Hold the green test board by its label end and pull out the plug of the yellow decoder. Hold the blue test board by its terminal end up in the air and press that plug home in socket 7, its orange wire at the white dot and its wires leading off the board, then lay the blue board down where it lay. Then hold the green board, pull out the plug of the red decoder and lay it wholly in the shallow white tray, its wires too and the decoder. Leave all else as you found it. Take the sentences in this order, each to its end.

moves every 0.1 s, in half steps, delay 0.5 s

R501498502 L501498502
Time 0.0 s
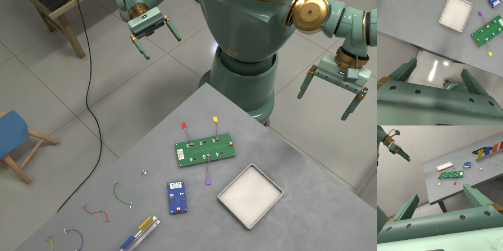C562 R472675411555526421417507445110e431715501 L581667351480592466419504558110e653649390

hold
Re493504493 Le499504498
R501496502e487508484 L501498502e496510498
Re483512478 L500498500e495512496
Re481514474 Le493512497
Re476516471 L501496502e493514500
Re472516466 Le492514503
Re470516462 L501498502e492512506
R501498502e470514462 Le492512506
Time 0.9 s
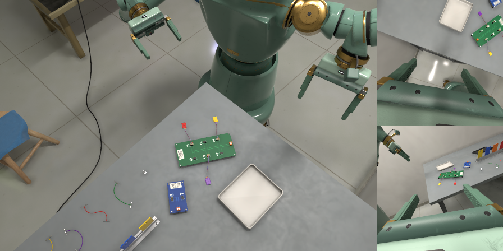C562 R472674412555526421417507445110e430715499 L581667351480592466419504558110e653650390

Re472514461 Le492514506
R501500502e473512463 Le492514506
Re476510468 L502500499e492512506
Re481506472 Le493510504
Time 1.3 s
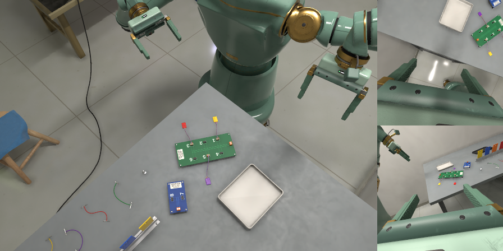C562 R472674411555526421417507445110e425719493 L581667351480592466419504559110e651652390

R501500502e486506478 L501500502e494508502
Re491506487 Le496506501
hold
hold
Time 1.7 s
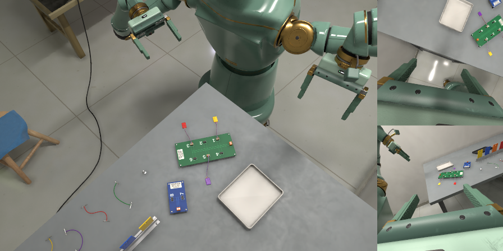C562 R472674411555526421417507445110e419721485 L581667351480592466419504559110e649655391

hold
hold
hold
R501494494509498492460 L490506499498504508495
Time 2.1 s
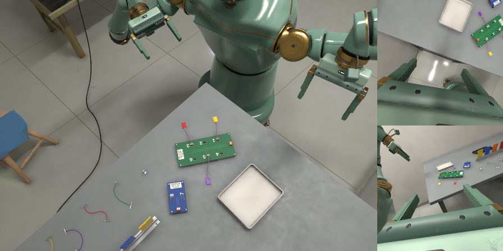C562 R472675411555526421417507445110e416722480 L581667351480592466419504559110e648657392

R504486488518494481460 L483510499499506517500
R507480481526490473460 L476516497500510526500
R507476481529490468460 L468518499499512532500e498590453
R507476481529490468468 L464516500497512528500e498568472
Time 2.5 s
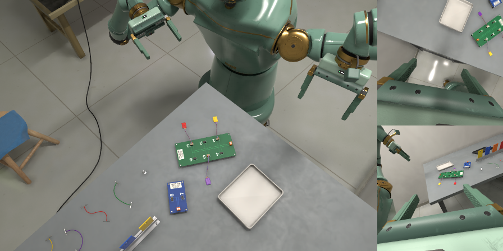C562 R472675411555526421417507445110e416722480 L581667351480592466419504559110e648657392

R506478484529492471500 L464514500498512523500
R506478484528492474500 L461516499498514523500
R511478481536492471500 L445522496496518527500
R518478476545494470500 L425528492495524529500
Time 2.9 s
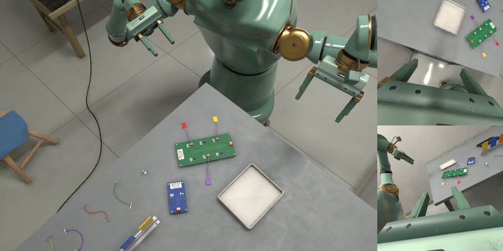C562 R473672409562528426421524443053e416720475 L578669351468589467422495562105e648666386

R523482473550496474500e516468444 L409532489494526523500
R528486474552496477500 L400534487493526512500
R531490475556498480500 L396532485492526498500
R531494475557502481500 L395532483495524489500
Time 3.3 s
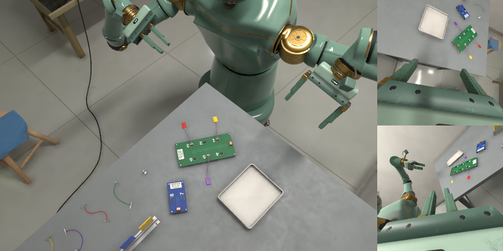C562 R473668405571528436432549446021e417716466 L570673350451582469429483568105e649676385

R534500472556506487500 L397530482497522481500e376526385
R537506473558510493500 L399526481497520473500e365506402
R539508476560514496500 L404522482497518466500
R539512476558516497500 L410522483497516463500
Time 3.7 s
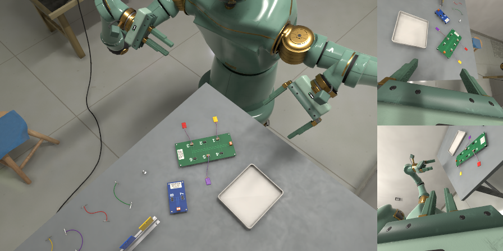C562 R478664399581533451449580469021e420710454 L551680348433571478447475581105e646679379

R538518475555522500500 L414520483499514462500
R537522476554526502500 L421518483501514461500
R534526475552530506500 L430514484503512462500
R532530476549534508500e526476471 L434512484503510462500
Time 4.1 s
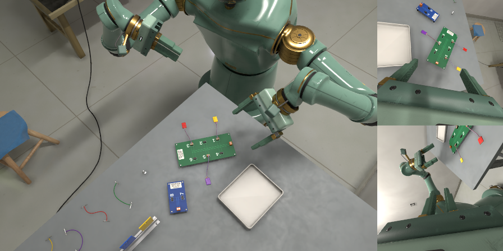C562 R485664394584541463457590503021e424702445 L531686344438577486458482589105e621684355

R532532476547536510500 L437510484503510462500
R529532476547536510500 L438512486506510462500
R527532475544540509500 L441516487505510463500
R524532475538544511500 L449524488502510467500
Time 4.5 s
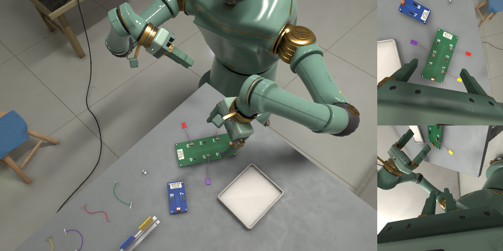C562 R494668387579555474463577552021e428695438 L510691340463593493468494594105e593675346

R518534473535546513500 L467534493501506480500
R517534475532548512500 L486542497502502492500
R515532476531546511500 L499532498
R513528480528542510500
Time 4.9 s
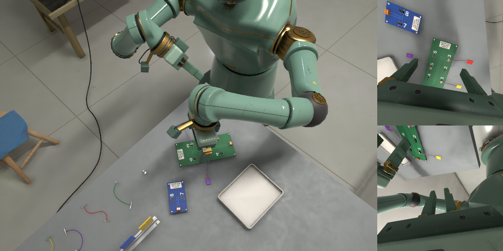C562 R500675382569569478477550583021e434690432 L496694336490600499475498597105e568663349

R511522483523534509500
R509516489516524506500
R506510494508514504500
hold
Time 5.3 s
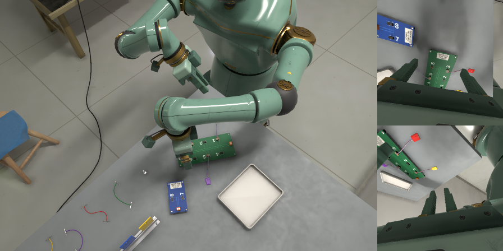C562 R505683376556580478505523597021e439686428 L488700334507600501479500598105e552661354

hold
hold
hold
R501498502
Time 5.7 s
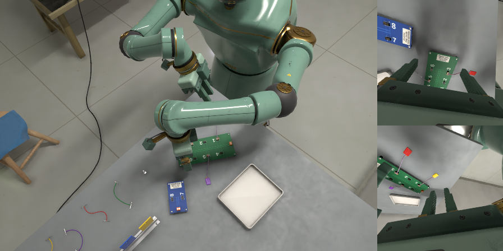C562 R507688372545587480529507596021e444683425 L488702334507600501479500598105e552662354

R501496502 L502496503
hold
L501498502
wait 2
R499506496504512502500 L502506503501500497491
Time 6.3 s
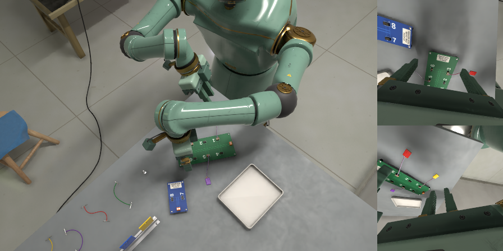C562 R507688371544588480531506595021e444682425 L488702334507600502479500598105e552663354

R498512487509528506500 L503512505501500494500
R499520477514542510500 L502518503501500494500
R498522472515550512500e527490487 L502516503501498494500
R496522472513550513500e529490486 L501514504
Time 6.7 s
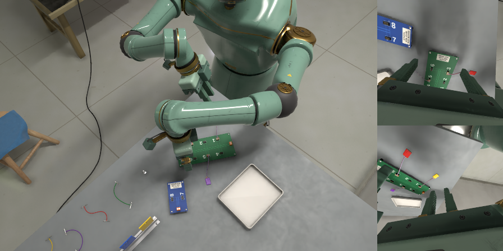C562 R507688372544588480531506595021e444682425 L488702334507600502479500598105e552662354

R496520476512546511500e525482491 L501514504
R498516482510536508500e515478497 L501514502
R499510488506524506500 L501510502500500500500
R499504496503512505500
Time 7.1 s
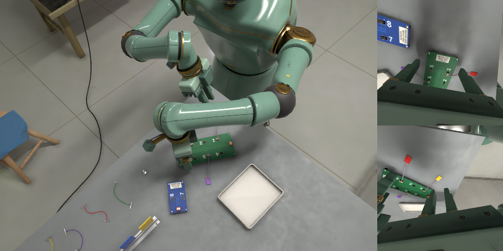C562 R507691369536591478547502588021e446681424 L489705335510599502479500598096e552663354

R500500500501504502500
hold
L501498502
L501498502500500500460
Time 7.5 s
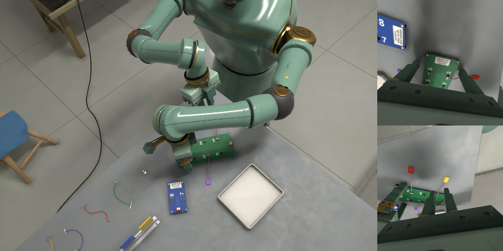C562 R506695364523595478572499570021e451677422 L489708335511599503478500598096e551665354

L501498502500500500460
L500498500500500500460
L500498500500500500490
L501498502500500500490
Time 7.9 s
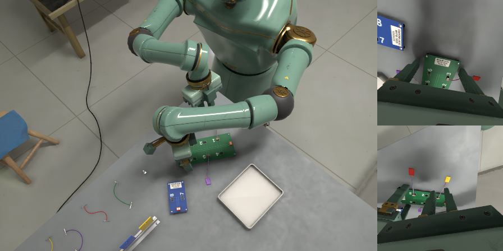C562 R506696362519596478577499564021e452676422 L489709335512599503478500598096e551666353

L501498502500500500490
L501498502
hold
hold
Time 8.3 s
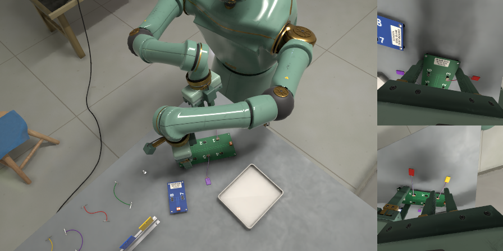C562 R506696362519596478577499564021e452676422 L489709335512599503478500598079e551666353

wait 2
R501502494500502500500 L502498499500492500500
R504506488501504502500 L503496493500484500500
R506512477502508503500 L503496491500476500500
R508516468502512503500 L505498489500470500500
R507520464502512503500 L505498489500468500500
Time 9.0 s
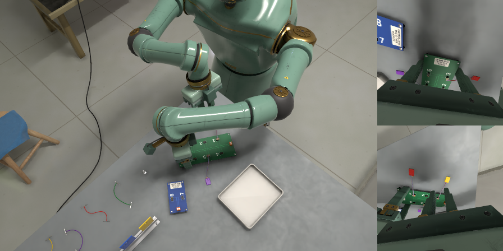C562 R506696362519596478577499564021e452676422 L489709335512599503478499598079e551666353

R508518466502512503500e529490493 L505498489498472501500
R507514474501510502500 L504498492498478501500
R505506482499508503500 L504500495500486500500
R502502492
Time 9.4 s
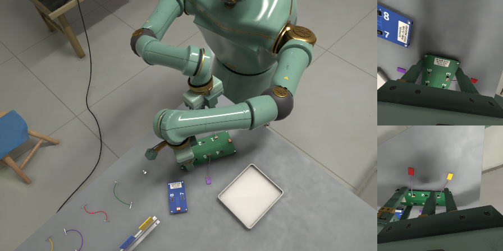C562 R506698360517596479579499561021e455676420 L489709334511599505468499595079e551666353

hold
hold
R504508492502500499497 L501510502
R508518483 L501520502
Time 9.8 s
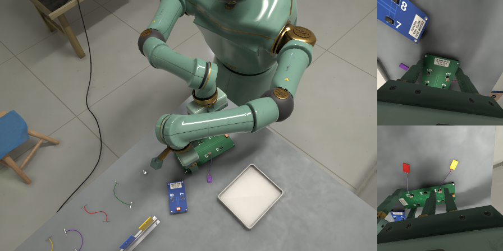C562 R508702352514597480584499554021e462675418 L490709332510599506449500586079e551667353

R509522484 L501522502
R503520491
R501512494500502500500
R501502497
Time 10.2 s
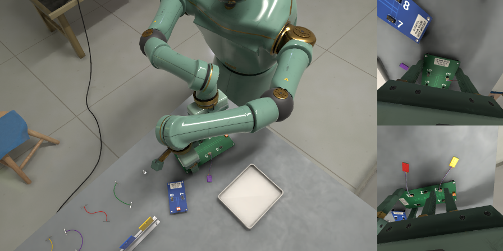C562 R508703351513597479585500553021e463675418 L490709331510599507447500585079e551667353

hold
hold
hold
hold
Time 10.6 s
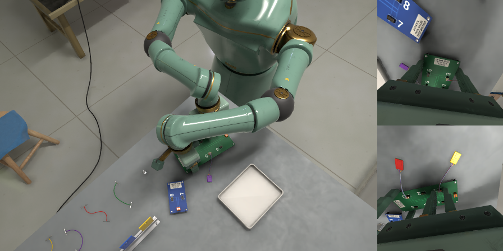C562 R509707349513597480585499553018e466676417 L490709331509599506447500585079e551667353

R498500497
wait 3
R499500498500500500482
hold
R498500497500500500500
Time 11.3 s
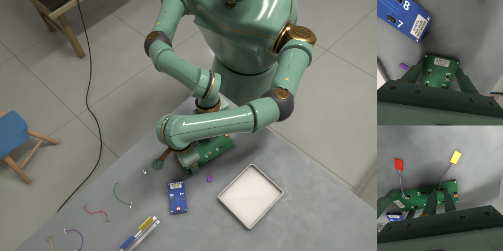C562 R509707348513597480585500552018e466677417 L490709331509599506447500585079e551667353

hold
hold
hold
R498498497
R499494498
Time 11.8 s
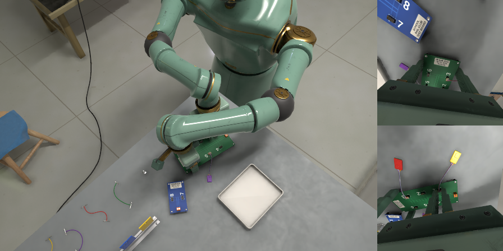C562 R509707348513597480585499552009e466677417 L490709331509599506447500585079e551667353

R499490498499500498500
R499486498
R499482498
R499482498500500500500 L501520502
R499484503 L501510502
R500486507 L501498502
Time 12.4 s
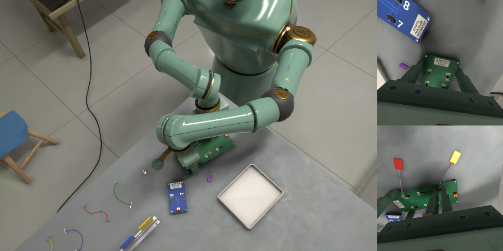C562 R509707348513597481585499552009e467676417 L490709331509599506447500585079e551667353

R500490507 L501496502
hold
hold
hold
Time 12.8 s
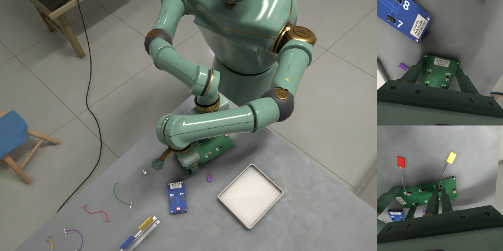C562 R509703348514597480585498552009e467674417 L490709331509599506447500585079e551667353

hold
hold
R502500503
hold
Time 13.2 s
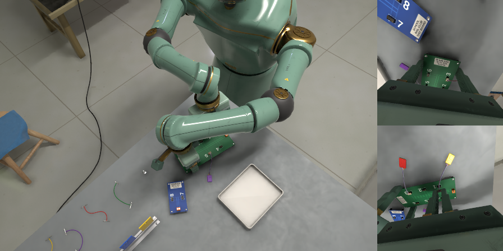C562 R509702349514597480585498552009e466673417 L490709331510599507447499585079e551667353

hold
hold
R497492517 L499498503500502500500
R490482533 L498498504500508500500
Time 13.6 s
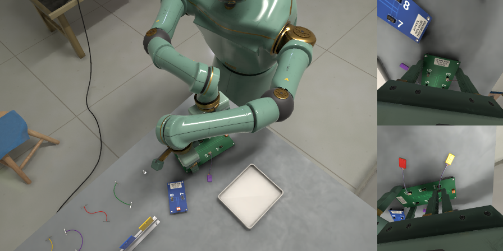C562 R509702349514597481585498552009e466673417 L490709331510599507447499585079e551667353

R484468544 L497498509499518498500
R484458549501500502500 L496500512499526498500
R488450547 L497500514500532500500
R492448542 L498498516500534500500
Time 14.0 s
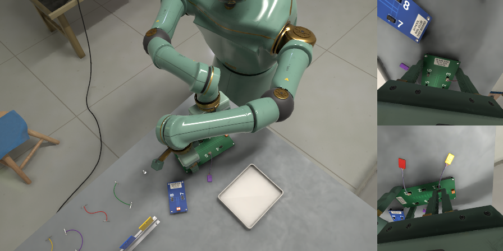C562 R509702349514597481585498552009e466673417 L490709331510599507447499585079e551667353

R493456533 L499500513500528500500
R494466523 L499502510502520499500
R498482511 L500502507502510499500
R501494504
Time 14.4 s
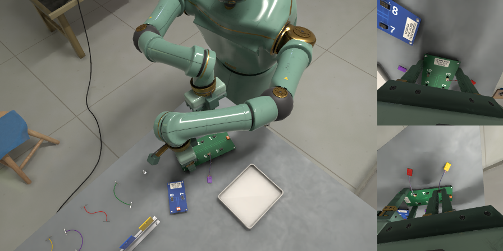C562 R506695359513597480585499552009e458671420 L489709333511599505460500592079e551666353

hold
hold
hold
hold
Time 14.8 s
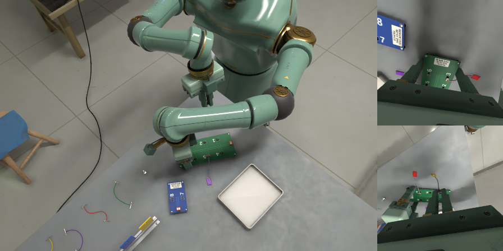C562 R505686364513597480585499552009e455665423 L489709335511599503478500598079e551665353

hold
hold
hold
hold
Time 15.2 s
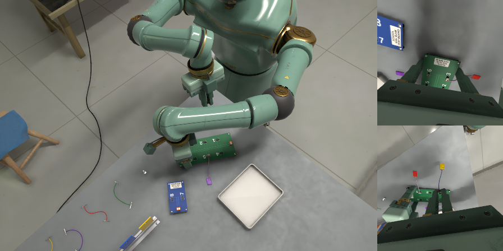C562 R505686365513597481585499552009e455665423 L489709335511599503479500598079e551665353

hold
hold
hold
hold
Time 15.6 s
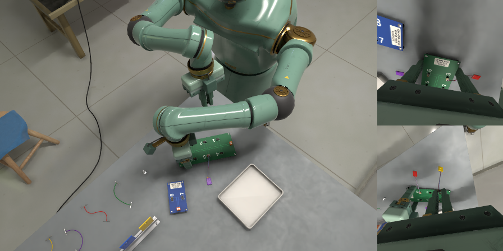C562 R505686365513597481585499552009e455665423 L489709335511599503479500598079e551665353

hold
hold
hold
hold
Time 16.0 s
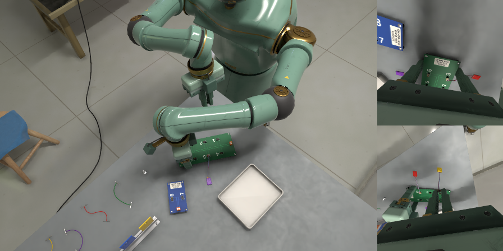C562 R505686365513597481585499552009e455665423 L489709335511599503479500598079e551665353

hold
hold
hold
L500500500500500500515
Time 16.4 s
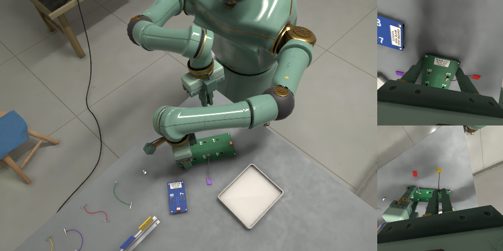C562 R505686365513597481585499552009e455665423 L489709335511599503479500598079e551665353

hold
L501500502
hold
hold
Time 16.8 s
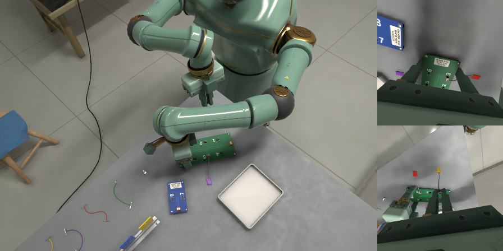C562 R505686365513597481585499552009e455665423 L489709335511599503479500598079e551665353

hold
R491496497499502498500 L499476498
R480490492497506495500 L497454495499500503500
R466484489495510489500 L495442482496502512500
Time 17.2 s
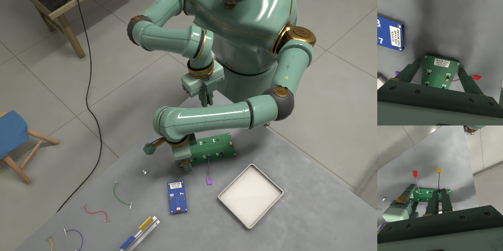C562 R505686365513597481585499552009e455665423 L489709335511599503479499598094e551665353

R457482483494514487500 L495446463495502522500
R452482479493516486500 L493458450495502529500
R451480477493516486500 L492472445493502533500
R452480479493516486500 L496480443492502534500
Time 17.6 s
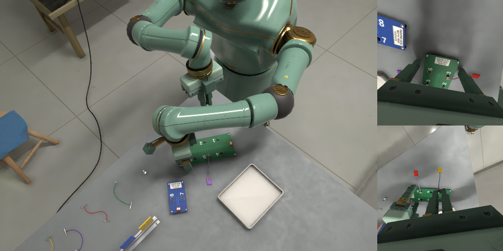C562 R503686364514597480586498551009e454665423 L489706335511599503479499598094e551664354

R457482483494514487500 L496486443494502535500
R467486486496510491500 L494490444494504535500
R477488491498508494500 L494494444493504536500
R489494495498504497500 L496496443493502536500
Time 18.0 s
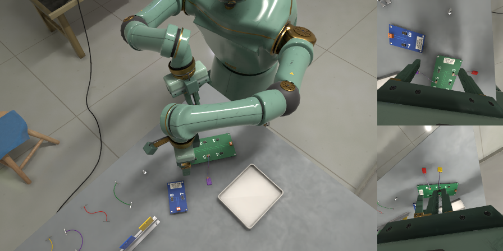C562 R494682360521594474590491542009e449667425 L487696326494600500480499598094e554661354

L496498443493502536500
L494502444493502536500e524548486
L497504445494502535500
L496506447493502533500
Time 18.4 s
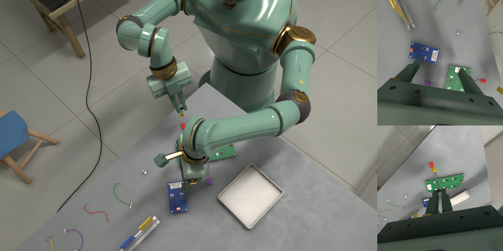C562 R486679356526591469593485535009e444668427 L486694316472596496482499598094e561665350

L495510453494502530500
L490520466494502521500
L487528480498500511500
L489520495499500506500
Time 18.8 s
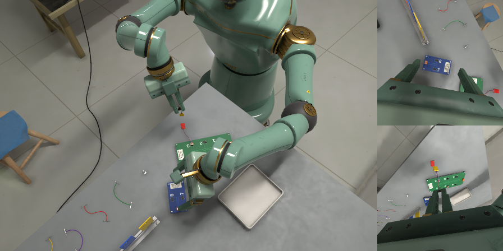C562 R484679356527591468593484533009e444669427 L484694302445583492485499599094e568674347

hold
L501498502
hold
hold
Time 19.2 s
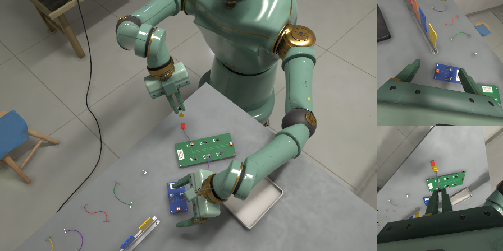C562 R484679356527591468593484533009e444669427 L483698292431572490486500599094e570682346

L499502503500500500460
L501506504500500500460
L502512503500498500460
L501514502500498500468
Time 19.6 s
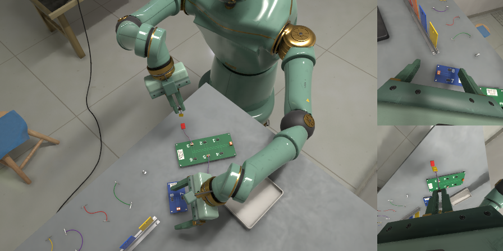C562 R484679356527591468593484533009e444668427 L482699292430571490486500599094e569684346

L501516502
L501514502
L503510501
L501508502
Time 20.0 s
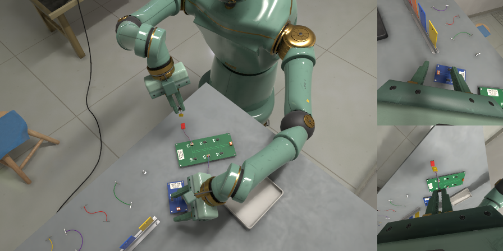C562 R484679356527591468593484533009e444668427 L482700292430571490486500599054e569685346

hold
hold
hold
hold
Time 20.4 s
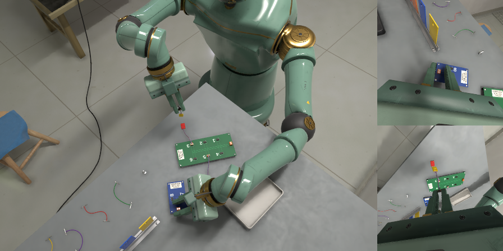C562 R484679356527591468593484533009e444669427 L482704292430571489485500599022e570687345

hold
hold
hold
L501496502500500500478
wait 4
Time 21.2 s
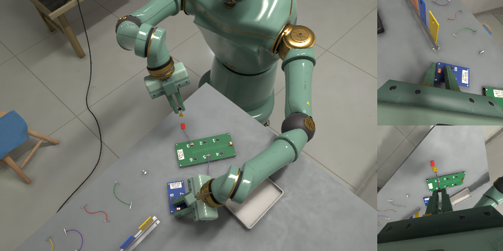C562 R484679356527591468593484533009e444668427 L482705292430571489485500599022e571688345

hold
L502494503500490500500
L505490504500478500500
L509490506498466501500
L511492509498456501500
L511494512500454500500
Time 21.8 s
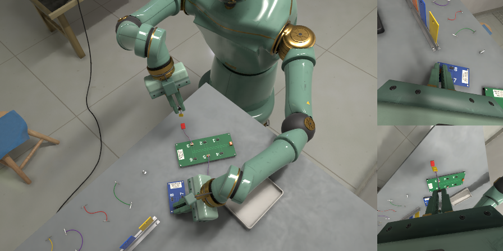C562 R484679356527591468593484533009e444669427 L482705292430571489485500599007e571688345

L511496512501454502500
L511496512500454500500
L510498515500452500500
L508496516500452500500
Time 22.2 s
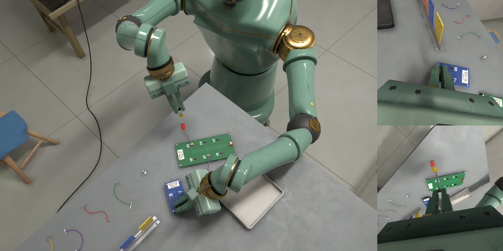C562 R484679356527591468593484534009e444668427 L483704293433571479470500595007e575689345

L508496516500452500500e486474500
L508498519500452500500e481458501
L506498520500454500500e476448504
L505500518500456500500e471446507
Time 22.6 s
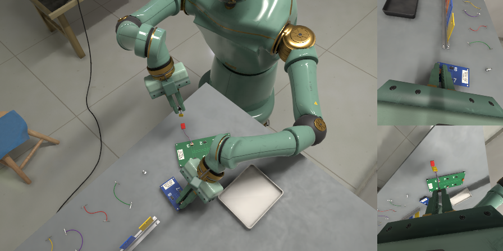C562 R484679356527591468593484533009e444669427 L486704295446571455436500577007e579689345

L504502517500462500500e468450509
L503504512500472500500e474464508
R501498502 L503504508500484500500e482480505
Le494492502
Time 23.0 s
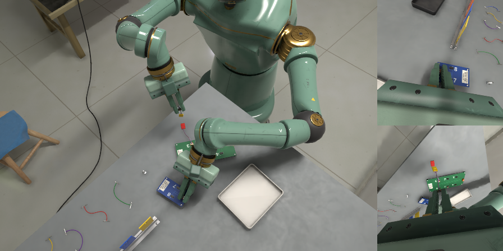C562 R484679356527591468593484533009e444669427 L487704299465570438413500550007e576684345

L501498502501498502500
hold
hold
L501498502500500500515
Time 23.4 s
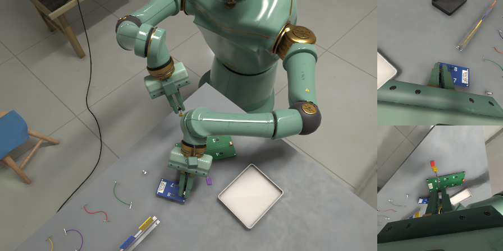C562 R484679356527591468593484533009e444669427 L488705302481570431404500527007e570674346

hold
hold
hold
hold
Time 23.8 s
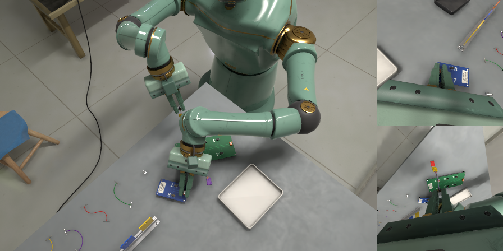C562 R484679356527591468593484533009e444669427 L488705302482571431403500525007e569673346

hold
L498490501498510501540e512492499
L498482501498520501540e523486499
L498484504498530501534
L494488506498538504500
L495496503498540504500
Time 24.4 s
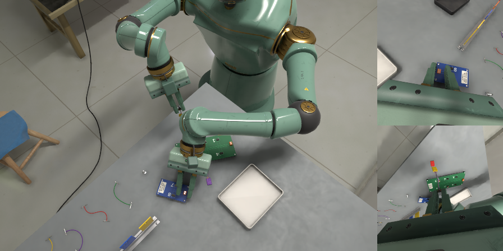C562 R484679356527591468593484533009e444669427 L488705302482571431403500525022e569673346

L495498503498542504500
L493498504498544504500
L496500505499544506500
L496500505499542506500
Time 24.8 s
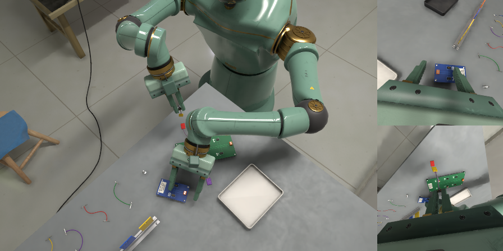C562 R484679356527591468593484534009e444669427 L487702302470570435409499541070e574671346

L496500505498542504500
L494500506498544504500
L494502506498544504500
L493502504498542504500
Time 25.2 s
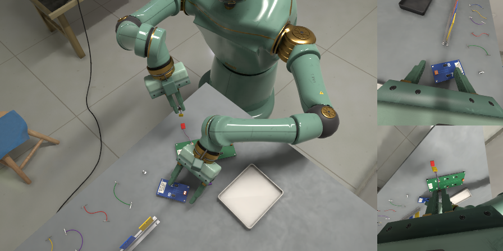C562 R484679356527591468593484533009e444669427 L486702303452568444423498564070e583676345

L493502504498542504500
L493500504498544504500
L494502506498544504500
L494502506498542504500
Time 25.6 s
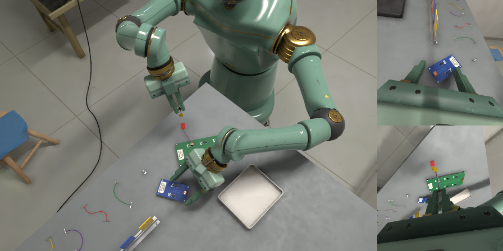C562 R484679356527591468593484533009e444669427 L484703304433565465451497587070e588681345

L494504506498542504500
L497502507498542504500
L499500506498538504500
L498500504497530502500
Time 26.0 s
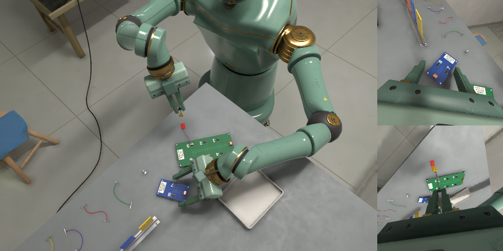C562 R484679356527591468593484533009e444669427 L483703304423563487481497598070e588684345

L498500504497522502500
L499500503498512501500
hold
L501498502
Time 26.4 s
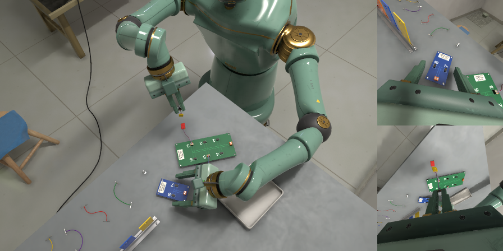C562 R484679356527591468593484533009e444669427 L482704305421560508509498600070e581686344

hold
L501498502500500500494
L498506501502502503500
L498512501504502507500
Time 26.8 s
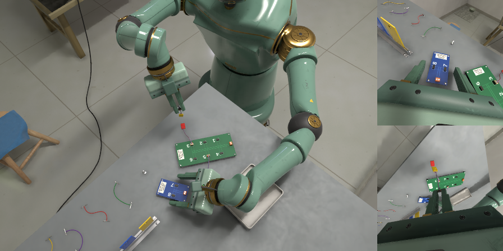C562 R484679356527591468593484533009e444669427 L482704306422559521526500597070e575685345

L500514500
L501510502
L499506503
L501504502
hold
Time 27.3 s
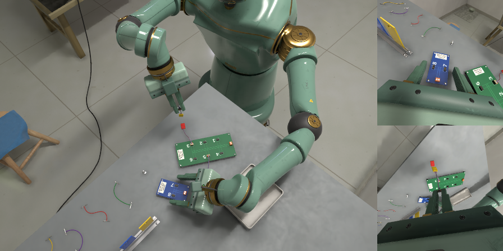C562 R484679356527591468593484533009e444669427 L481705306421558522526500597064e574686345

hold
L501500502500500500460
L500500500500500500460
L500500500498502501460
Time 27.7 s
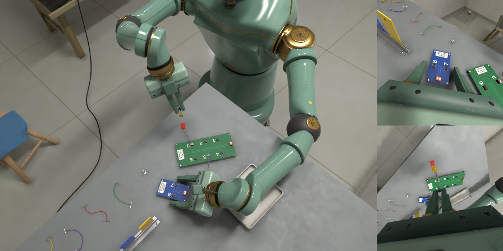C562 R484679356527591468593484533009e444669427 L481707306420556523527499596064e575688345

L500500500498500501490
L501500502499500498490
L501500502499500498490
hold
hold
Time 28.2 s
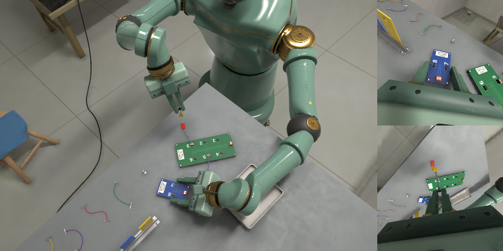C562 R484679356527591468593484533009e444669427 L481708306420556523526499596049e575688345

hold
hold
L501476502
L500454507499498498500
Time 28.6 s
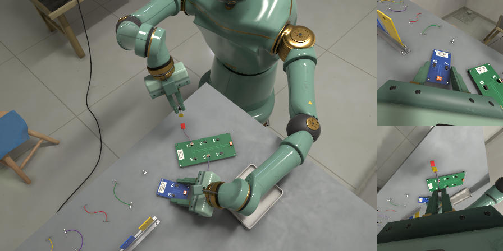C562 R484679356527591468593484533009e444669427 L481708306420556523527499596049e575688345

L499436524495492496500
L498432544488486493500
L499438563484480491500
R497498499500502500500 L499450575483476489500
R482492491498508497500 L500456579484474487500
R462484479494516494500 L500456579484474487500
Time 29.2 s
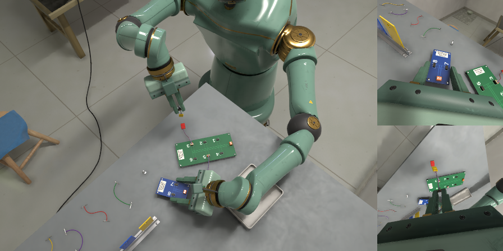C562 R484679356527591468593484533009e444669427 L481703306420556522526499597049e575686345

R447476468491524489500 L500456577484476487500
R446474459491526489500 L501460571485478488500
R474484457493518493500 L502468557489482491500
R506492462495510496500 L500478540493486493500
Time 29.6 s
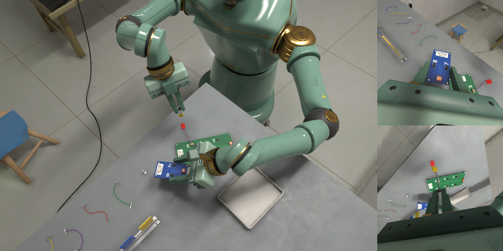C562 R484679356527591468593484533009e444668427 L481692316422562507515507599049e585679345

R513498477 L501486523495492496500
L501494509
R501498502500500500500
hold
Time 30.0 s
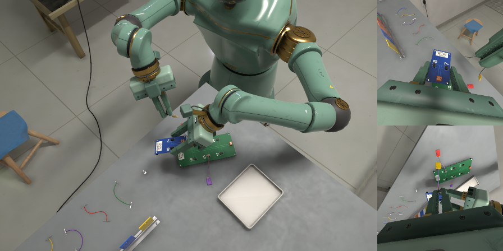C562 R474675349527587459596479520009e443668428 L481683334430569482495520598049e587668346

hold
hold
hold
hold
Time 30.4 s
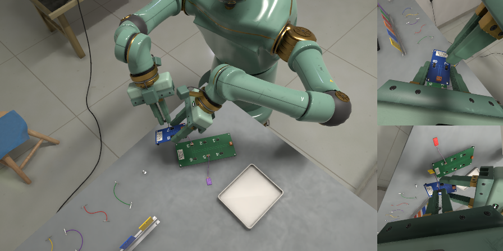C562 R475674344527586456596478516009e447667426 L481680339434571475489525596049e585664348

R501496502
hold
hold
hold
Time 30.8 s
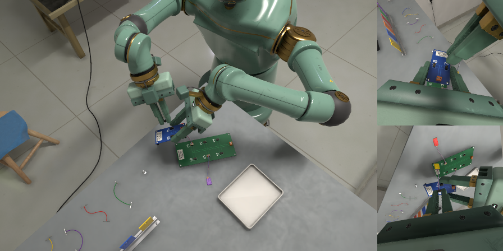C562 R475674344527586457596478516009e447666426 L481680339434571475490524596049e585664348

hold
hold
hold
hold
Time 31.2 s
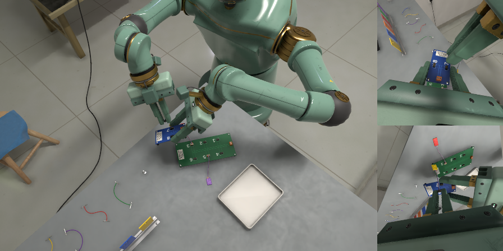C562 R475674344527586457596478516009e447666426 L481680339434571475490524596049e585664348

hold
R508506497
R514512493498502501500
R514514493
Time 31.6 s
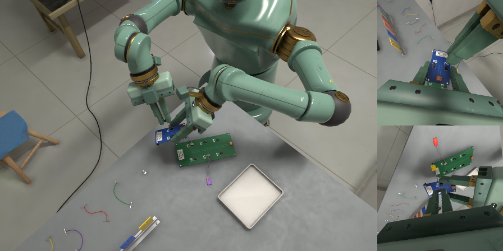C562 R475674344527586457596478516009e447666426 L481680339434571475490524596049e585664348

R511512495498502501500
R506510498
R503510498
R502508499500498500500
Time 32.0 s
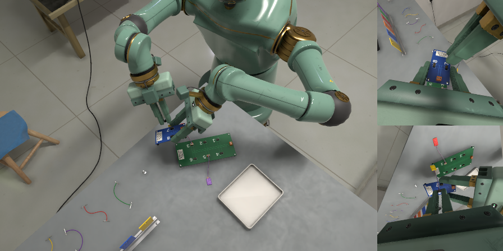C562 R475674344527586457596478516009e448666426 L481680339434571475490524596049e585664348

R504508499
R504508499
R503510498
R503510498501500497500
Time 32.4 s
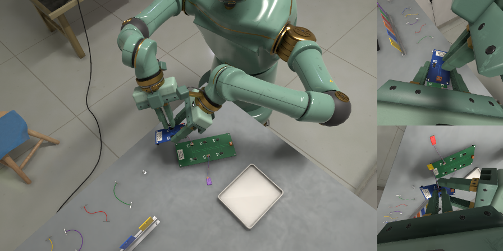C562 R478677342526586456597479515009e448669425 L481680339434571475490524596049e585664348

hold
R504508499502502499500
R504510499502504499500
R504512499
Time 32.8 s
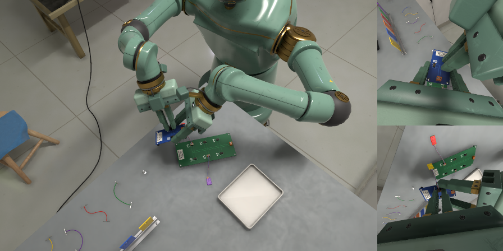C562 R478679341526586456596479515009e448670425 L481680339435571475490525596049e585664348

R505516497500498500500
hold
hold
hold
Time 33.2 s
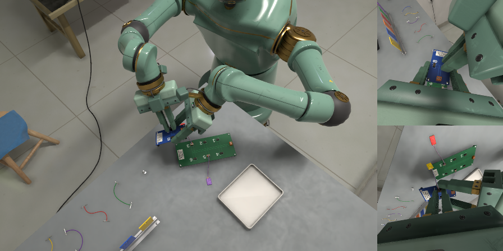C562 R478680341527586456596477515009e448671424 L481681339435572475490525596049e585664348

hold
hold
hold
hold
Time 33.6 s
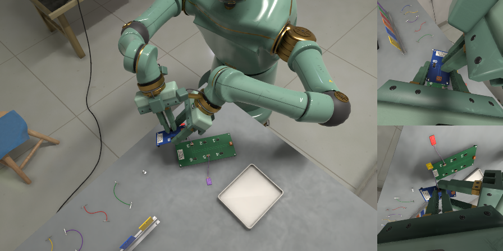C562 R478681341527586456596477515009e448672424 L481682339436572475490525596049e585664348

hold
hold
hold
hold
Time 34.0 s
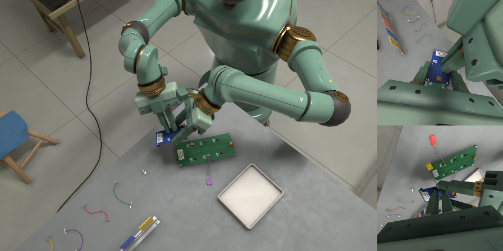C562 R478681341527586456596477515009e448672424 L481681339435572475490525596049e585664348

R504510499
hold
hold
hold
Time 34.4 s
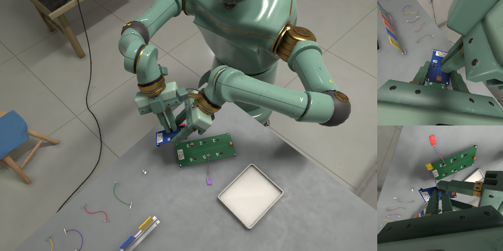C562 R479681341527586456596477515009e448672424 L481681339435572475490525596049e585664348

R503502501
R501494502
R499490503501500502500
R499490503
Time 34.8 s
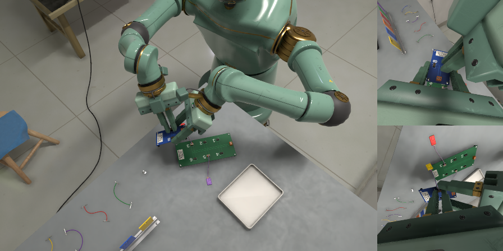C562 R479681341527585456596477515009e448672424 L481681339435572475490525596049e585664348

R499492503
hold
R499496503498500501500
hold
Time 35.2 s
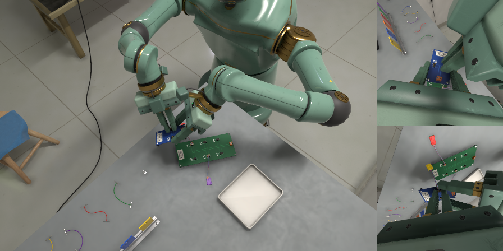C562 R478681341527586456596477515009e448671424 L481681339435572475490525596049e585664348

hold
R502502499
R503510498501500497500
R503514498
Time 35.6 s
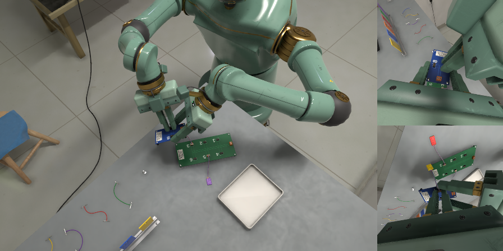C562 R478680341526586456596478515009e448670424 L481680339434571475490524596049e585664348

R503516498
R506514498
R506514498
hold
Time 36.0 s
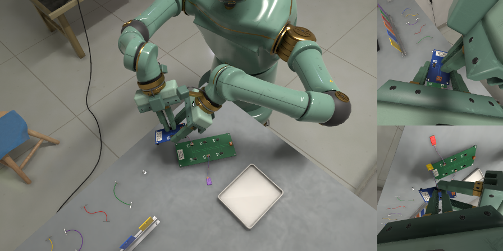C562 R478680341526586456596478515009e448670424 L481680339434571475489524596049e585664348

R504510499
R503502501
R499492503501500502500
R499488503
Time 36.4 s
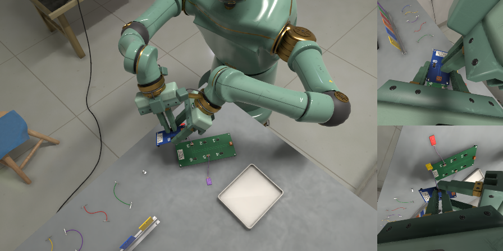C562 R478681341527585456596477515009e448672424 L481681339435572475490524596049e585664347

R499490503
R499494503
hold
R499496503498500501500
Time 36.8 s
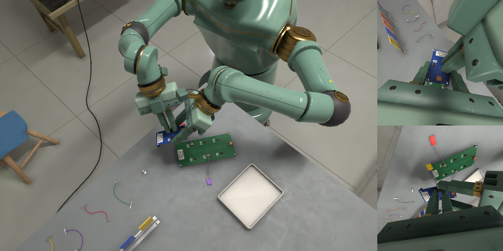C562 R478681341527585456596477515009e448672424 L481681339435572475490525596049e585664348

hold
hold
R501496502501502502510
R501496502501502502505
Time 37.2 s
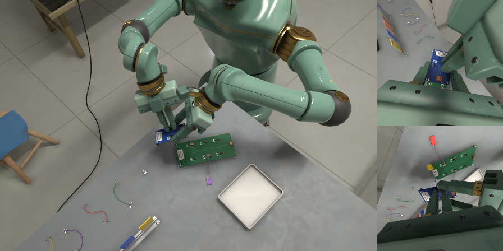C562 R478680341527586456596478515009e448670424 L481680339434571475489524596049e585664348

R501496502500500500500
hold
hold
hold
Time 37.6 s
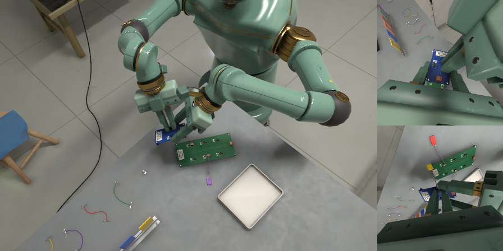C562 R478680341526586456596478515009e448670425 L481680339434571475489524596049e585664348

R492478510
R482458519 L502498499500502500500
R472448540497498499500 L511500483505506504500
R469454554495492503500 L520504465511512509500
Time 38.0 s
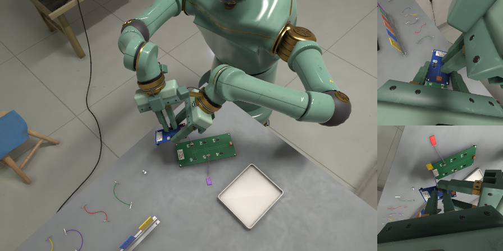C562 R478679341526586456597478514014e448670425 L481680339434571475490524596049e585664348

R480470539487476516500 L531508446516516513500
R500486514481458529500 L538510434520520516500
R511500502479448538500 L544510425522522519500
R512508504482446541500 L543512424520522520500
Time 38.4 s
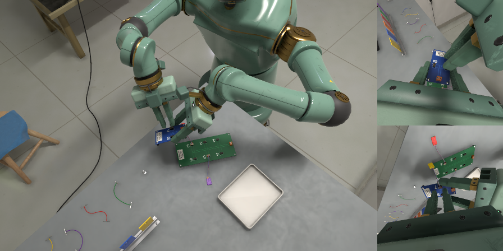C562 R476675343526586456597478514014e447667426 L481680339434571475490524596049e585664348

R512512507483446543500 L533526435518520517500
R513512508483446543500 L523542448513516513500
R513516508483448543500 L502552460507508507500
R513516508484448542500 L482552466
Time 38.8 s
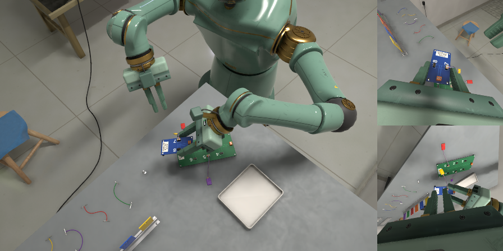C562 R472669350524584452594491532014e440665431 L487682329426567491500513599049e593672346

R511516509484448542500 L468546466
R511516509484448542500 L465542461
R513518508484452542500 L465544461
R513516508485456539500 L468546466
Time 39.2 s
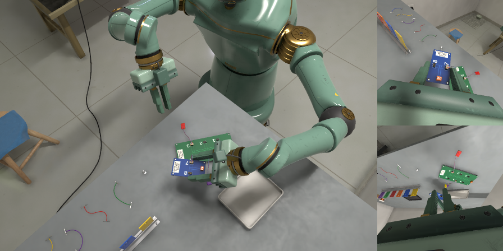C562 R475671351518584449571525566014e438664432 L494687314419557511514500599049e595681346

R510512508489464531500 L477542477
R507508507493474522500 L488534486
R505502504496486512500 L497518495
hold
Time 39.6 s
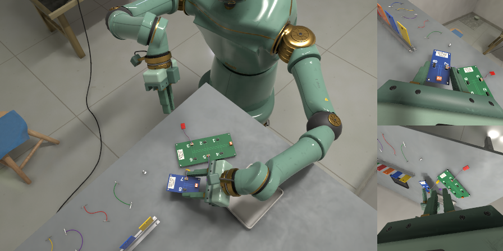C562 R477675353512582445530550581014e435665434 L489698306418556513515499599049e587685345

hold
hold
hold
hold
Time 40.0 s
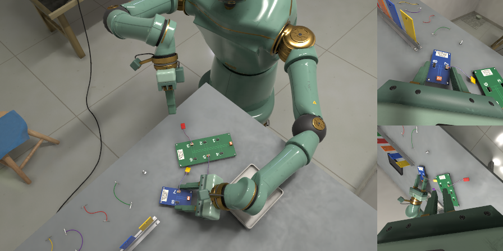C562 R480678354509580441494560580014e433665436 L484707300418556513515499599049e578688345

hold
L501500502499502498511
hold
hold
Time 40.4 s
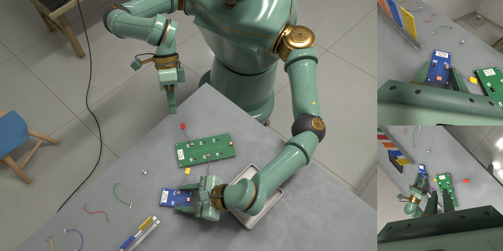C562 R480678354508580440491560579014e433665436 L483708300418555512514499599049e578689345

hold
L499498503500500500500
hold
hold
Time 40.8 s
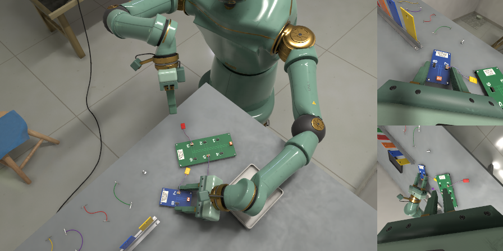C562 R480678354508580440492560579014e433665436 L484708300418556513515499599053e578689345

R503504505495490511507 L512482499500494500500
R506508506492478520500 L522464497500488500500
R510510508488466529500e491514504 L524456496501476497500
R511514509487458535500e487512509 L515464497502464496500
R511518509485456539500 L508478497504458495500
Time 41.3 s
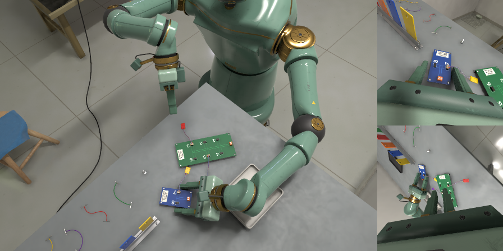C562 R480678354508580440492560579014e433665436 L484708300418556513515499599060e578689345

R514518510484454542500 L503488498502458496500
R515518512484452542500 L502496499502456496500
R514518510483454543500 L504498499503456498500
R515518512483454543500 L504496499503456498500
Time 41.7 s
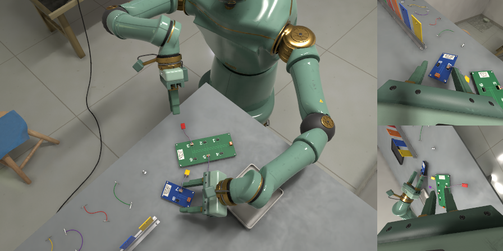C562 R481680355507578437472562573021e432666437 L487702299418557505505498600060e584686345

R515518512484454544500 L504496499504456495500
R515518512484454544500 L503496501504456495500
R515518512484456542500 L504498499504456495500
R515516512485458539500 L505500497504456495500
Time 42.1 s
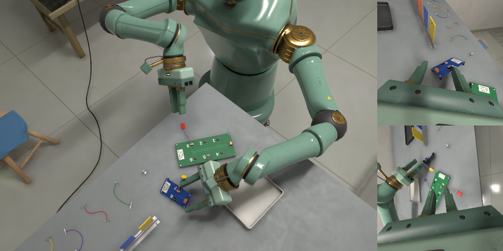C562 R484684357507571430428552546021e429667439 L488700299423560478470497595060e591683345

R514516510485460536500 L503500498504456495500
R510512508488468529500 L503498498502456496500
R509508506493476522500 L503498498502456496500
R506504506496488512500 L504498499504456495500e453466505
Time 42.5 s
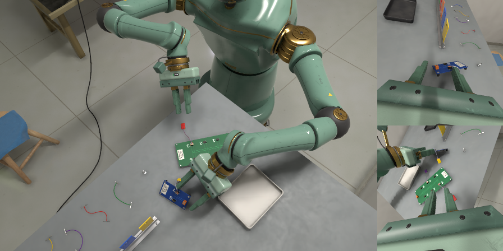C562 R487688359509565425406531516021e426668442 L489700298434563459444496583060e591680345

R502500503 L504500499504456495500
L504500499503458493500
L503500501503462493500e446470512
L504498502502468496500e457466514
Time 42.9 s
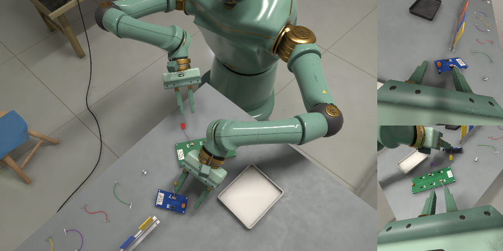C562 R490692361515561422401505486021e424669445 L489700297453566442420496560060e585675345

L504498502501476497500e468468514
L504498502502488499500
hold
L501498502500500500500
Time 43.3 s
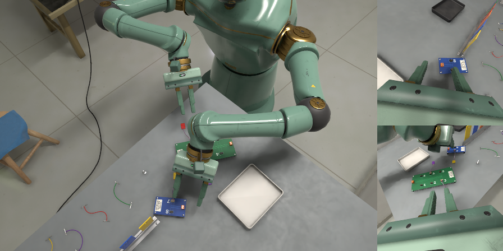C562 R490692361516560422402500480021e423669445 L490701297479570431404499529060e574669346

hold
L497498499500500500460
L494500492500498500500
L490500485500494500500
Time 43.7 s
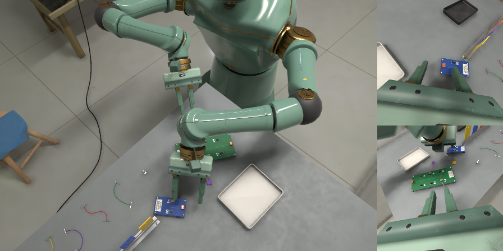C562 R490693361516560422402500480021e423669445 L491701297490571430401500515060e568663349

L487504480500492500500
L485510481500494500500
L491514487
L496516493497498499500e488500503
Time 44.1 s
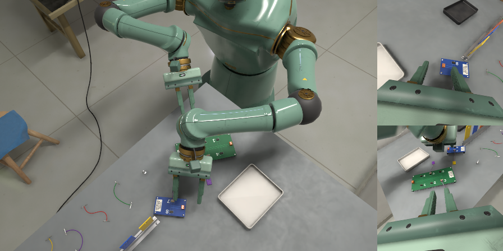C562 R490692361516560422402500480021e423669445 L490701297490571430401500514039e567663349

L499514498e492496503
L498510501e497496502
L501506502501500502500
hold
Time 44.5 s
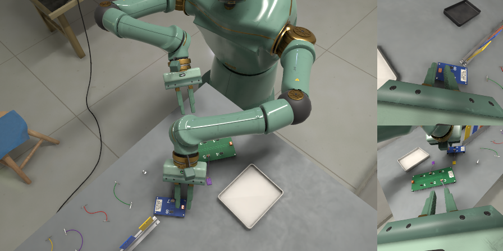C562 R490692361516560422402500480021e423669445 L487703292493571430400500510020e561665350

hold
hold
L501498502500500500480
hold
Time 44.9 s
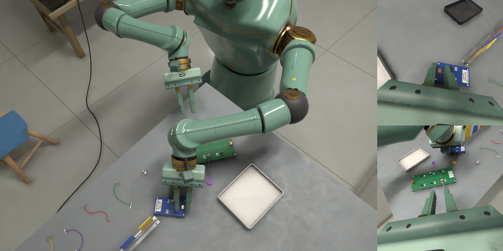C562 R490692361516560422402500480021e423669445 L487706292494570429400501509020e560665350

hold
hold
hold
hold
L500480507500512500500
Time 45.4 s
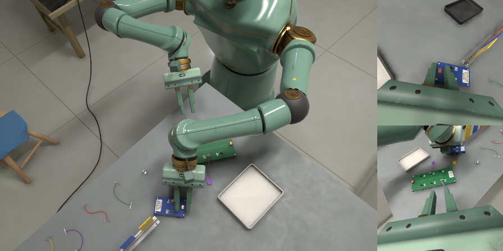C562 R490692361516560422402500480021e423669445 L487706292494571429400500509018e560665350

L502464513500524500500
L507448514500534500500
L509442513500542500500
L512446504500546500500
L514454493500548500500
L516458485500548500500
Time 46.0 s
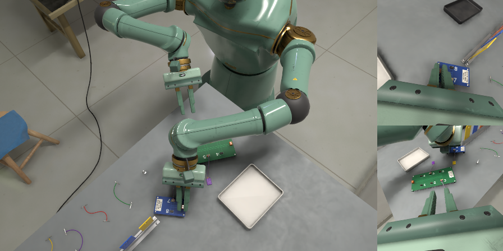C562 R490692361516560422402500480021e423669445 L487706292493571430400500510007e561664350

L517462482500548500500
L517470482500548500500
L515480483500548500500
L514488486500548500500
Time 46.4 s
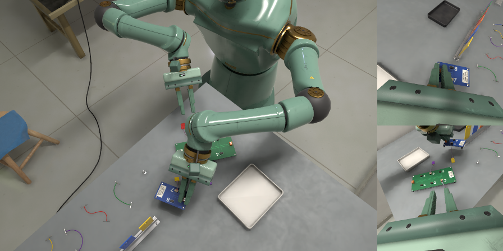C562 R490692361516560422402500480021e423669445 L489694294472571435408500540007e574661349

L514494486500548500500
L516498487502548499500
L514500488501548497500
L512506489499546498500
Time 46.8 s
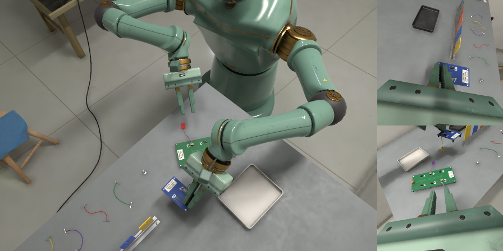C562 R490692361516560422402500480021e423669445 L491686291453571447425501567007e583664348

L509514492498540501500
L494530502498526501500
L476544511
L460546519
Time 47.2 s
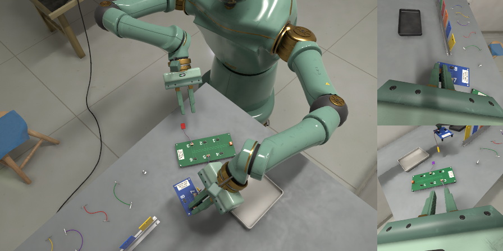C562 R490692361516560422402500480021e423669445 L495684287436571470458500591007e584667347

L454540521
L453540524
L458542520
L471540514
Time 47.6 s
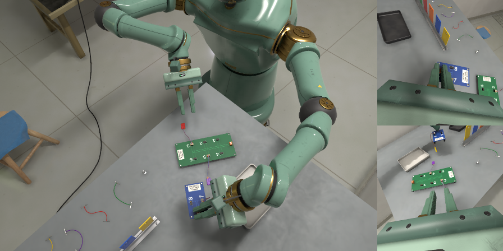C562 R490692361516560422402500480021e423669445 L496688286430570489485500599007e578669346

L484532508
L494516506
L499504503
hold
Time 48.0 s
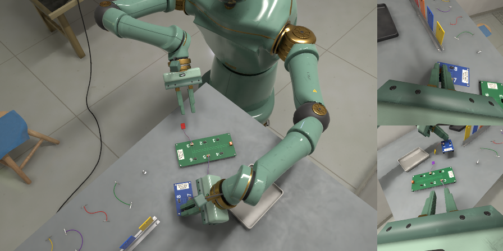C562 R490692361516560422402500480021e423669445 L488697289430571489485500599007e575674346

hold
hold
hold
hold
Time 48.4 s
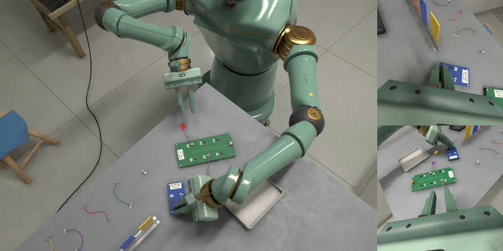C562 R490692361516560422402500480021e423669445 L482705292430571489485501599007e574678345

hold
hold
hold
hold
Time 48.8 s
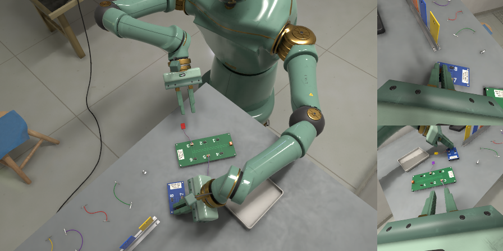C562 R490692361516560422402500480021e423669445 L482705292430571489485500599007e574678345

hold
hold
hold
L501498502500500500511
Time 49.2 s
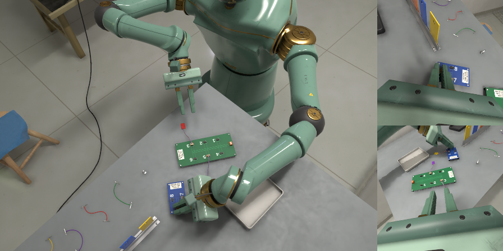C562 R490692361516560422402500480021e423669445 L482705292430571489485500599007e574678345

hold
hold
hold
hold
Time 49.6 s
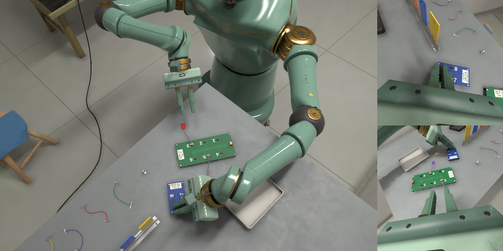C562 R490692361516560422402500480021e423669445 L482705292430571489485500599007e574678345

hold
L499476503499500498540
L501454509501500494540
L500454526502500484540
L500466543504498473538
L501478552507498467500
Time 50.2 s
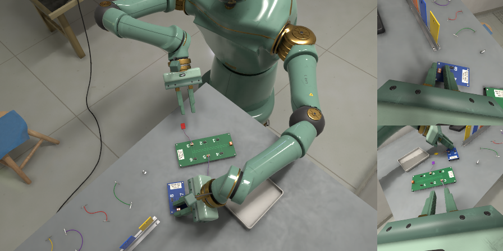C562 R490692361516560422402500480021e423669445 L482705292430571489485500599018e574678345

L502484557508498466500
L504488557506496465500
R502500499 L504490557505496463500
R503502493 L504492557507498464500
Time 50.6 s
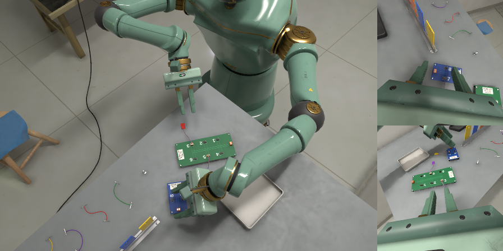C562 R490692361516560422402500480021e423669445 L482699294434574490485500599058e572673346

R504506485 L504496557507498464500
R508510473 L504498557507498464500
R511512462 L505500559507498464500
R512516456 L505502559507498464500
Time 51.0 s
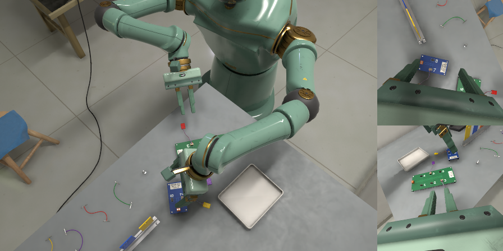C562 R490692361516560422402500480021e423669445 L483695307457590492483500598096e566663349

R512516456 L504504557506498465500
R511514459 L503508555506498465500
R512512463 L504512550506498470500
R507510471 L504524536503498479500
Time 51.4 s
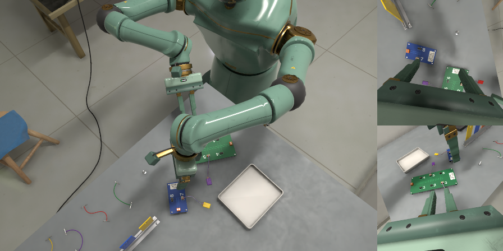C562 R491694356516560422402500480021e425670443 L483694319482598497481499598096e556656355

R507506481 L506534520502498489500
R503502491 L504524509501500494500
hold
R501498502 L501498502
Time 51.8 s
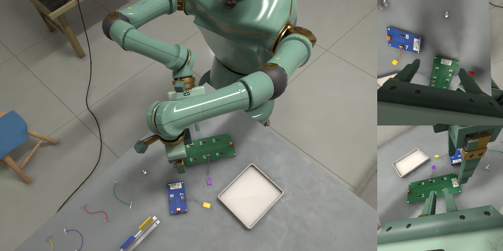C562 R493698348516560422402500480021e430673437 L484696329505600501479500598096e545652362

R501498502500498500500
hold
R501498502
R501500502500500500497 L501502502
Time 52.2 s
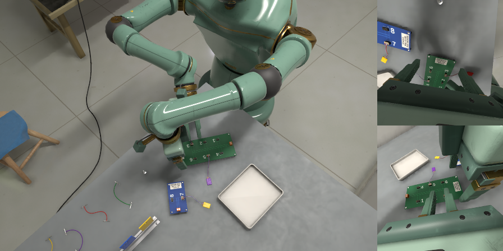C562 R494700343516560422402500480021e433674434 L485701334516599503479501598096e542654363

R497510492 L501516502503500501500
R489522483502500499500 L501532504
R490526485 L499536503
R496520493 L501528502
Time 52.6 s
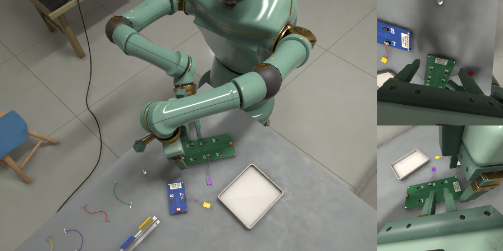C562 R494700343516560422402500480021e433675434 L485701334516599503479501598096e541654363

R500510500 L502514503
hold
hold
hold
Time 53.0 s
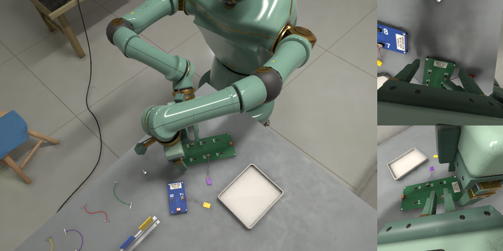C562 R493703341517561422402501480018e433676434 L485706335516599504479499598096e542656362

L500498500500500500460
L501498502500500500460
L501498502500500500460
L501498502500500500490
L501498502500500500490
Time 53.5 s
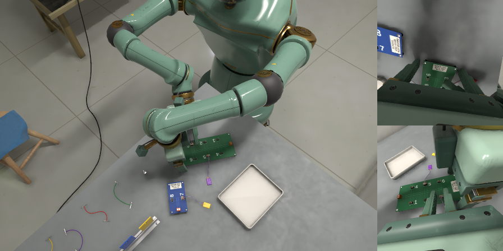C562 R493705340517561422402501479018e433679433 L485709335516599504479499598096e543658360

L501498502500500500490
hold
hold
hold
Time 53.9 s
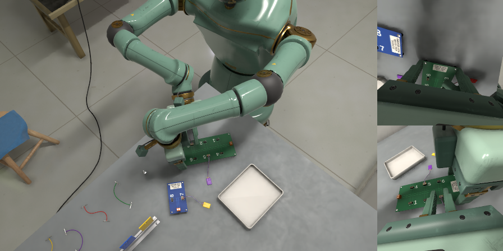C562 R493705340517561422402501480018e433679433 L485709335516599504479499598079e543658360

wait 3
R501500502 L501502502
R500502500 L501506502
R500502500 L500510500
L500512500
hold
hold
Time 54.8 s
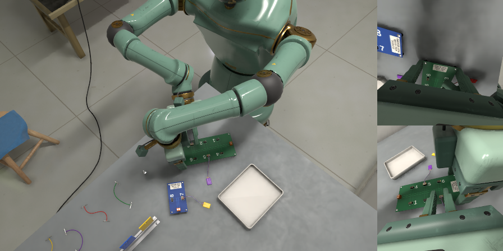C562 R493705340517561422402501480018e433679433 L485709335516599504479499598079e543658360

hold
hold
R499500498
hold
hold
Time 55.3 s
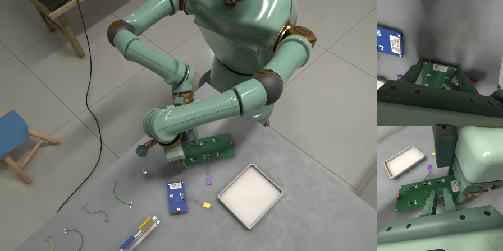C562 R493706340517561422402501479018e433679433 L485709335516599504479499598079e543658361

hold
R500500500500500500482
hold
hold
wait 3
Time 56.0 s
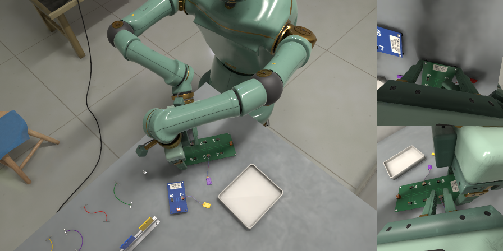C562 R493706340517561422402501480018e433679433 L485709335516599504479499598079e543658360

R500498500
R500494500
R500490500
R500484500
R500480500499500498500
R501478502
R503486505 L500506500
R505488511 L500500500
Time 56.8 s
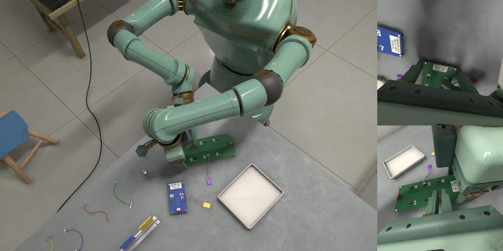C562 R493706340517561423402501480009e433679433 L485709335515599504478499598079e543658360

R504492509 L501498502
L501498502
hold
hold
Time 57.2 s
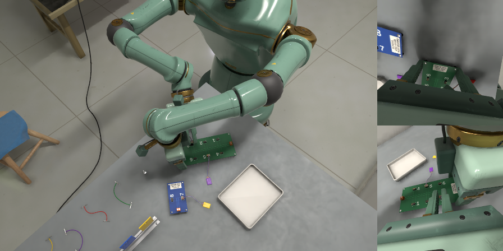C562 R493702340517561422402501480009e433677433 L485709335515599504479499598079e543658360

hold
hold
hold
R504500502
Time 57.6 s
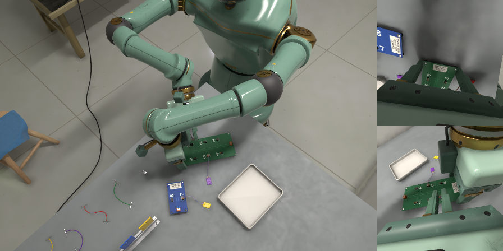C562 R493701342517561422402501480009e433676434 L485709335515599504479499598079e543658360

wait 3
R515502519498506501500
R532506537498512501500
R540514546498514501500
R539524544498514501500e518484488
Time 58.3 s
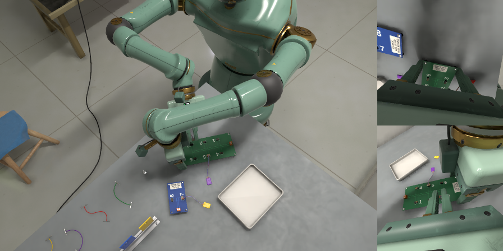C562 R494701342517561422402501480009e433676434 L485709335515599504479499598079e543658360

R528530532
R515528516500504500500
R506518506
hold
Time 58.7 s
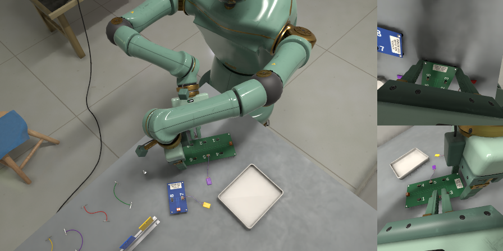C562 R497702345514560421401501484009e434675433 L485709335516599504479499598079e543658360

hold
hold
R500500500500500500512 L501498502500500500515
hold
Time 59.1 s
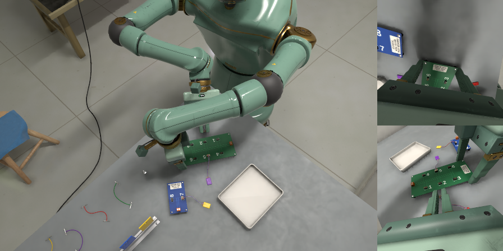C562 R503707352508560420400500490009e436674431 L485709335515599504479499598079e543658360

R501498502
hold
hold
hold
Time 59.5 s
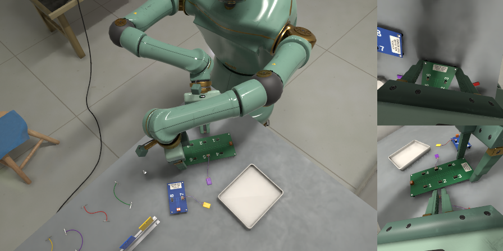C562 R503708352508560420400500490009e436675431 L485709335515599504479499598079e543658360

R501478504501500502519 L498476501
R496456512 L497454502499500503500
R482442527 L502446511502508513500
R463446541502504499500 L508456519504518524500
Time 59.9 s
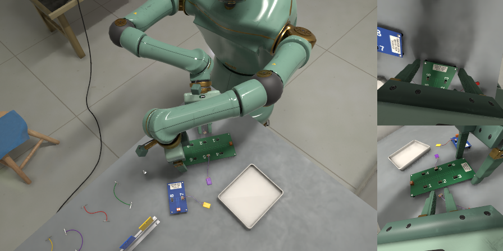C562 R503708352508560420400501490021e436675431 L485709335515599504479499598094e543658360

R444458554503506501500 L511468524505522530500
R432468564503506501500 L510476529508524533500
R428474569504506499500 L509482532508524533500
R428476569506508501500 L510486534506524534500
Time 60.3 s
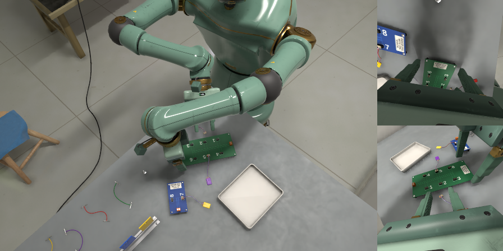C562 R503704353508560421400500490040e436672432 L484704335515599504479499598094e542656362

R427476567506508501500e452484580 L509488535507524536500
R427476567506508501500e455486585 L507490536507524536500
R430476565504506499500e461492586 L505494537508524533500
R439478560504506499500e466498580 L507496539508524533500
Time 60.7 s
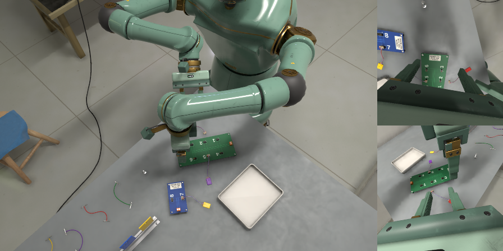C562 R494695362506561421400500493040e427666442 L486698338498600506492494599094e557653356

R450482548 L505498540509526535500
R464486536504504502500 L503498541507526536500
R480494520 L502502542506524534500
L500506543508524533500
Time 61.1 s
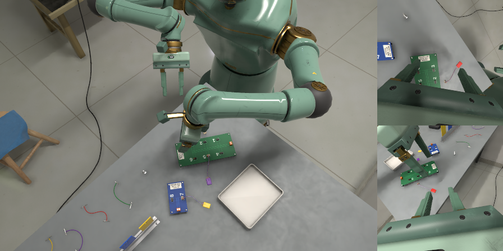C562 R476689378501564423400500499040e416663459 L488694346471595514515490598094e573658350

L497512543507524532500
R500498500 L496520541505522530500
L494530530506514520500
L491534518504506509500
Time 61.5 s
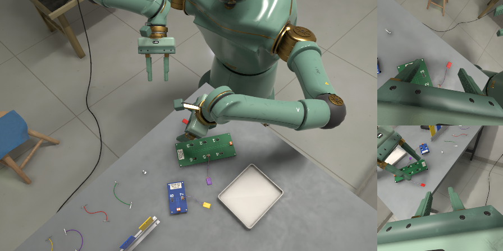C562 R466685389499565424400500502040e410663473 L489694355452584525535492593094e584668347

L492522510
L499508506
hold
hold
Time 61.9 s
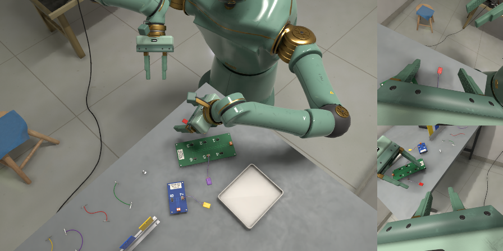C562 R465685389498566425400500503040e410663474 L488697364439570537551499586094e591678345

hold
hold
L502516499500500500460
L502534496500502500460e507508500
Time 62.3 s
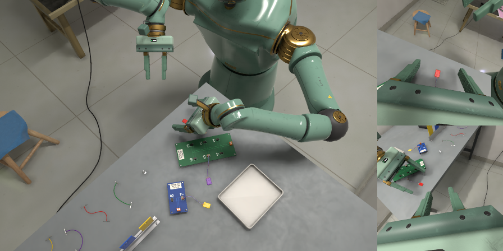C562 R465685389498566425400500503040e410663474 L487701366437567540553500585094e591682345

L503534498500502500460e506508501
L502522499498500501478
L501510502
hold
hold
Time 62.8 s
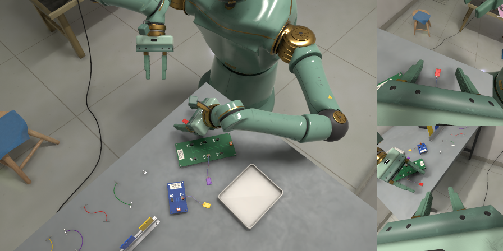C562 R465685389498566425400500503040e410663474 L487704366437567540553500585064e592683345

L501502502499500498468
hold
hold
hold
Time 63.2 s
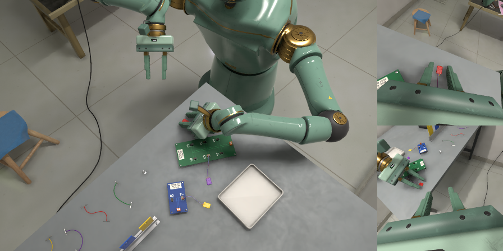C562 R465685389498566425400500503040e410663474 L487708365437566540554501584031e593684345

hold
hold
L505478497
L512450492
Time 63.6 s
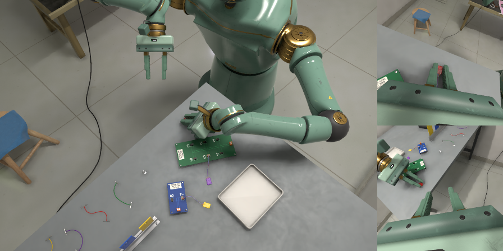C562 R465685389498566425400500503040e410663474 L487708366437567540554500584013e593684345

L518420491500500500500
L524408486
L534410472500492500500
L547422455501484497500
L559450437501474497500
L567478420499464498500
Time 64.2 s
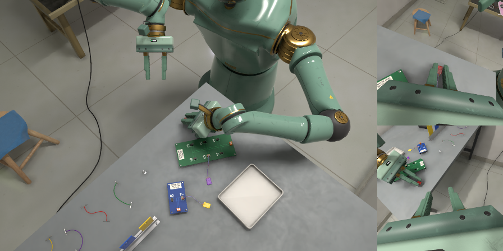C562 R464685389498566425400500503040e410663474 L488703365437567540554501584013e593682345

L571494412499460498500
L571496412499460496500
L571496412499460496500
L573496411498460497500
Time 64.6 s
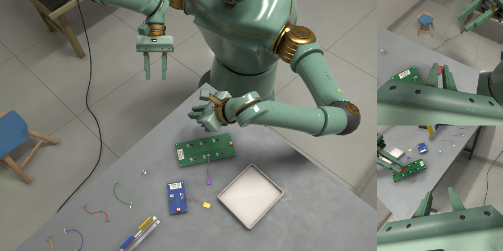C562 R465685389498566425400500503040e410663474 L494687360436567537550500587013e598675347

L573496411498458497500e543498522
L573496411501458497500e538498521
L571496415501460497500e528496517
L565496421498464497500
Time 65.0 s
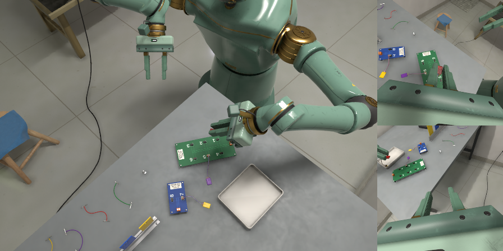C562 R465685389498566425400500503040e410663474 L508682343429568520526499596013e611675351

L555494437498470497500
L540498452499478498500
L521500474499488498500
L507498493
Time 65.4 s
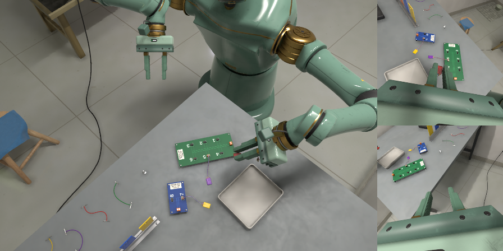C562 R465685389498566425400500503040e410663474 L526681321429570495493499600013e621675356

hold
hold
hold
hold
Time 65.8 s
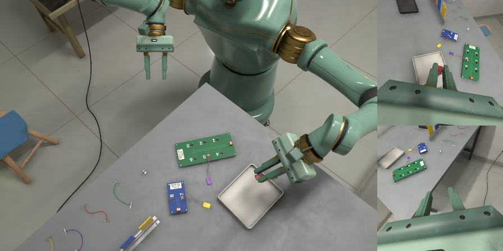C562 R465685389498566425400500503040e410663474 L537681307433571480471499596013e625675358

hold
hold
hold
hold
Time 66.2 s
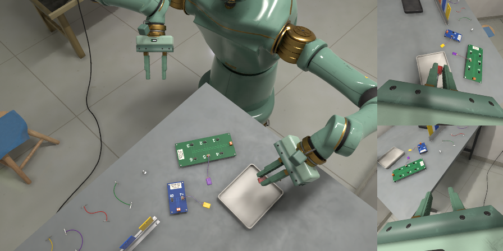C562 R465685389498566425400500503040e410663474 L538681306433571478469500595013e625675358

L486518497
L473536492
L465550490
L462554489
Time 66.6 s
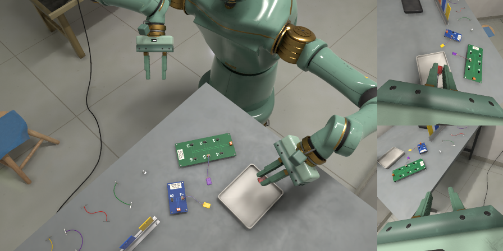C562 R465685389498566425400500503040e410663474 L538681306433571478469500595013e625675358

L463554488498500501500
L466552489
L471552493
L477550494
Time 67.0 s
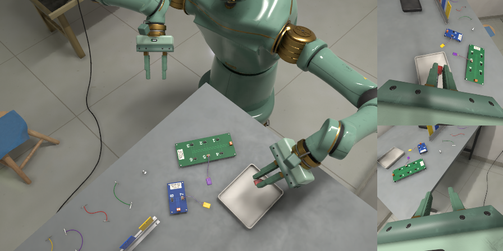C562 R465685389498566425400500503040e410663474 L535685305433571479469500595013e623676357

L485542496
L492530498
L496516501
hold
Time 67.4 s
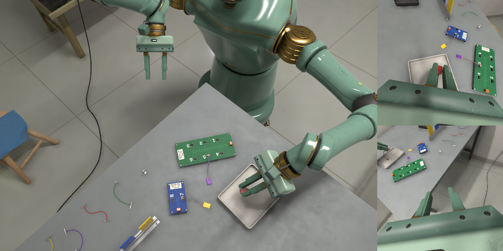C562 R465685389498566425400500503040e410663474 L527697302433571478469500595013e620679355

hold
hold
hold
L501498502500500500511
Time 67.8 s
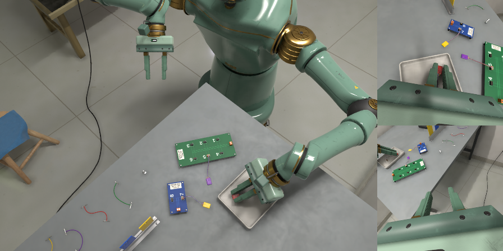C562 R465685389498566425400500503040e410663474 L524706301433571478469500595013e618682354

hold
hold
hold
L501474502
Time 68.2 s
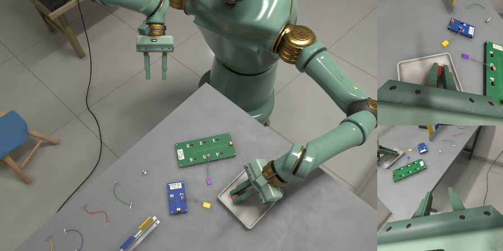C562 R465685389498566425400500503040e410663474 L523707301433571478469500595013e618682354

L507448503
L522430507
L541422511
L554422517
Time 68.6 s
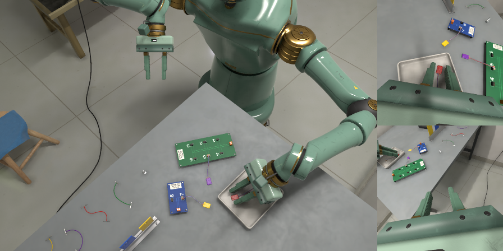C562 R465685389498566425400500503040e410663474 L523707301433571478469500595024e618682354

L557428517
L549444516
L537458512
L519478507
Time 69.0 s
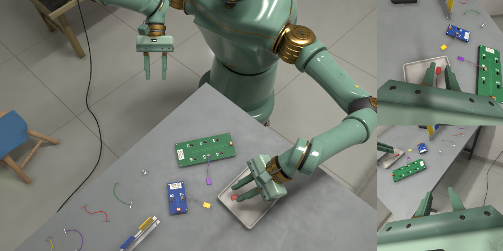C562 R465685389498566425400500503040e410663474 L525698301433571478469500595024e618680354

hold
hold
hold
L501498502
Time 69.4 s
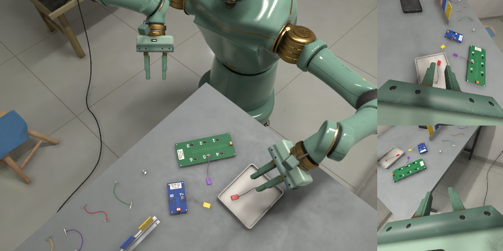C562 R465685389498566425400500503040e410663474 L536683305433571478469500595024e624676357

hold
hold
hold
hold
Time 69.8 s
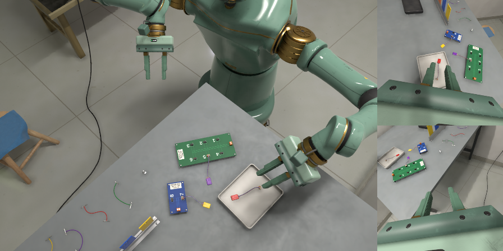C562 R465685389498566425400500503040e410663474 L539681305433571478469500595024e624676358

hold
hold
hold
hold
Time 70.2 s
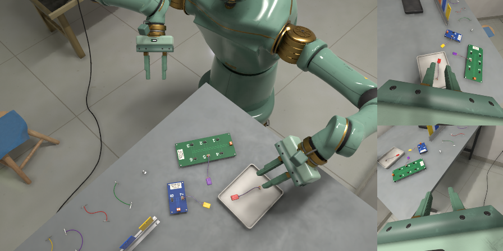C562 R465685389498566425400500503040e410663474 L539681305433571478469500595024e624676358

hold
hold
hold
hold
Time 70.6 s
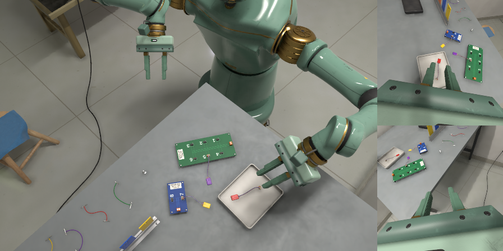C562 R465685389498566425400500503040e410663474 L539681305433571478469500595024e624676358

done
